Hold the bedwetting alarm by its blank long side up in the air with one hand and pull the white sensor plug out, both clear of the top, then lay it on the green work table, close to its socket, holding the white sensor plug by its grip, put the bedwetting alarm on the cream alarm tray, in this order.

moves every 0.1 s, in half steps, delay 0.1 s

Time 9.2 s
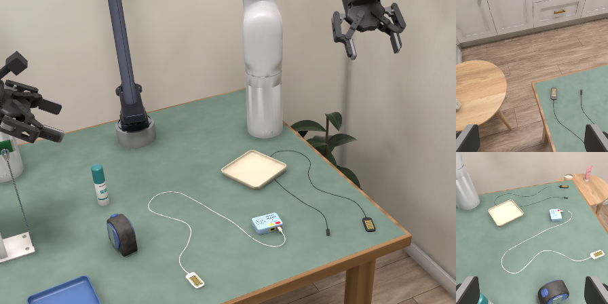C534 R417633475579555526526508404085e351532509 L567630526514566426401504484085e495528583

hold
R504500500 L497502492502498501500
R511500500500500500460 L493508480507498503500
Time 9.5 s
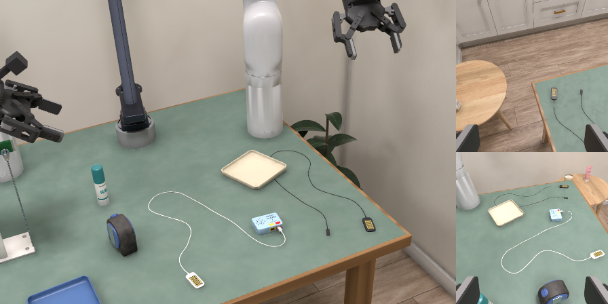C534 R417633475579555526526508404085e351532509 L567630525514566426401503484085e494528583

R517502500499500502460 L486514469512496502500
R520504497497502501460 L481516461516494504500
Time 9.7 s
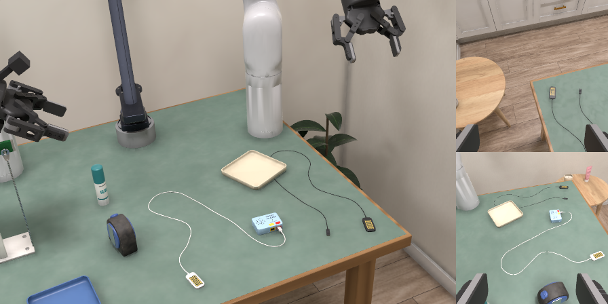C534 R419633475579556526526508404054e351532509 L565632522514570430402503483085e492528584

R522502498498502499466 L476520457518494505500e475506503
R524502499 L473522458516494504500e482504497
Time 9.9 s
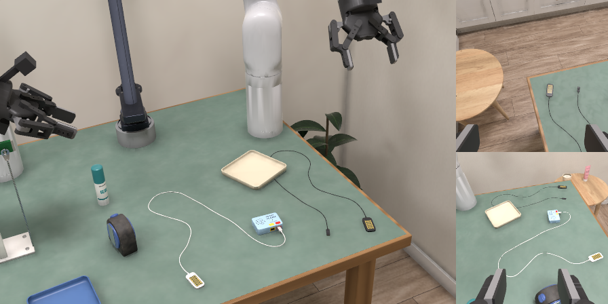C534 R421633475579556525525507403035e352532509 L563634517514575435402502481085e489529584

R525502497499500502500 L470524461514494503500e487504499
R523502496 L466524461514496503500e492502499
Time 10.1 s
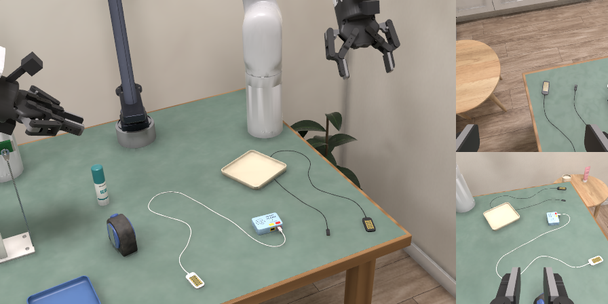C534 R424634474579556525525507403020e353532509 L559637512514578439402501479085e488529584

R524502499497502501500 L466526461514496503500e497500492
R524502499 L466526466511496504500e503500493
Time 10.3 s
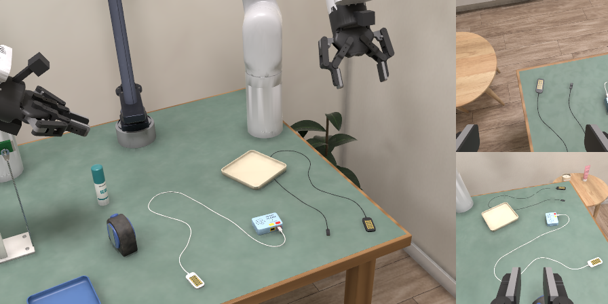C534 R427634474579557524525507403020e354532509 L555640508514582444403501477085e488529583

R522500498 L468526473509496504500
R520502497497502501500 L469526473508498501500
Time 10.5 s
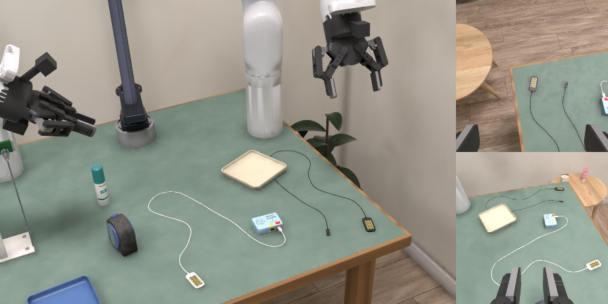C534 R430634474579557524524507403020e354532509 L552643505513584447403500476085e490528583

R520502497 L468526473508498501500e517496494
R516500498 L472522479506498502500e511498489
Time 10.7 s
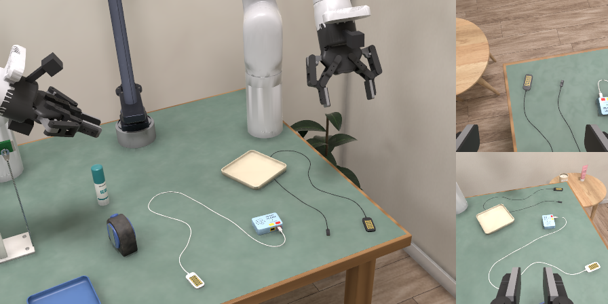C534 R432634474578558522524506403020e355532509 L548646502513586450403501475085e492528582

R511502498 L480516486504498501500e508498490
R511502500 L484514492504498501500e511498494
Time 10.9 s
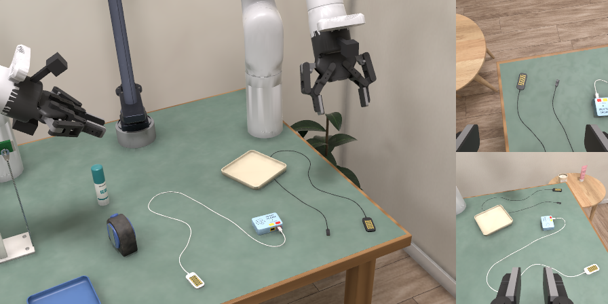C534 R433634473578558522523506403020e355532509 L546648500513587452403500475085e493528581

R509500499 L486512491504498501500e515498495
R509500499 L485512490
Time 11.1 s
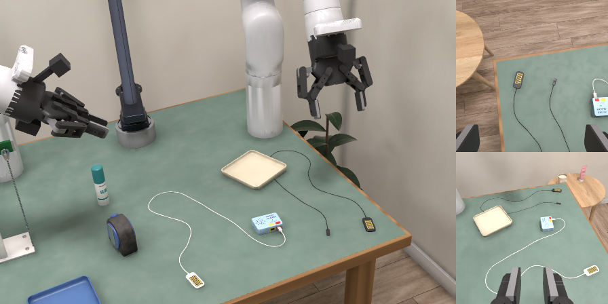C534 R434635473578558522523506403020e356532508 L544650499513588453403500474085e495527581

R509500499499502502500 L485512490502500501500
R511502500 L484514492504500501500
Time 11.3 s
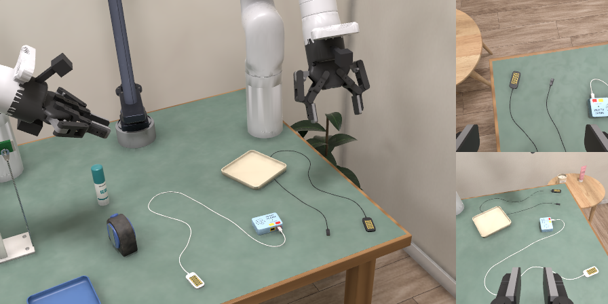C534 R435635473578558522523506403020e356532508 L542651498513588454404500474085e497527580

R511500500 L485512490504498501500e513498488
R509502499 L485514490504498501500e504500484
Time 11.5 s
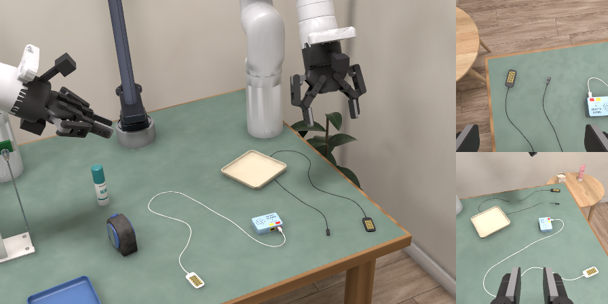C534 R437635473578559522523506403020e357532508 L541653497512589455404500473085e499527579

R511500500498500499500 L483516489
R513500499 L479518488504500501500
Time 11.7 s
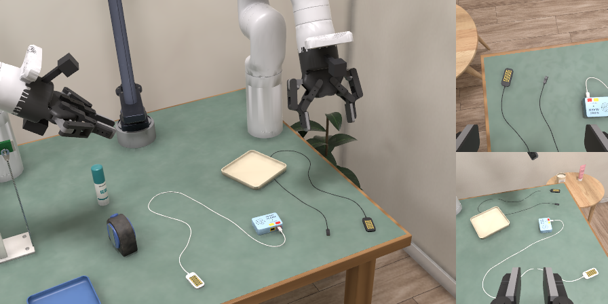C534 R438635473578559521523505403020e357532508 L539654495512589456404500473085e499527577

R513502499 L476522489
R514502497499502502500 L476522489504498501500
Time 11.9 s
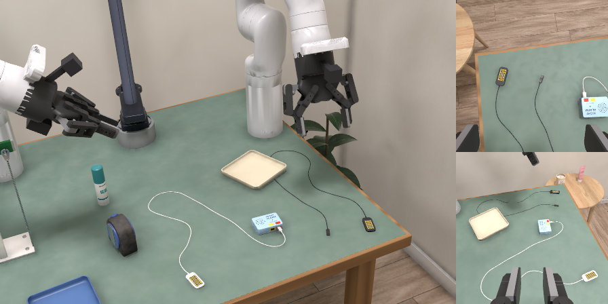C534 R439635473578559521523505403020e357532508 L536657494512590458404500472085e496528572

R516502498 L476522491504498501500
R515500499 L475522488504500501500
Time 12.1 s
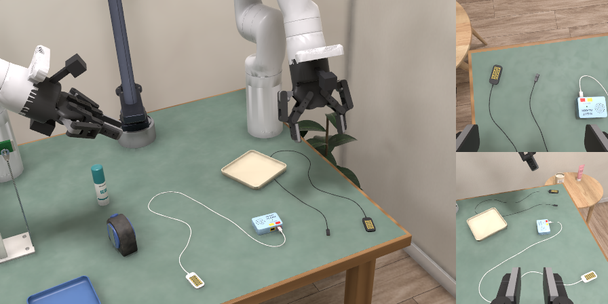C534 R441635473578559521522505403020e358532508 L534659493512591459404500471085e493529568

R520502497 L461536485506500502500
R534504496497502501500 L442556478507498503500
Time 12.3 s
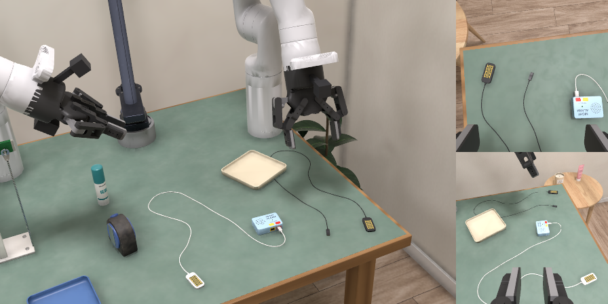C534 R443635472578559520522505403020e359533507 L530663491511592461404500471085e489530563

R543506495497502503500 L431570478507498503500
R545504496497502501500 L431572480507498503500
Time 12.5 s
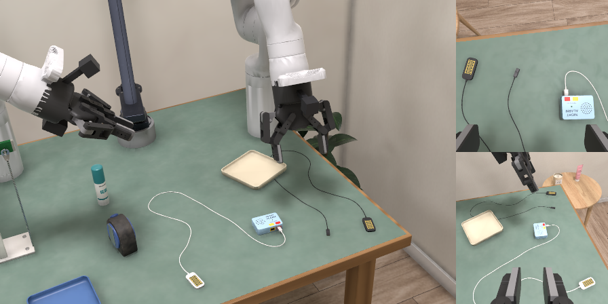C534 R448636472577560519521504402020e361533507 L522671488511593465405500470085e483534553

R538502495497502501500 L437566487506498502500
R534502496497502501500 L444558489
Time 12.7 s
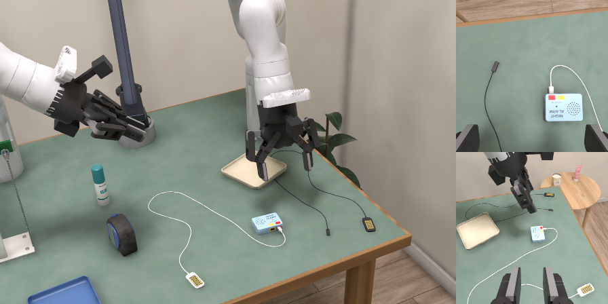C534 R453636471577561518521503402020e362534506 L515679487511594468405500469085e478538546

R529502498497502501500 L453550493501500503500
R522502500 L465536495e475522469
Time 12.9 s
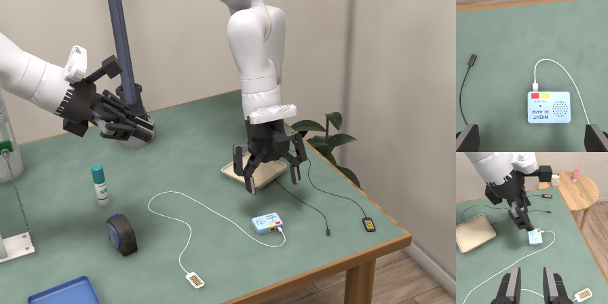C534 R456637471577561517520503402020e364534506 L510685486511594469405500469085e476541540

R515500499 L478522496500500500500e477518483
L488510498
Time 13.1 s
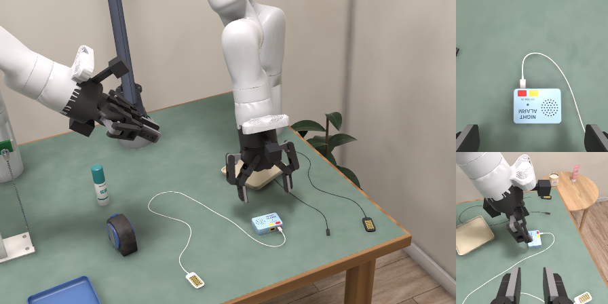C534 R457637471577561517520502402020e364534505 L507687486510594469405500469085e474542539

R503500499
L498498499
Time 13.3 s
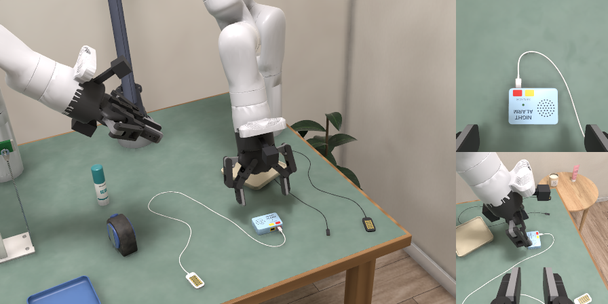C534 R458637471577561517520502402020e365534505 L507688486511594469405501469085e472544538

hold
L500500500499500502486
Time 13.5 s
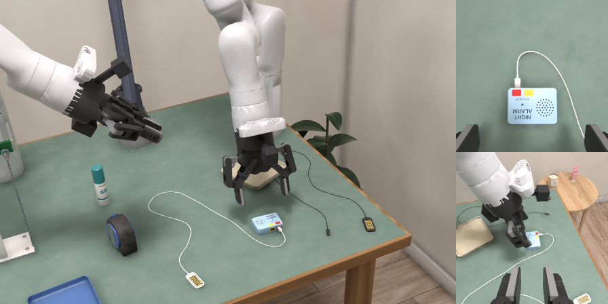C534 R458637471577561517520502402020e365534505 L506688485511594469405500469085e472543538

L500508500500500500500
L499518502
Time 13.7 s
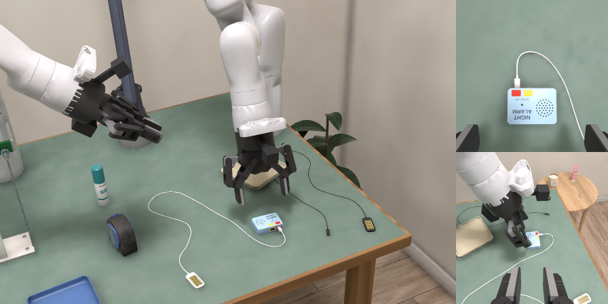C534 R458637471577561517520502402020e365534505 L507689485511594469405500469085e472544537

L499526502
L500532500e452542469
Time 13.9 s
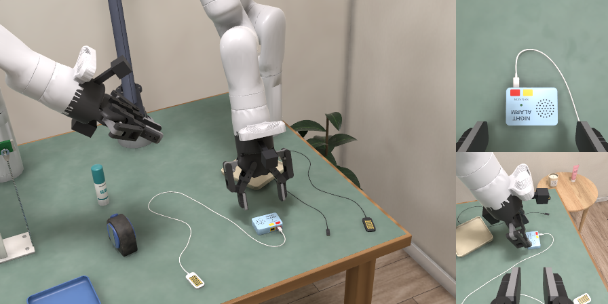C534 R458637471577561517520502402020e365534505 L506692486511594469405501469071e469547534

L501532498e446550469
L501532498e454548470
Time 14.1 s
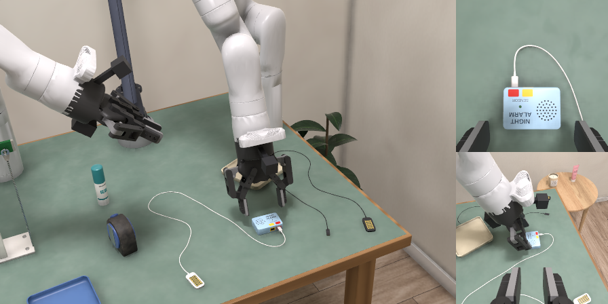C534 R458637471577561517520502402020e365534505 L506696486511594469405501469071e463552531

L500524500
L500512500
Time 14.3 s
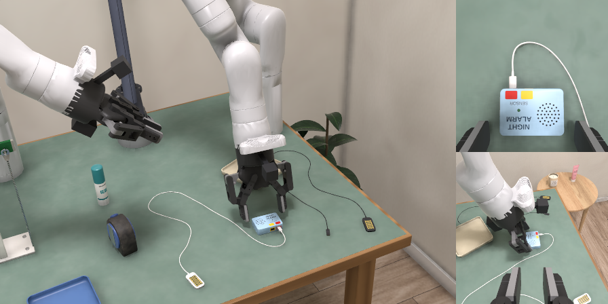C534 R458637471577561517520502402020e365534505 L506699486511594469405501469071e459557528

L500504500
hold
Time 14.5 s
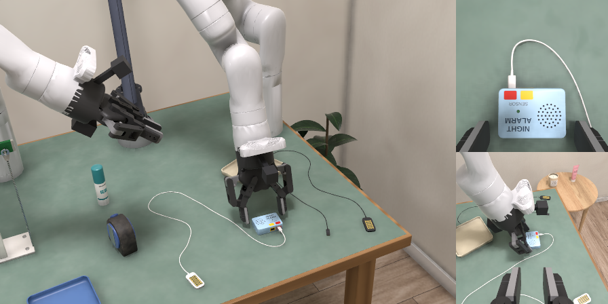C534 R458637471577561517520502402020e365534505 L506699485511594469405501469071e459558527

L500500500
L500500500499500502471
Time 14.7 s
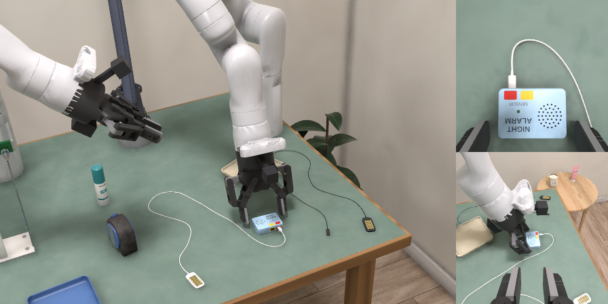C534 R458637471577561517520502402020e365534505 L506699486511594469405500469071e459558527

hold
hold
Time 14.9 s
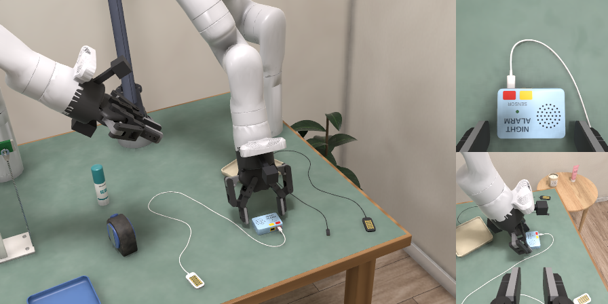C534 R458637471577561517520502402020e365534505 L506699486510594468405500469071e459558527

hold
hold
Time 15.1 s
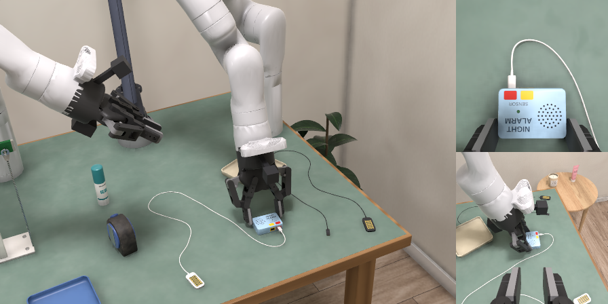C534 R458637471577561517520502402020e365534505 L506699486510594468405500469054e459558527

hold
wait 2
R502502501 L500490500
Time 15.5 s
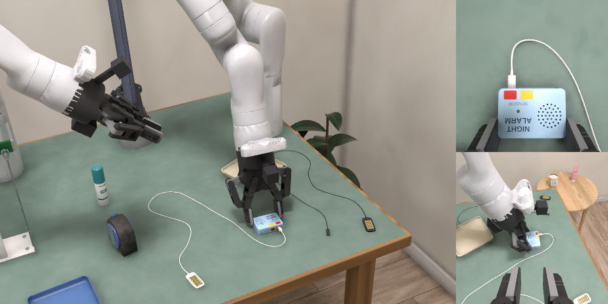C534 R458637471577561517520502402020e365534505 L506699486510594468405500469054e459558527

R506506500 L500478500500502500500
R511510500 L499460497498508499500e542450535
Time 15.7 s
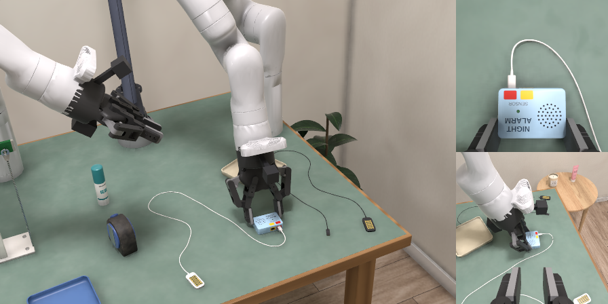C534 R458637471577561517520502402020e365535505 L507698486510594468405500469054e461555529

R513514499 L497448497497516501500e556440543
R515516499 L498452495497526503500e549454534
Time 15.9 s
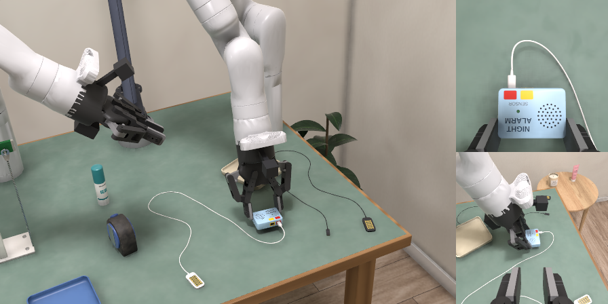C534 R460638470577561517520502402020e366535503 L506693485508594467404499473054e467548534

R517516500 L498466495497534503500e535474515
R517516500497502501500 L496480494497536503500e510498497
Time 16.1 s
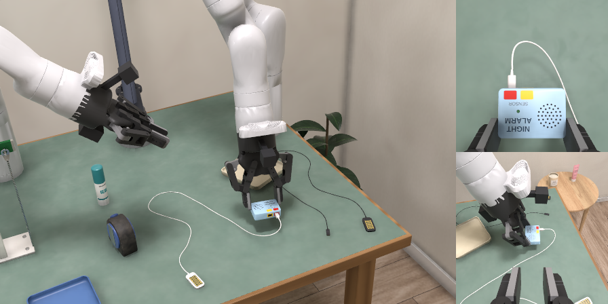C534 R462641470577561517520502402020e367536501 L506688485504594465401498485054e471545536

R517516500 L494490493495536502500e500510483
R517516500 L494494493494536504500
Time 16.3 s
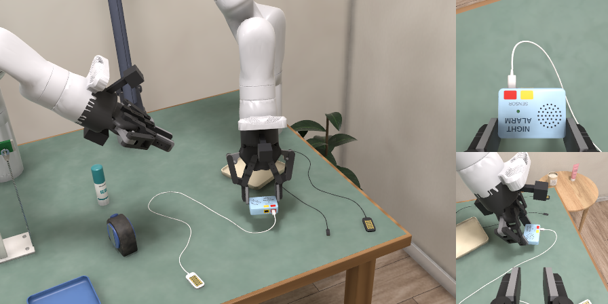C534 R464642470577562516519501402020e369537501 L505686484497593464400497499054e471546535

R516516498 L497492492494536504500
R517516500 L496492494496536505500
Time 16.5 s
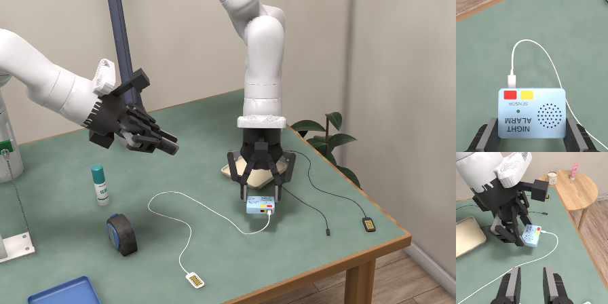C534 R465644470577562516519501402020e370538499 L505685483491592462401496513054e473546532

R517516500 L496492494497536503500e533500474
R515516499 L496492494495536502500e535500475
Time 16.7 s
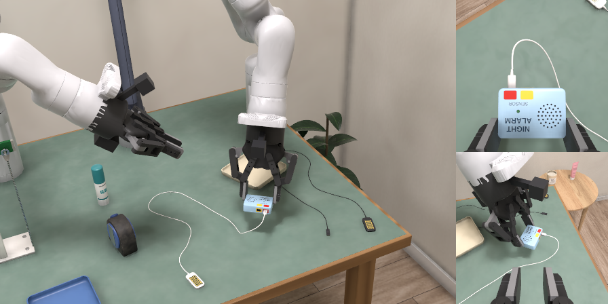C534 R467646470577562516519501402020e371539497 L504684483485591463404495527054e476546530

R515516499499502502500 L494492493494538504500e533502474
R517514500 L494492493496538505500e532506472
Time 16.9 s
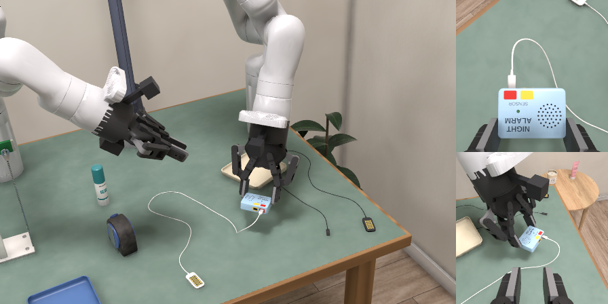C534 R469648470577562516519501402020e373540496 L504683482479590463409495541054e480546527

R517516500 L496492494496536505500e532506474
R516516498498500499500 L496494494497536503500e529506475
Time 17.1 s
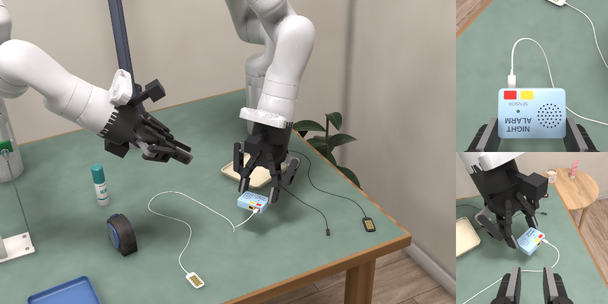C534 R471650470576563515518501402020e374541495 L503682481472589465416495554054e483547524

R517516500 L496494494497536503500
R515516499 L496492494496536505500
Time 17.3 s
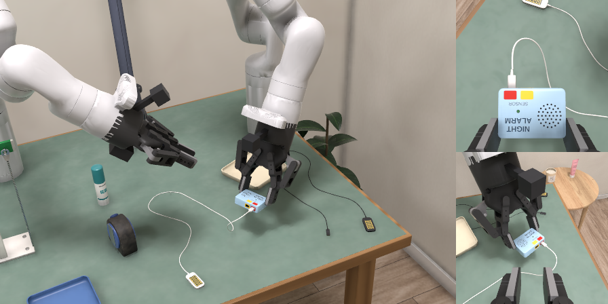C534 R473651470577563515519501402020e375542493 L502681481466589468425495566054e486548522

R517516500499502502500 L496492494494538504500
R517516500 L496492494494538504500
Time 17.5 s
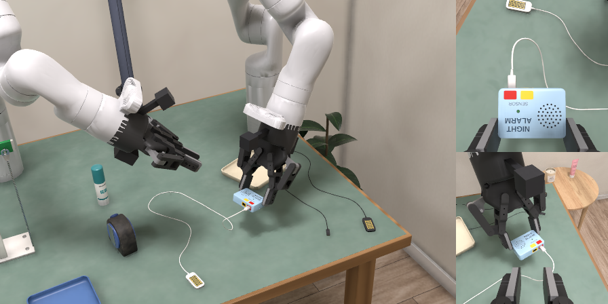C534 R475653470576563515519501402020e377543492 L502681480461588472435495576054e488549519

R517520500 L495492496497536503500
R523526500 L495492496497536503500e524508481
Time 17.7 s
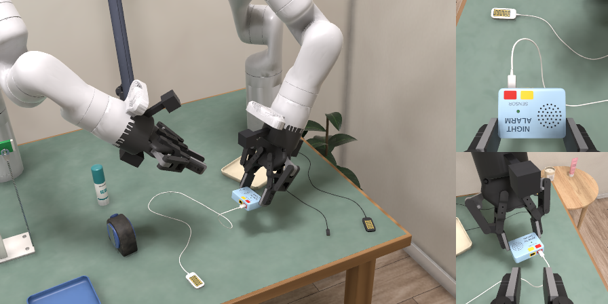C534 R477655470576563514518501402020e379544491 L502680480456587476447496585054e490550517

R533534504498500499500 L496492494494536504500
R537544503 L496492494496534505500
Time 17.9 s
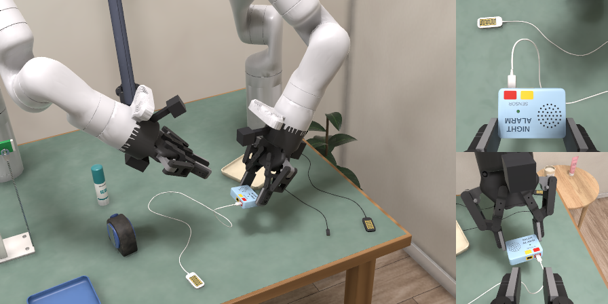C534 R480659470576563514518500402020e382547488 L501679479452586481459498591054e493551515

R536544505 L496494494497532503500
R528532506 L497496497497524501500
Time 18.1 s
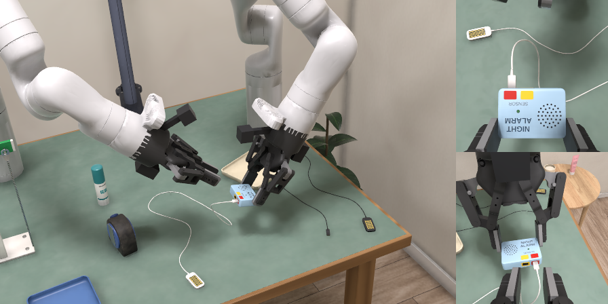C534 R484664471576563514518500402020e385551485 L501678478449585486472498596054e494552513

R516520502 L499496497497516501500
L501498498
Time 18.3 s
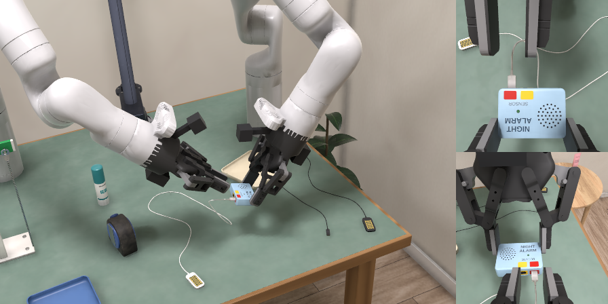C534 R487667471576563514518500402020e387553483 L500677478447584490480499598054e495553512

hold
R500500500
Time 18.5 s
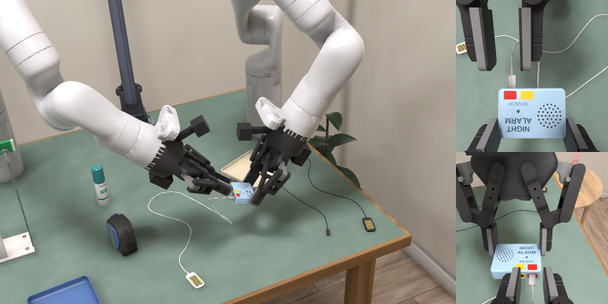C534 R487668471576563514518500402020e387553483 L500677478447584491482500598054e495553512

R500500500
hold
R502504501
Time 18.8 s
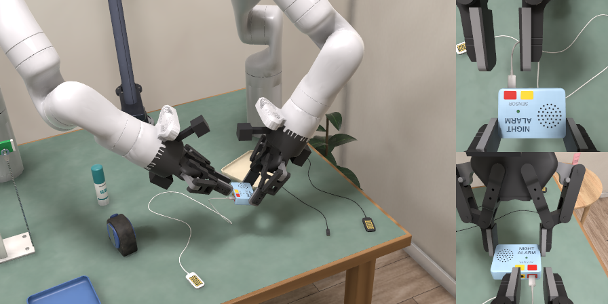C534 R487668471576563514518500402020e387553483 L500677478447584490482500598054e495553512

R504512500
R506522500
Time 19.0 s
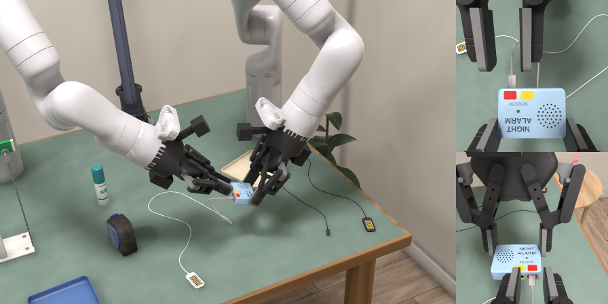C534 R488668471576563514518500402020e388554482 L500677478447584490482500598054e495553512

R508524501
R506518500
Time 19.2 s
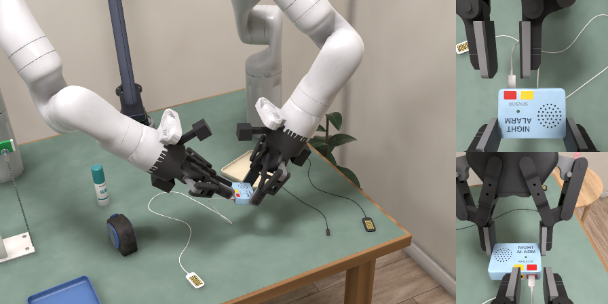C534 R488671471576563514518500402020e389556481 L500677478447584490482500598054e495553512

R504510500
R503504499
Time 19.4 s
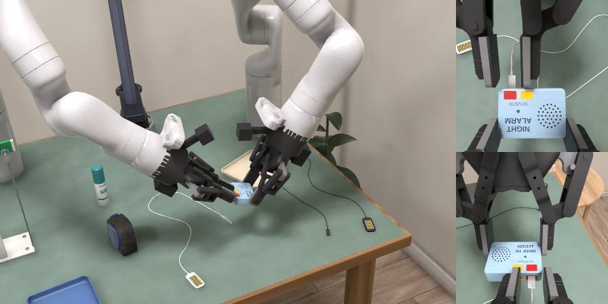C534 R489673471576563514518500402020e389557480 L500677478447584490482500598054e495553512

hold
R500500500500500500480
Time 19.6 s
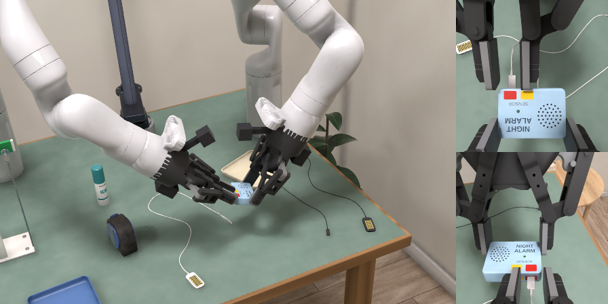C534 R489673471576563514518500402020e390557480 L500677478447584490482500598054e495553512

hold
hold
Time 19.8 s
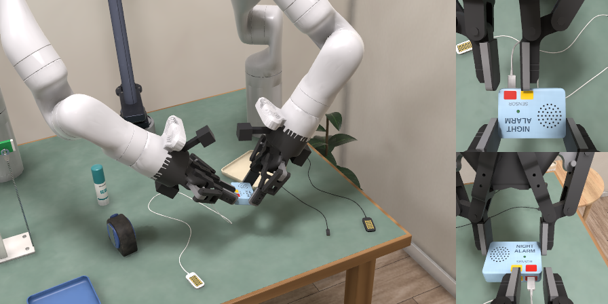C534 R489673471576563514518500402013e390557480 L500677478447584490482500598054e495553512

hold
hold
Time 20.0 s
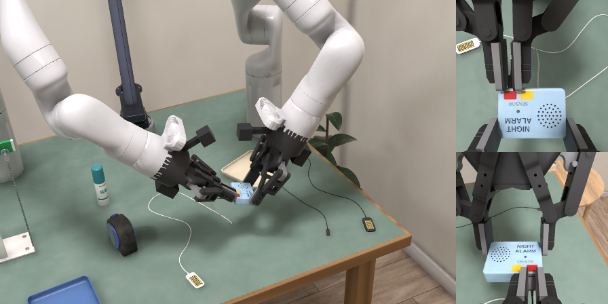C534 R489673471576563514518500402006e390557480 L500677478447584490482500598054e495553512

hold
R496500499
R494498498
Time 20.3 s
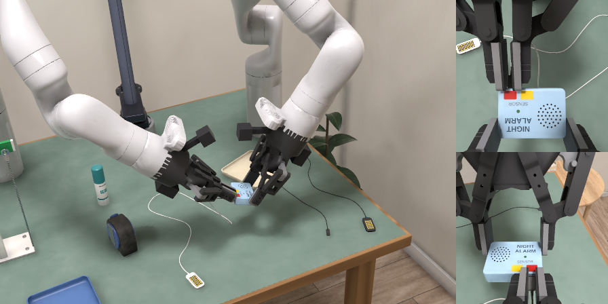C534 R489673471576563514518500402006e389557480 L500677478447584490482500598054e495553512

R490498498
R484496496
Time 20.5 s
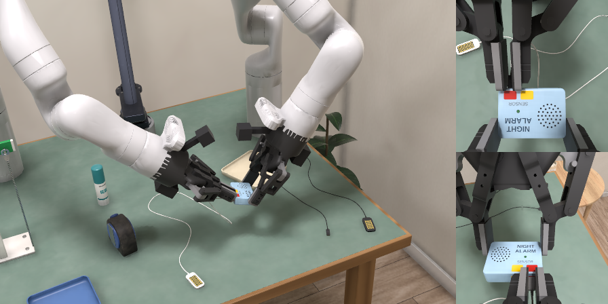C534 R489673471576563514518500402006e389557480 L500677478447584490482500598054e495553512

R477494493e491490507
R471494491
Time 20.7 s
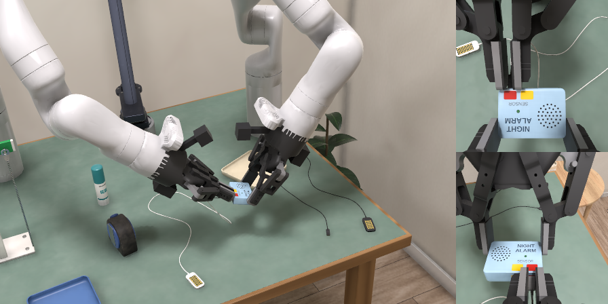C534 R487673471576563514518500402006e388556480 L500677478447584490482500598054e495553512

R479494498
R487498501
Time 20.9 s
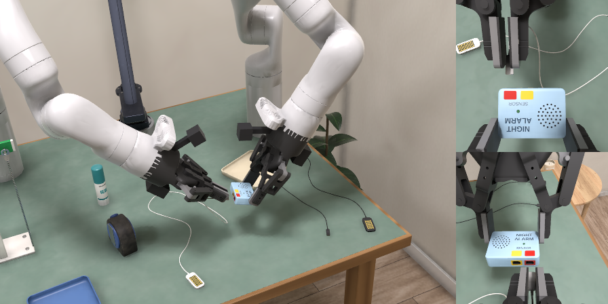C534 R484672470576563514518500402006e386555481 L500677478447584490482500598054e495553512

R494498498
R498498499
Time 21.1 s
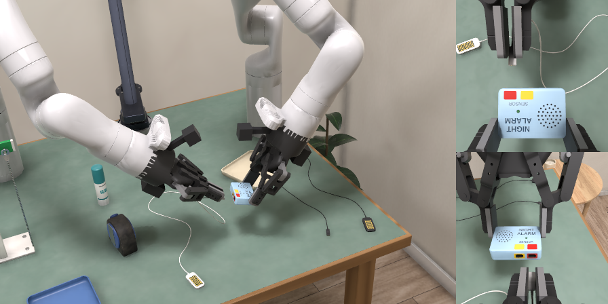C534 R483671470576563514518500402006e386554481 L500677478447584490482500598054e495553512

R500500500
hold
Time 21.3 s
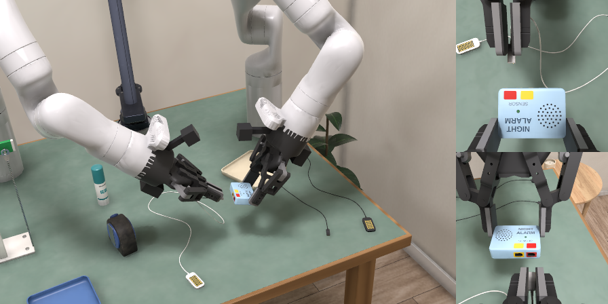C534 R483671470576563514518500402006e386554481 L500677478447584490482500598054e495553512

L499500502500502500500
R501504509500498500500 L501502509500506500500
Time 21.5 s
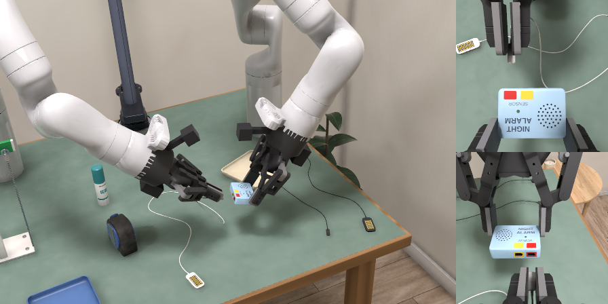C534 R483671470576563514518500402006e386554481 L500677478447584491482500598054e495553512

R499510519500494500500 L502504518499510497500
R499520536500490500500 L504508536500518496500
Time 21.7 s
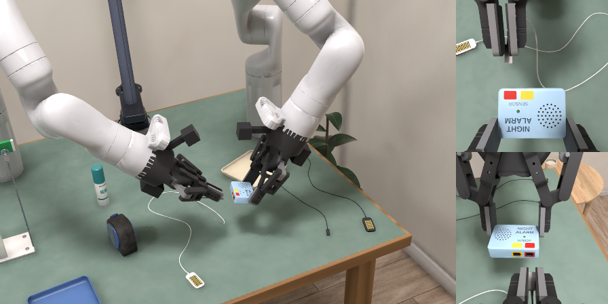C534 R483672472576563516520500402006e386555480 L500678480447585492486500599054e495553512

R501526548501486498500 L502508550500528494500e498490512
R502532556501484498500 L504512557499532491500
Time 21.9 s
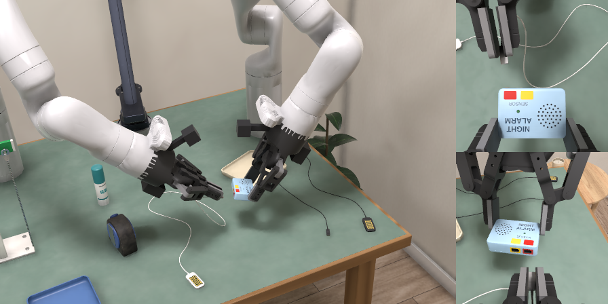C534 R483675477575563520525500403006e388557479 L501679486449586497496501600054e495552513

R500532556500484500500 L505512560500534489500
R499534558500482500500 L502512561500534489500
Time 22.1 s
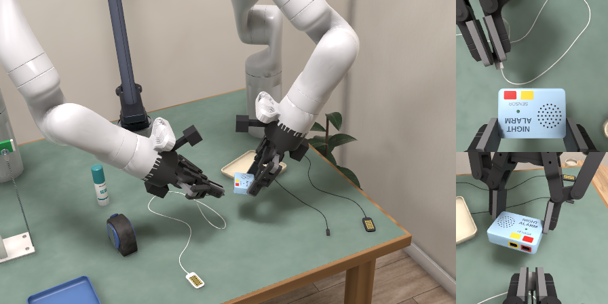C534 R483679484574563524531500405006e390559477 L501680493452588503509501600054e494551514

R499534559501482498500 L502512561499536491500
R499534559503482499500 L504514562501536492500
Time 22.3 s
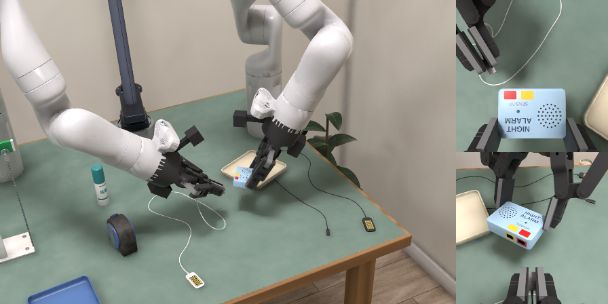C534 R483683490573562530538500407006e392562475 L502682499456589509523502597054e492550516

R499532559502482501500 L505512560500534489500e499482525
R499534558500482500500 L505512560500534489500e522466538
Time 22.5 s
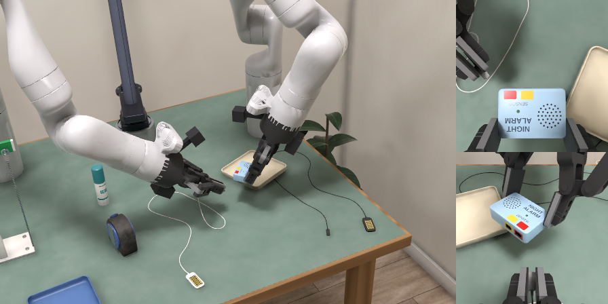C534 R483687497570562535544500410006e395565474 L502683506461591514536501593054e492548519

R499534558500484500500 L504512562500534489500e534464541
R500532556500484500500 L505510560499534491500e533468538
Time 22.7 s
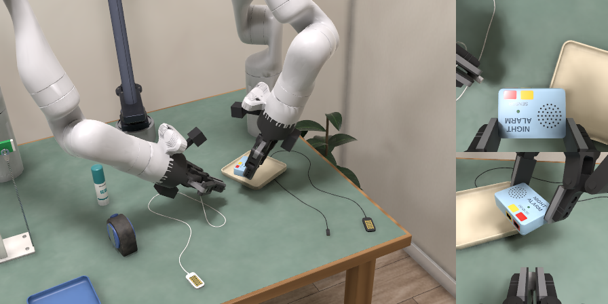C534 R483691503568562539550500413006e398568473 L503685513466592519548499588054e496545523

R502530550500486500500 L506510558499534491500e525474535
R505526538500490500500 L504512557500534489500e516480530
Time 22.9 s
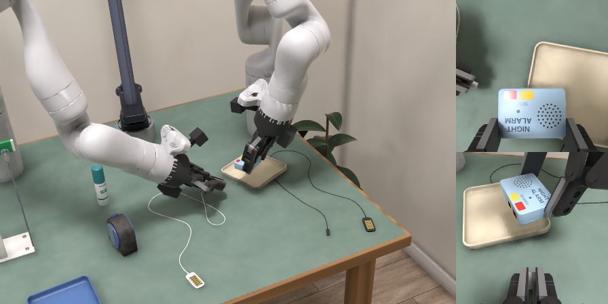C534 R483694509566562543555500416006e401571473 L503686520472593522559498581054e499542527

R508524529 L503510555500532489500e507484526
R510516514 L503506542500524494500e501490520
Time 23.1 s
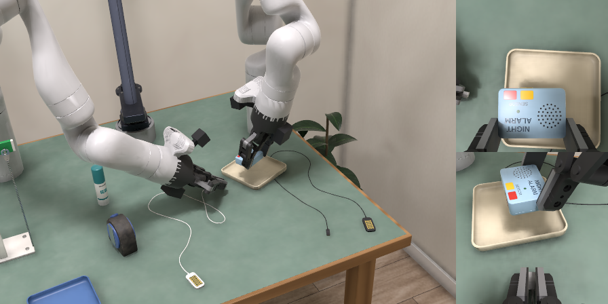C534 R484696512565562544557500418006e403574472 L504688526479594525569496572054e500540529

R506512511 L503504527500516496500e499494513
R505506504 L501504513
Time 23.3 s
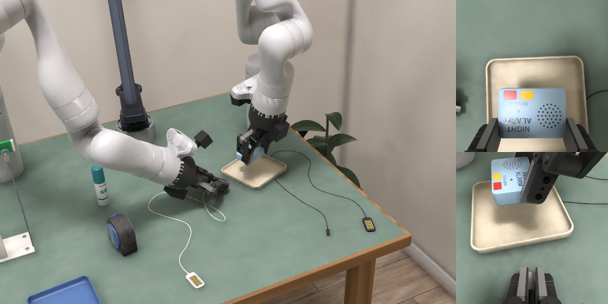C534 R485698514565562544557500418006e404575472 L504688529482595526573495568054e500539531

R501504503500500500524 L500500506
hold
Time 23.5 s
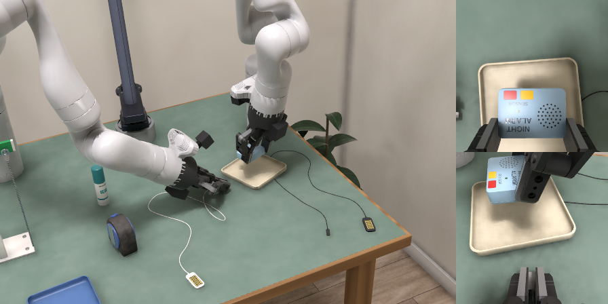C534 R485698514565562544557500418006e405576472 L504688530482595527574495567054e500539531

hold
hold
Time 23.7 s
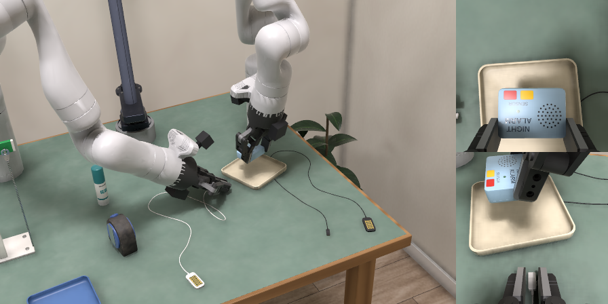C534 R485698514565562544557500418028e405576472 L504688530482595527574495567054e500539531

hold
hold
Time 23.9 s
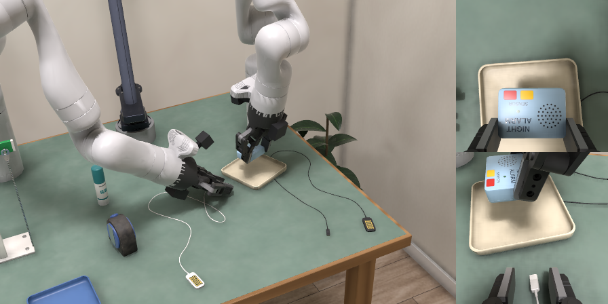C534 R485698514565562544557500418030e405576472 L504688530482595527574495567054e500539531

hold
hold
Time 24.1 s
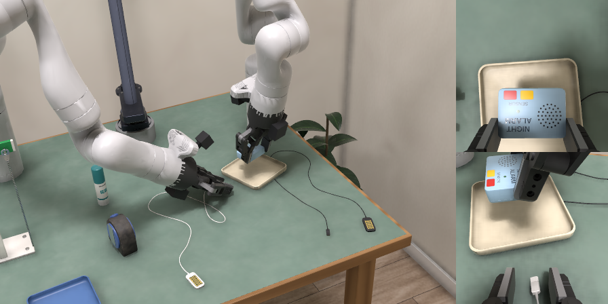C534 R485698514565562544557500418030e405576472 L504688530482595527574495567054e500539531

hold
hold
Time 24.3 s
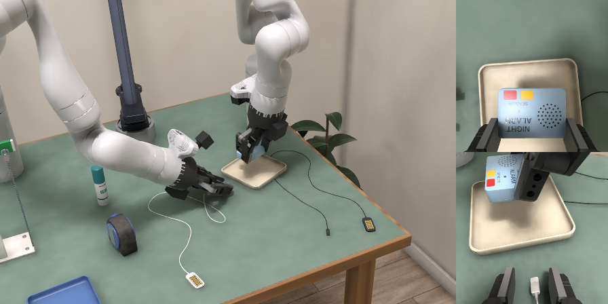C534 R485698514565562544557500418030e405576472 L504688530482595527574495567054e500539531

hold
hold
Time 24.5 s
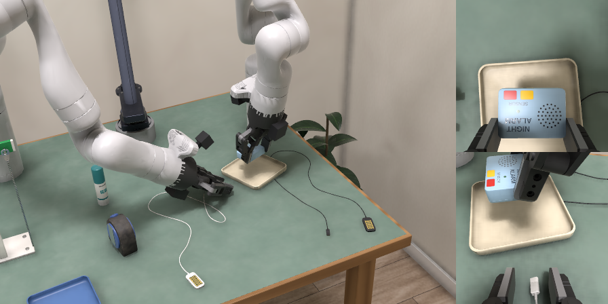C534 R485698514565562544557500418030e405576472 L504688530482595527574495567054e500539531

hold
hold
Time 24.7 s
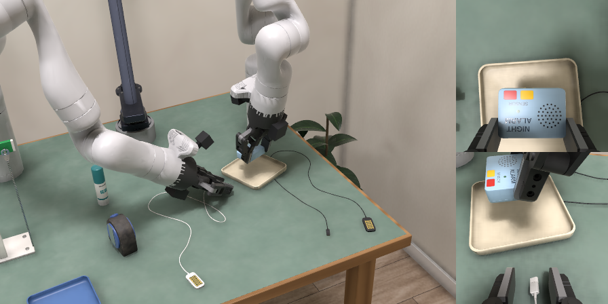C534 R485698514565562544557500418030e405576472 L504688530482595527574495567054e500539531

hold
hold
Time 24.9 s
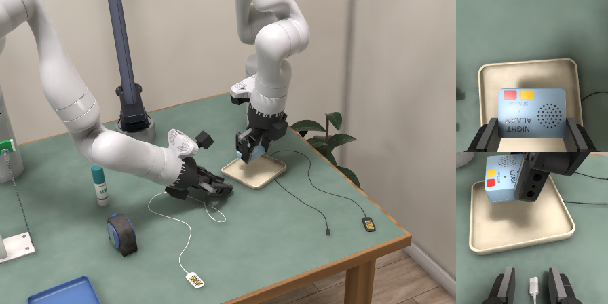C534 R485698514565562544557500418030e405576472 L504688530482595527574495567054e500539531

hold
hold
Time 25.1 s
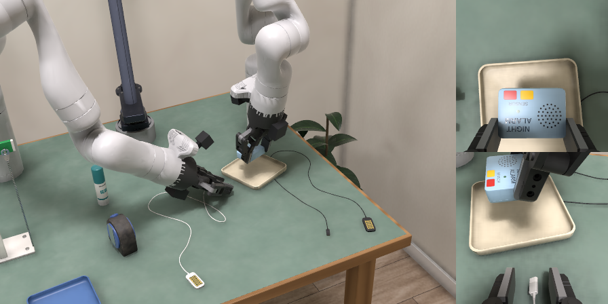C534 R485698514565562544557500418030e405576472 L504688530482595527574495567054e500539531

hold
hold
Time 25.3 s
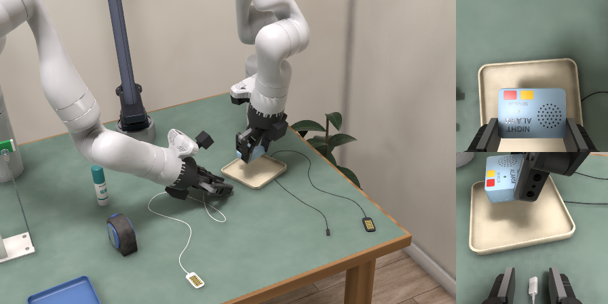C534 R485698514565562544557500418030e405576472 L504688530482595527574495567054e500539531

hold
hold
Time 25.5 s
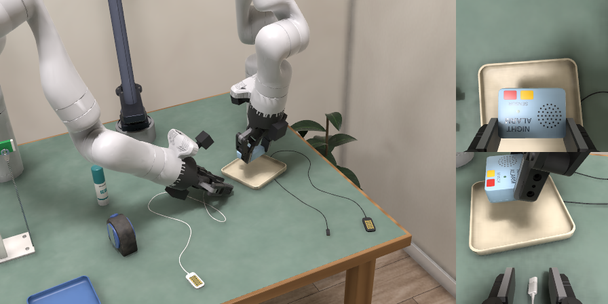C534 R485698514565562544557500418030e405576472 L504688530482595527574495567054e500539531

hold
hold
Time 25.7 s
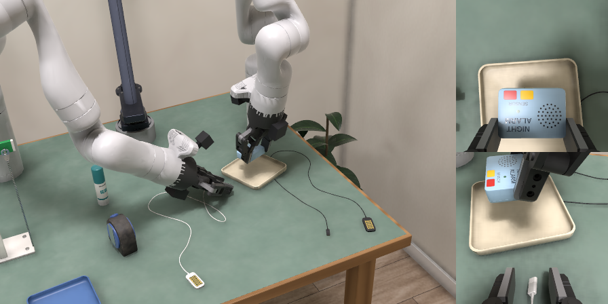C534 R485698514565562544557500418030e405576472 L504688530482595527574495567054e500539531

hold
hold
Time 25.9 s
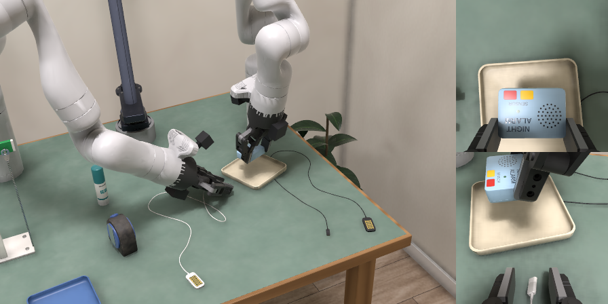C534 R485698514565562544557500418030e405576472 L504688530482595527574495567054e500539531

hold
hold
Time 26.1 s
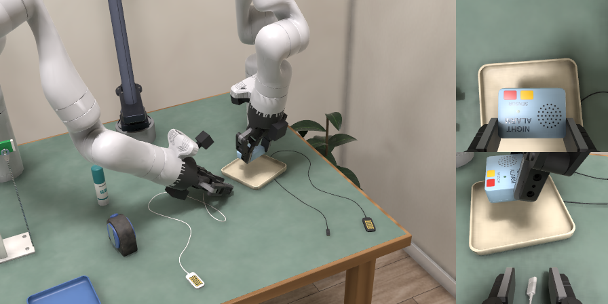C534 R485698514565562544557500418030e405576472 L504688530482595527574495567054e500539531

hold
hold
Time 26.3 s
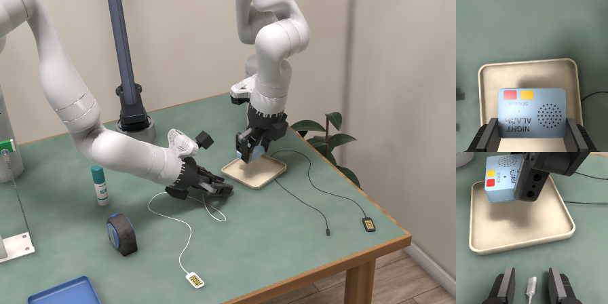C534 R485698514565562544557500418030e405576472 L504688530482595527574495567054e500539531

hold
hold
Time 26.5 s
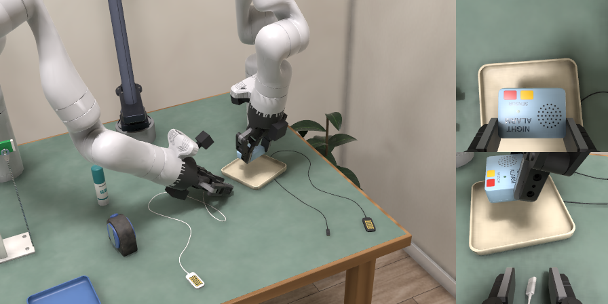C534 R485698514565562544557500418030e405576472 L504688530482595527574495567054e500539531

hold
hold
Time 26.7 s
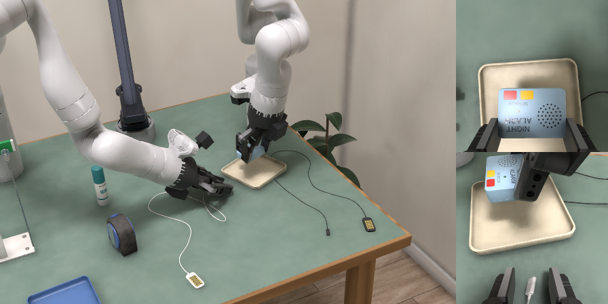C534 R485698514565562544557500418030e405576472 L504688530482595527574495567054e500539531

hold
hold
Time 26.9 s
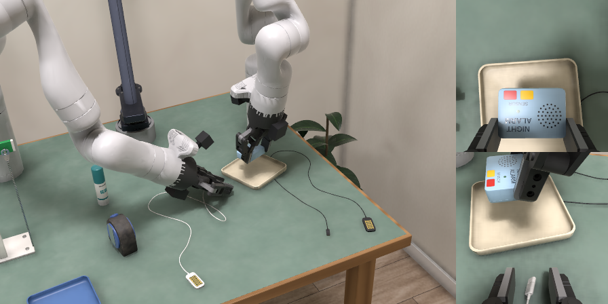C534 R485698514565562544557500418030e405576472 L504688530482595527574495567054e500539531

hold
hold
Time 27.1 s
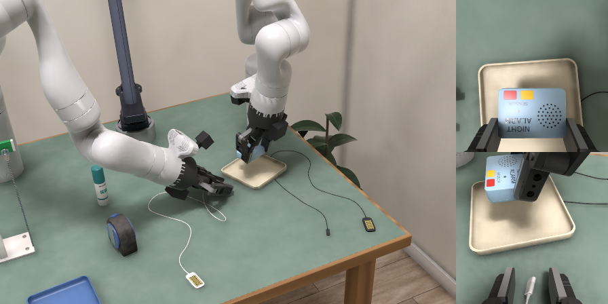C534 R485698514565562544557500418030e405576472 L504688530482595527574495567054e500539531

hold
hold
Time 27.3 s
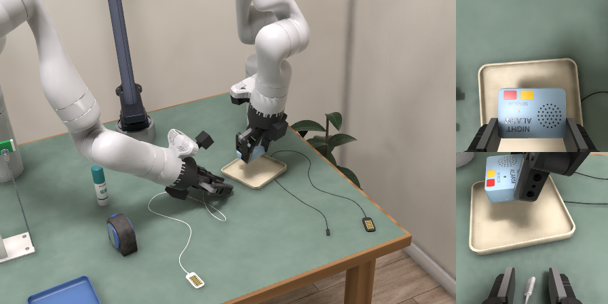C534 R485698514565562544557500418030e405576472 L504688530482595527574495567054e500539531

hold
R500498500 L500502500
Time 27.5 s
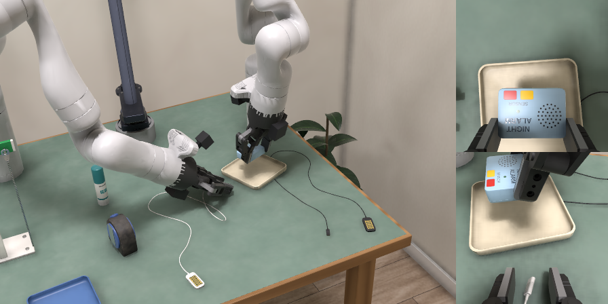C534 R485698514565562544557500418030e405576472 L504688530482595527574495567054e500539531

R498492499 L500508500
R493482495 L500516500e518508481
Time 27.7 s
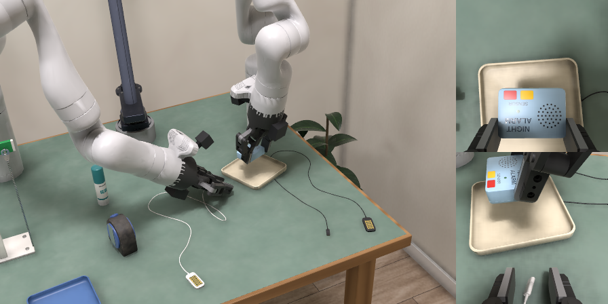C534 R485698514565562544557500418030e404575472 L504689530483595527574495567054e500539530

R487464489 L500526500501500503500e533514470
R482448487 L500532500e537520460
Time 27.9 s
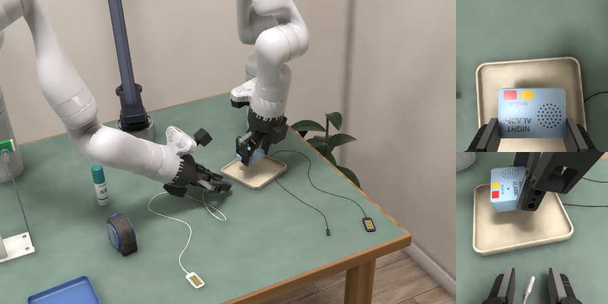C534 R483694513565562544556500417030e402571473 L504692530482595527574495567054e504541527

R478438485 L500528500e529518468
R476436484 L500518500e519512479
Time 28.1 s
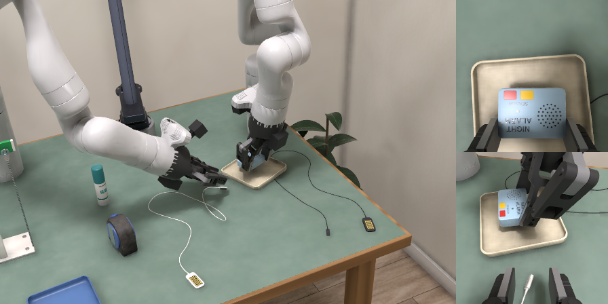C534 R481687511565562544556500417030e398565476 L504695530482594527574495567054e507543523

R479436483 L499512502e514508486
R479446488 L500510500e511508489
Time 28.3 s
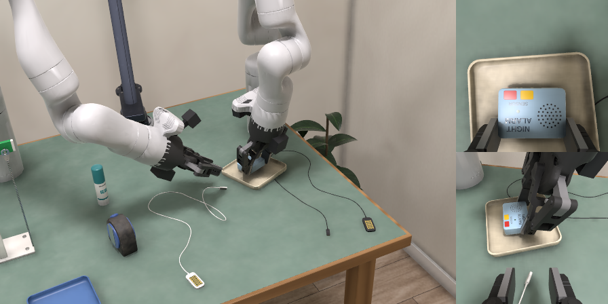C534 R478680509565562544556500417030e393559480 L504697530481594527574495567054e508544521

R485460490 L500506500e505506491
R491476495 L500504500e501502496
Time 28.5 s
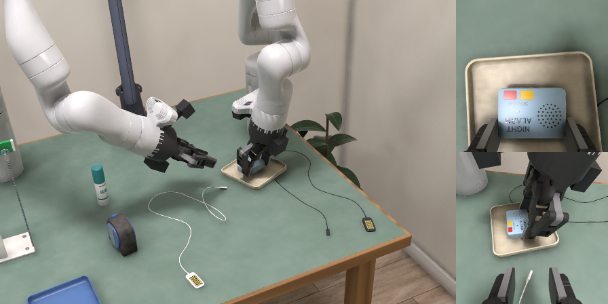C534 R476675508565562544556500417030e390555482 L504698530481594527574495567054e509545520

Le503502499
R501498498
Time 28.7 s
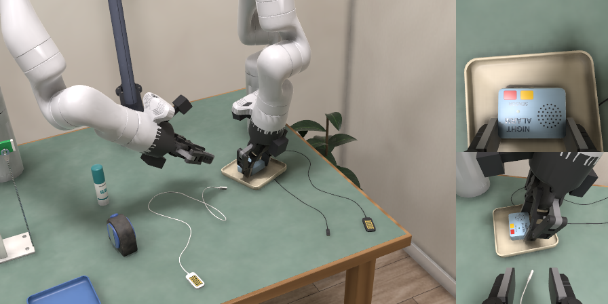C534 R476674508565562544556500417030e390554483 L504698530481594527574495567054e509545520

hold
hold
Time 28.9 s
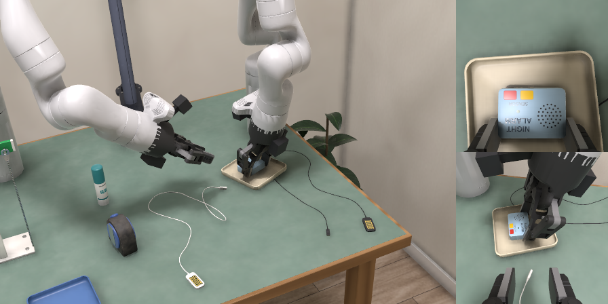C534 R476674508565562544556500417030e390554483 L504698530481594527574495567054e509545520

R500500500 L500500500
hold
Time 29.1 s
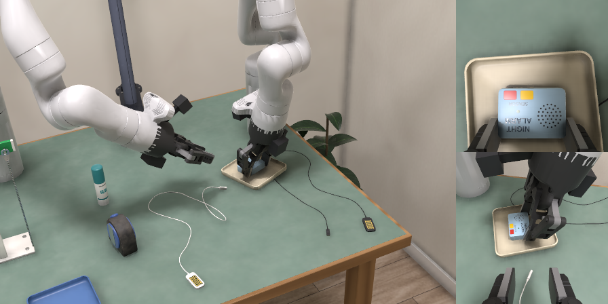C534 R476674508565562544557500418030e390554483 L504698530481594527574495567054e509545520

hold
hold
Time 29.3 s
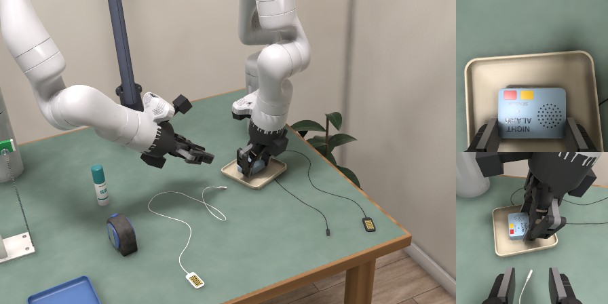C534 R476674508565562544556500417030e390554483 L504698530481594527574495567054e509545520

hold
hold
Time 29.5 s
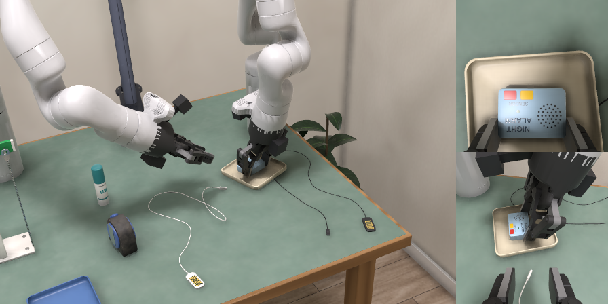C534 R476674508565562544557500417030e390554483 L504698530481594527574495567054e509545520

hold
hold
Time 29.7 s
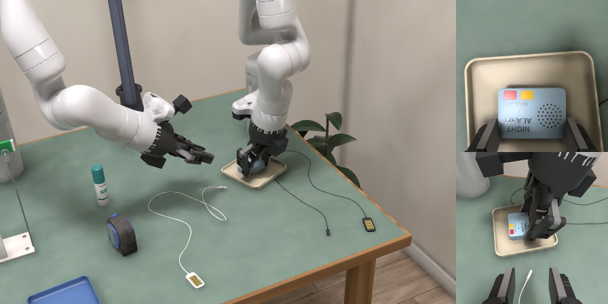C534 R476674508565562544557500418030e390554483 L504698530481594527574495567054e509545520

hold
hold
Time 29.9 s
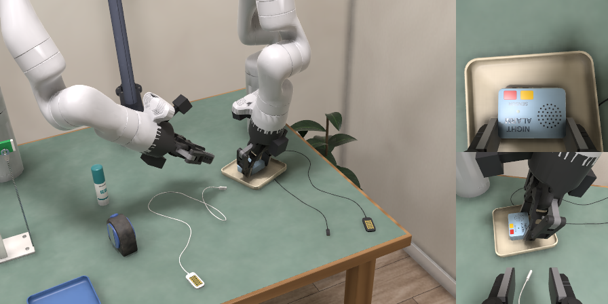C534 R476674508565562544557500418030e390554483 L504698530481594527574495567054e509545520

hold
hold
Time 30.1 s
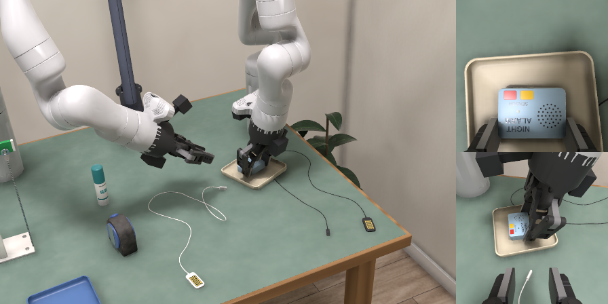C534 R476674508565562544557500417030e390554483 L504698530481594527574495567054e509545520

L500500500500500500516
hold
hold
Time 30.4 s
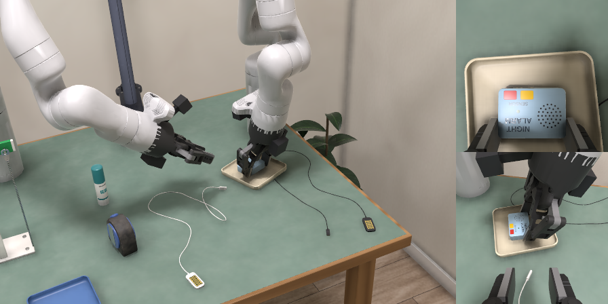C534 R476674508565562544557500417030e390554483 L504698530481594527574495567061e509545520

hold
hold
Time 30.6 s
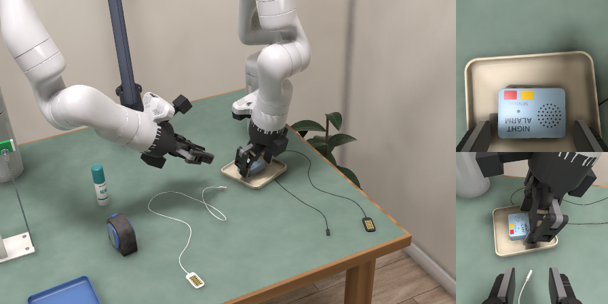C534 R476674508565562544557500417030e390554483 L504698530481594527574495567070e509545520

hold
L500496500
L500486500
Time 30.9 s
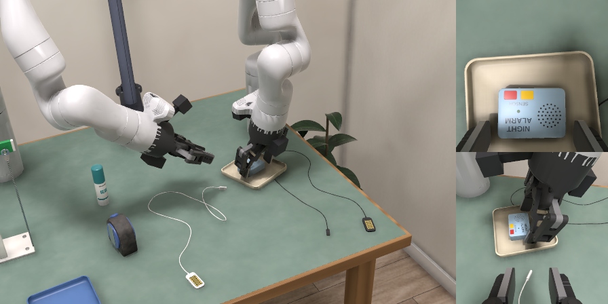C534 R476674508565562544557500417030e390554483 L504697530481594527574495567070e509545520

L500470500
L502448501e467466558
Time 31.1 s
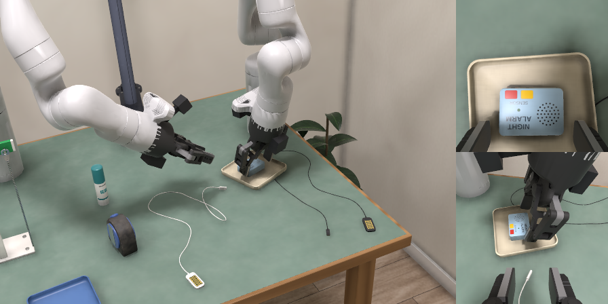C534 R476674508565562544557500418030e390554483 L504694530481594527574495567070e508542524

L500428500e453460578
L498422499e455462584
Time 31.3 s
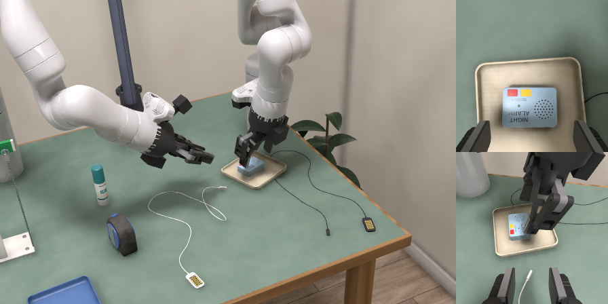C534 R476674508565562544557500418030e390554483 L504686530481595527574496567070e503538533

L498428499e467470575
L500448500
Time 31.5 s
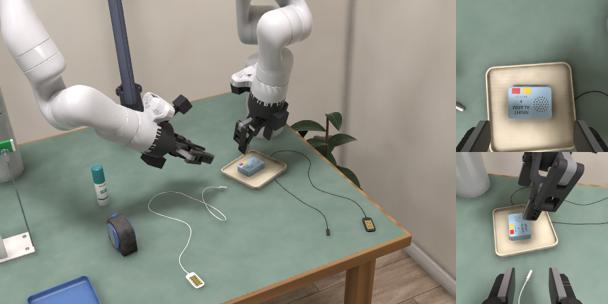C534 R476674508565562545557500418030e390554483 L504678530481595526574496567070e499534543

L500472500
L499490502
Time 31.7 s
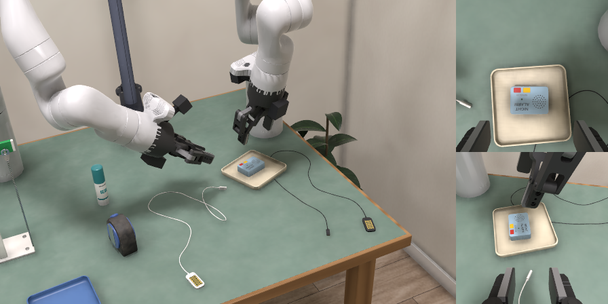C534 R476674508565562544557500418030e390554483 L504674530481595526574496568070e499532546

hold
hold
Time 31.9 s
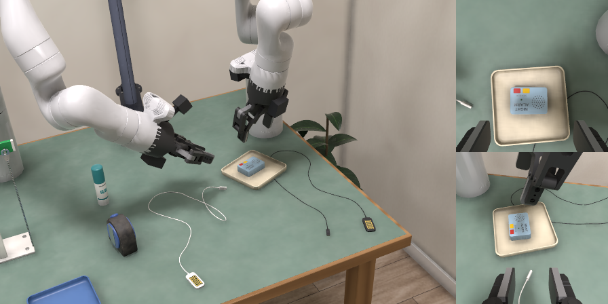C534 R476674508565562544557500418030e390554483 L504674530481595527574496567070e499532547

hold
hold
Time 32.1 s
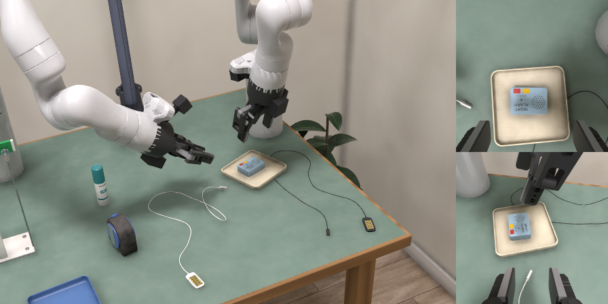C534 R476674508565562544557500418030e390554483 L504674530481594527574495567070e499532546

hold
hold
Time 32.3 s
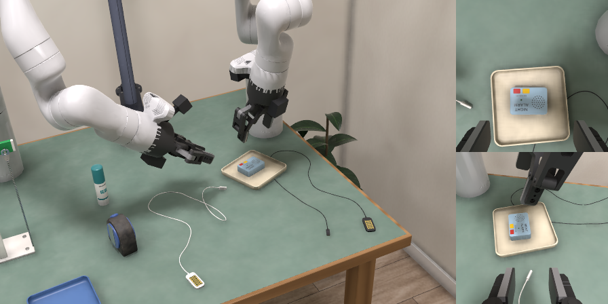C534 R476674508565562544557500418030e390554483 L504674530481594527574495567070e499533546

hold
hold
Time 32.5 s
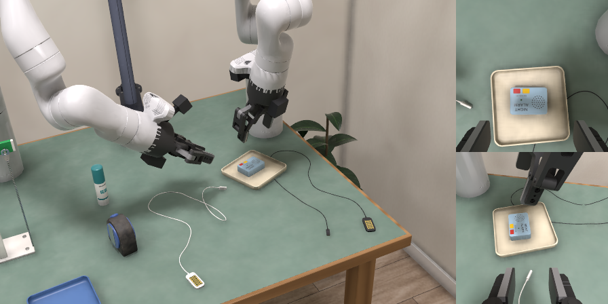C534 R476674508565562544557500418030e390554483 L504674530481594527574495567070e499533546

done
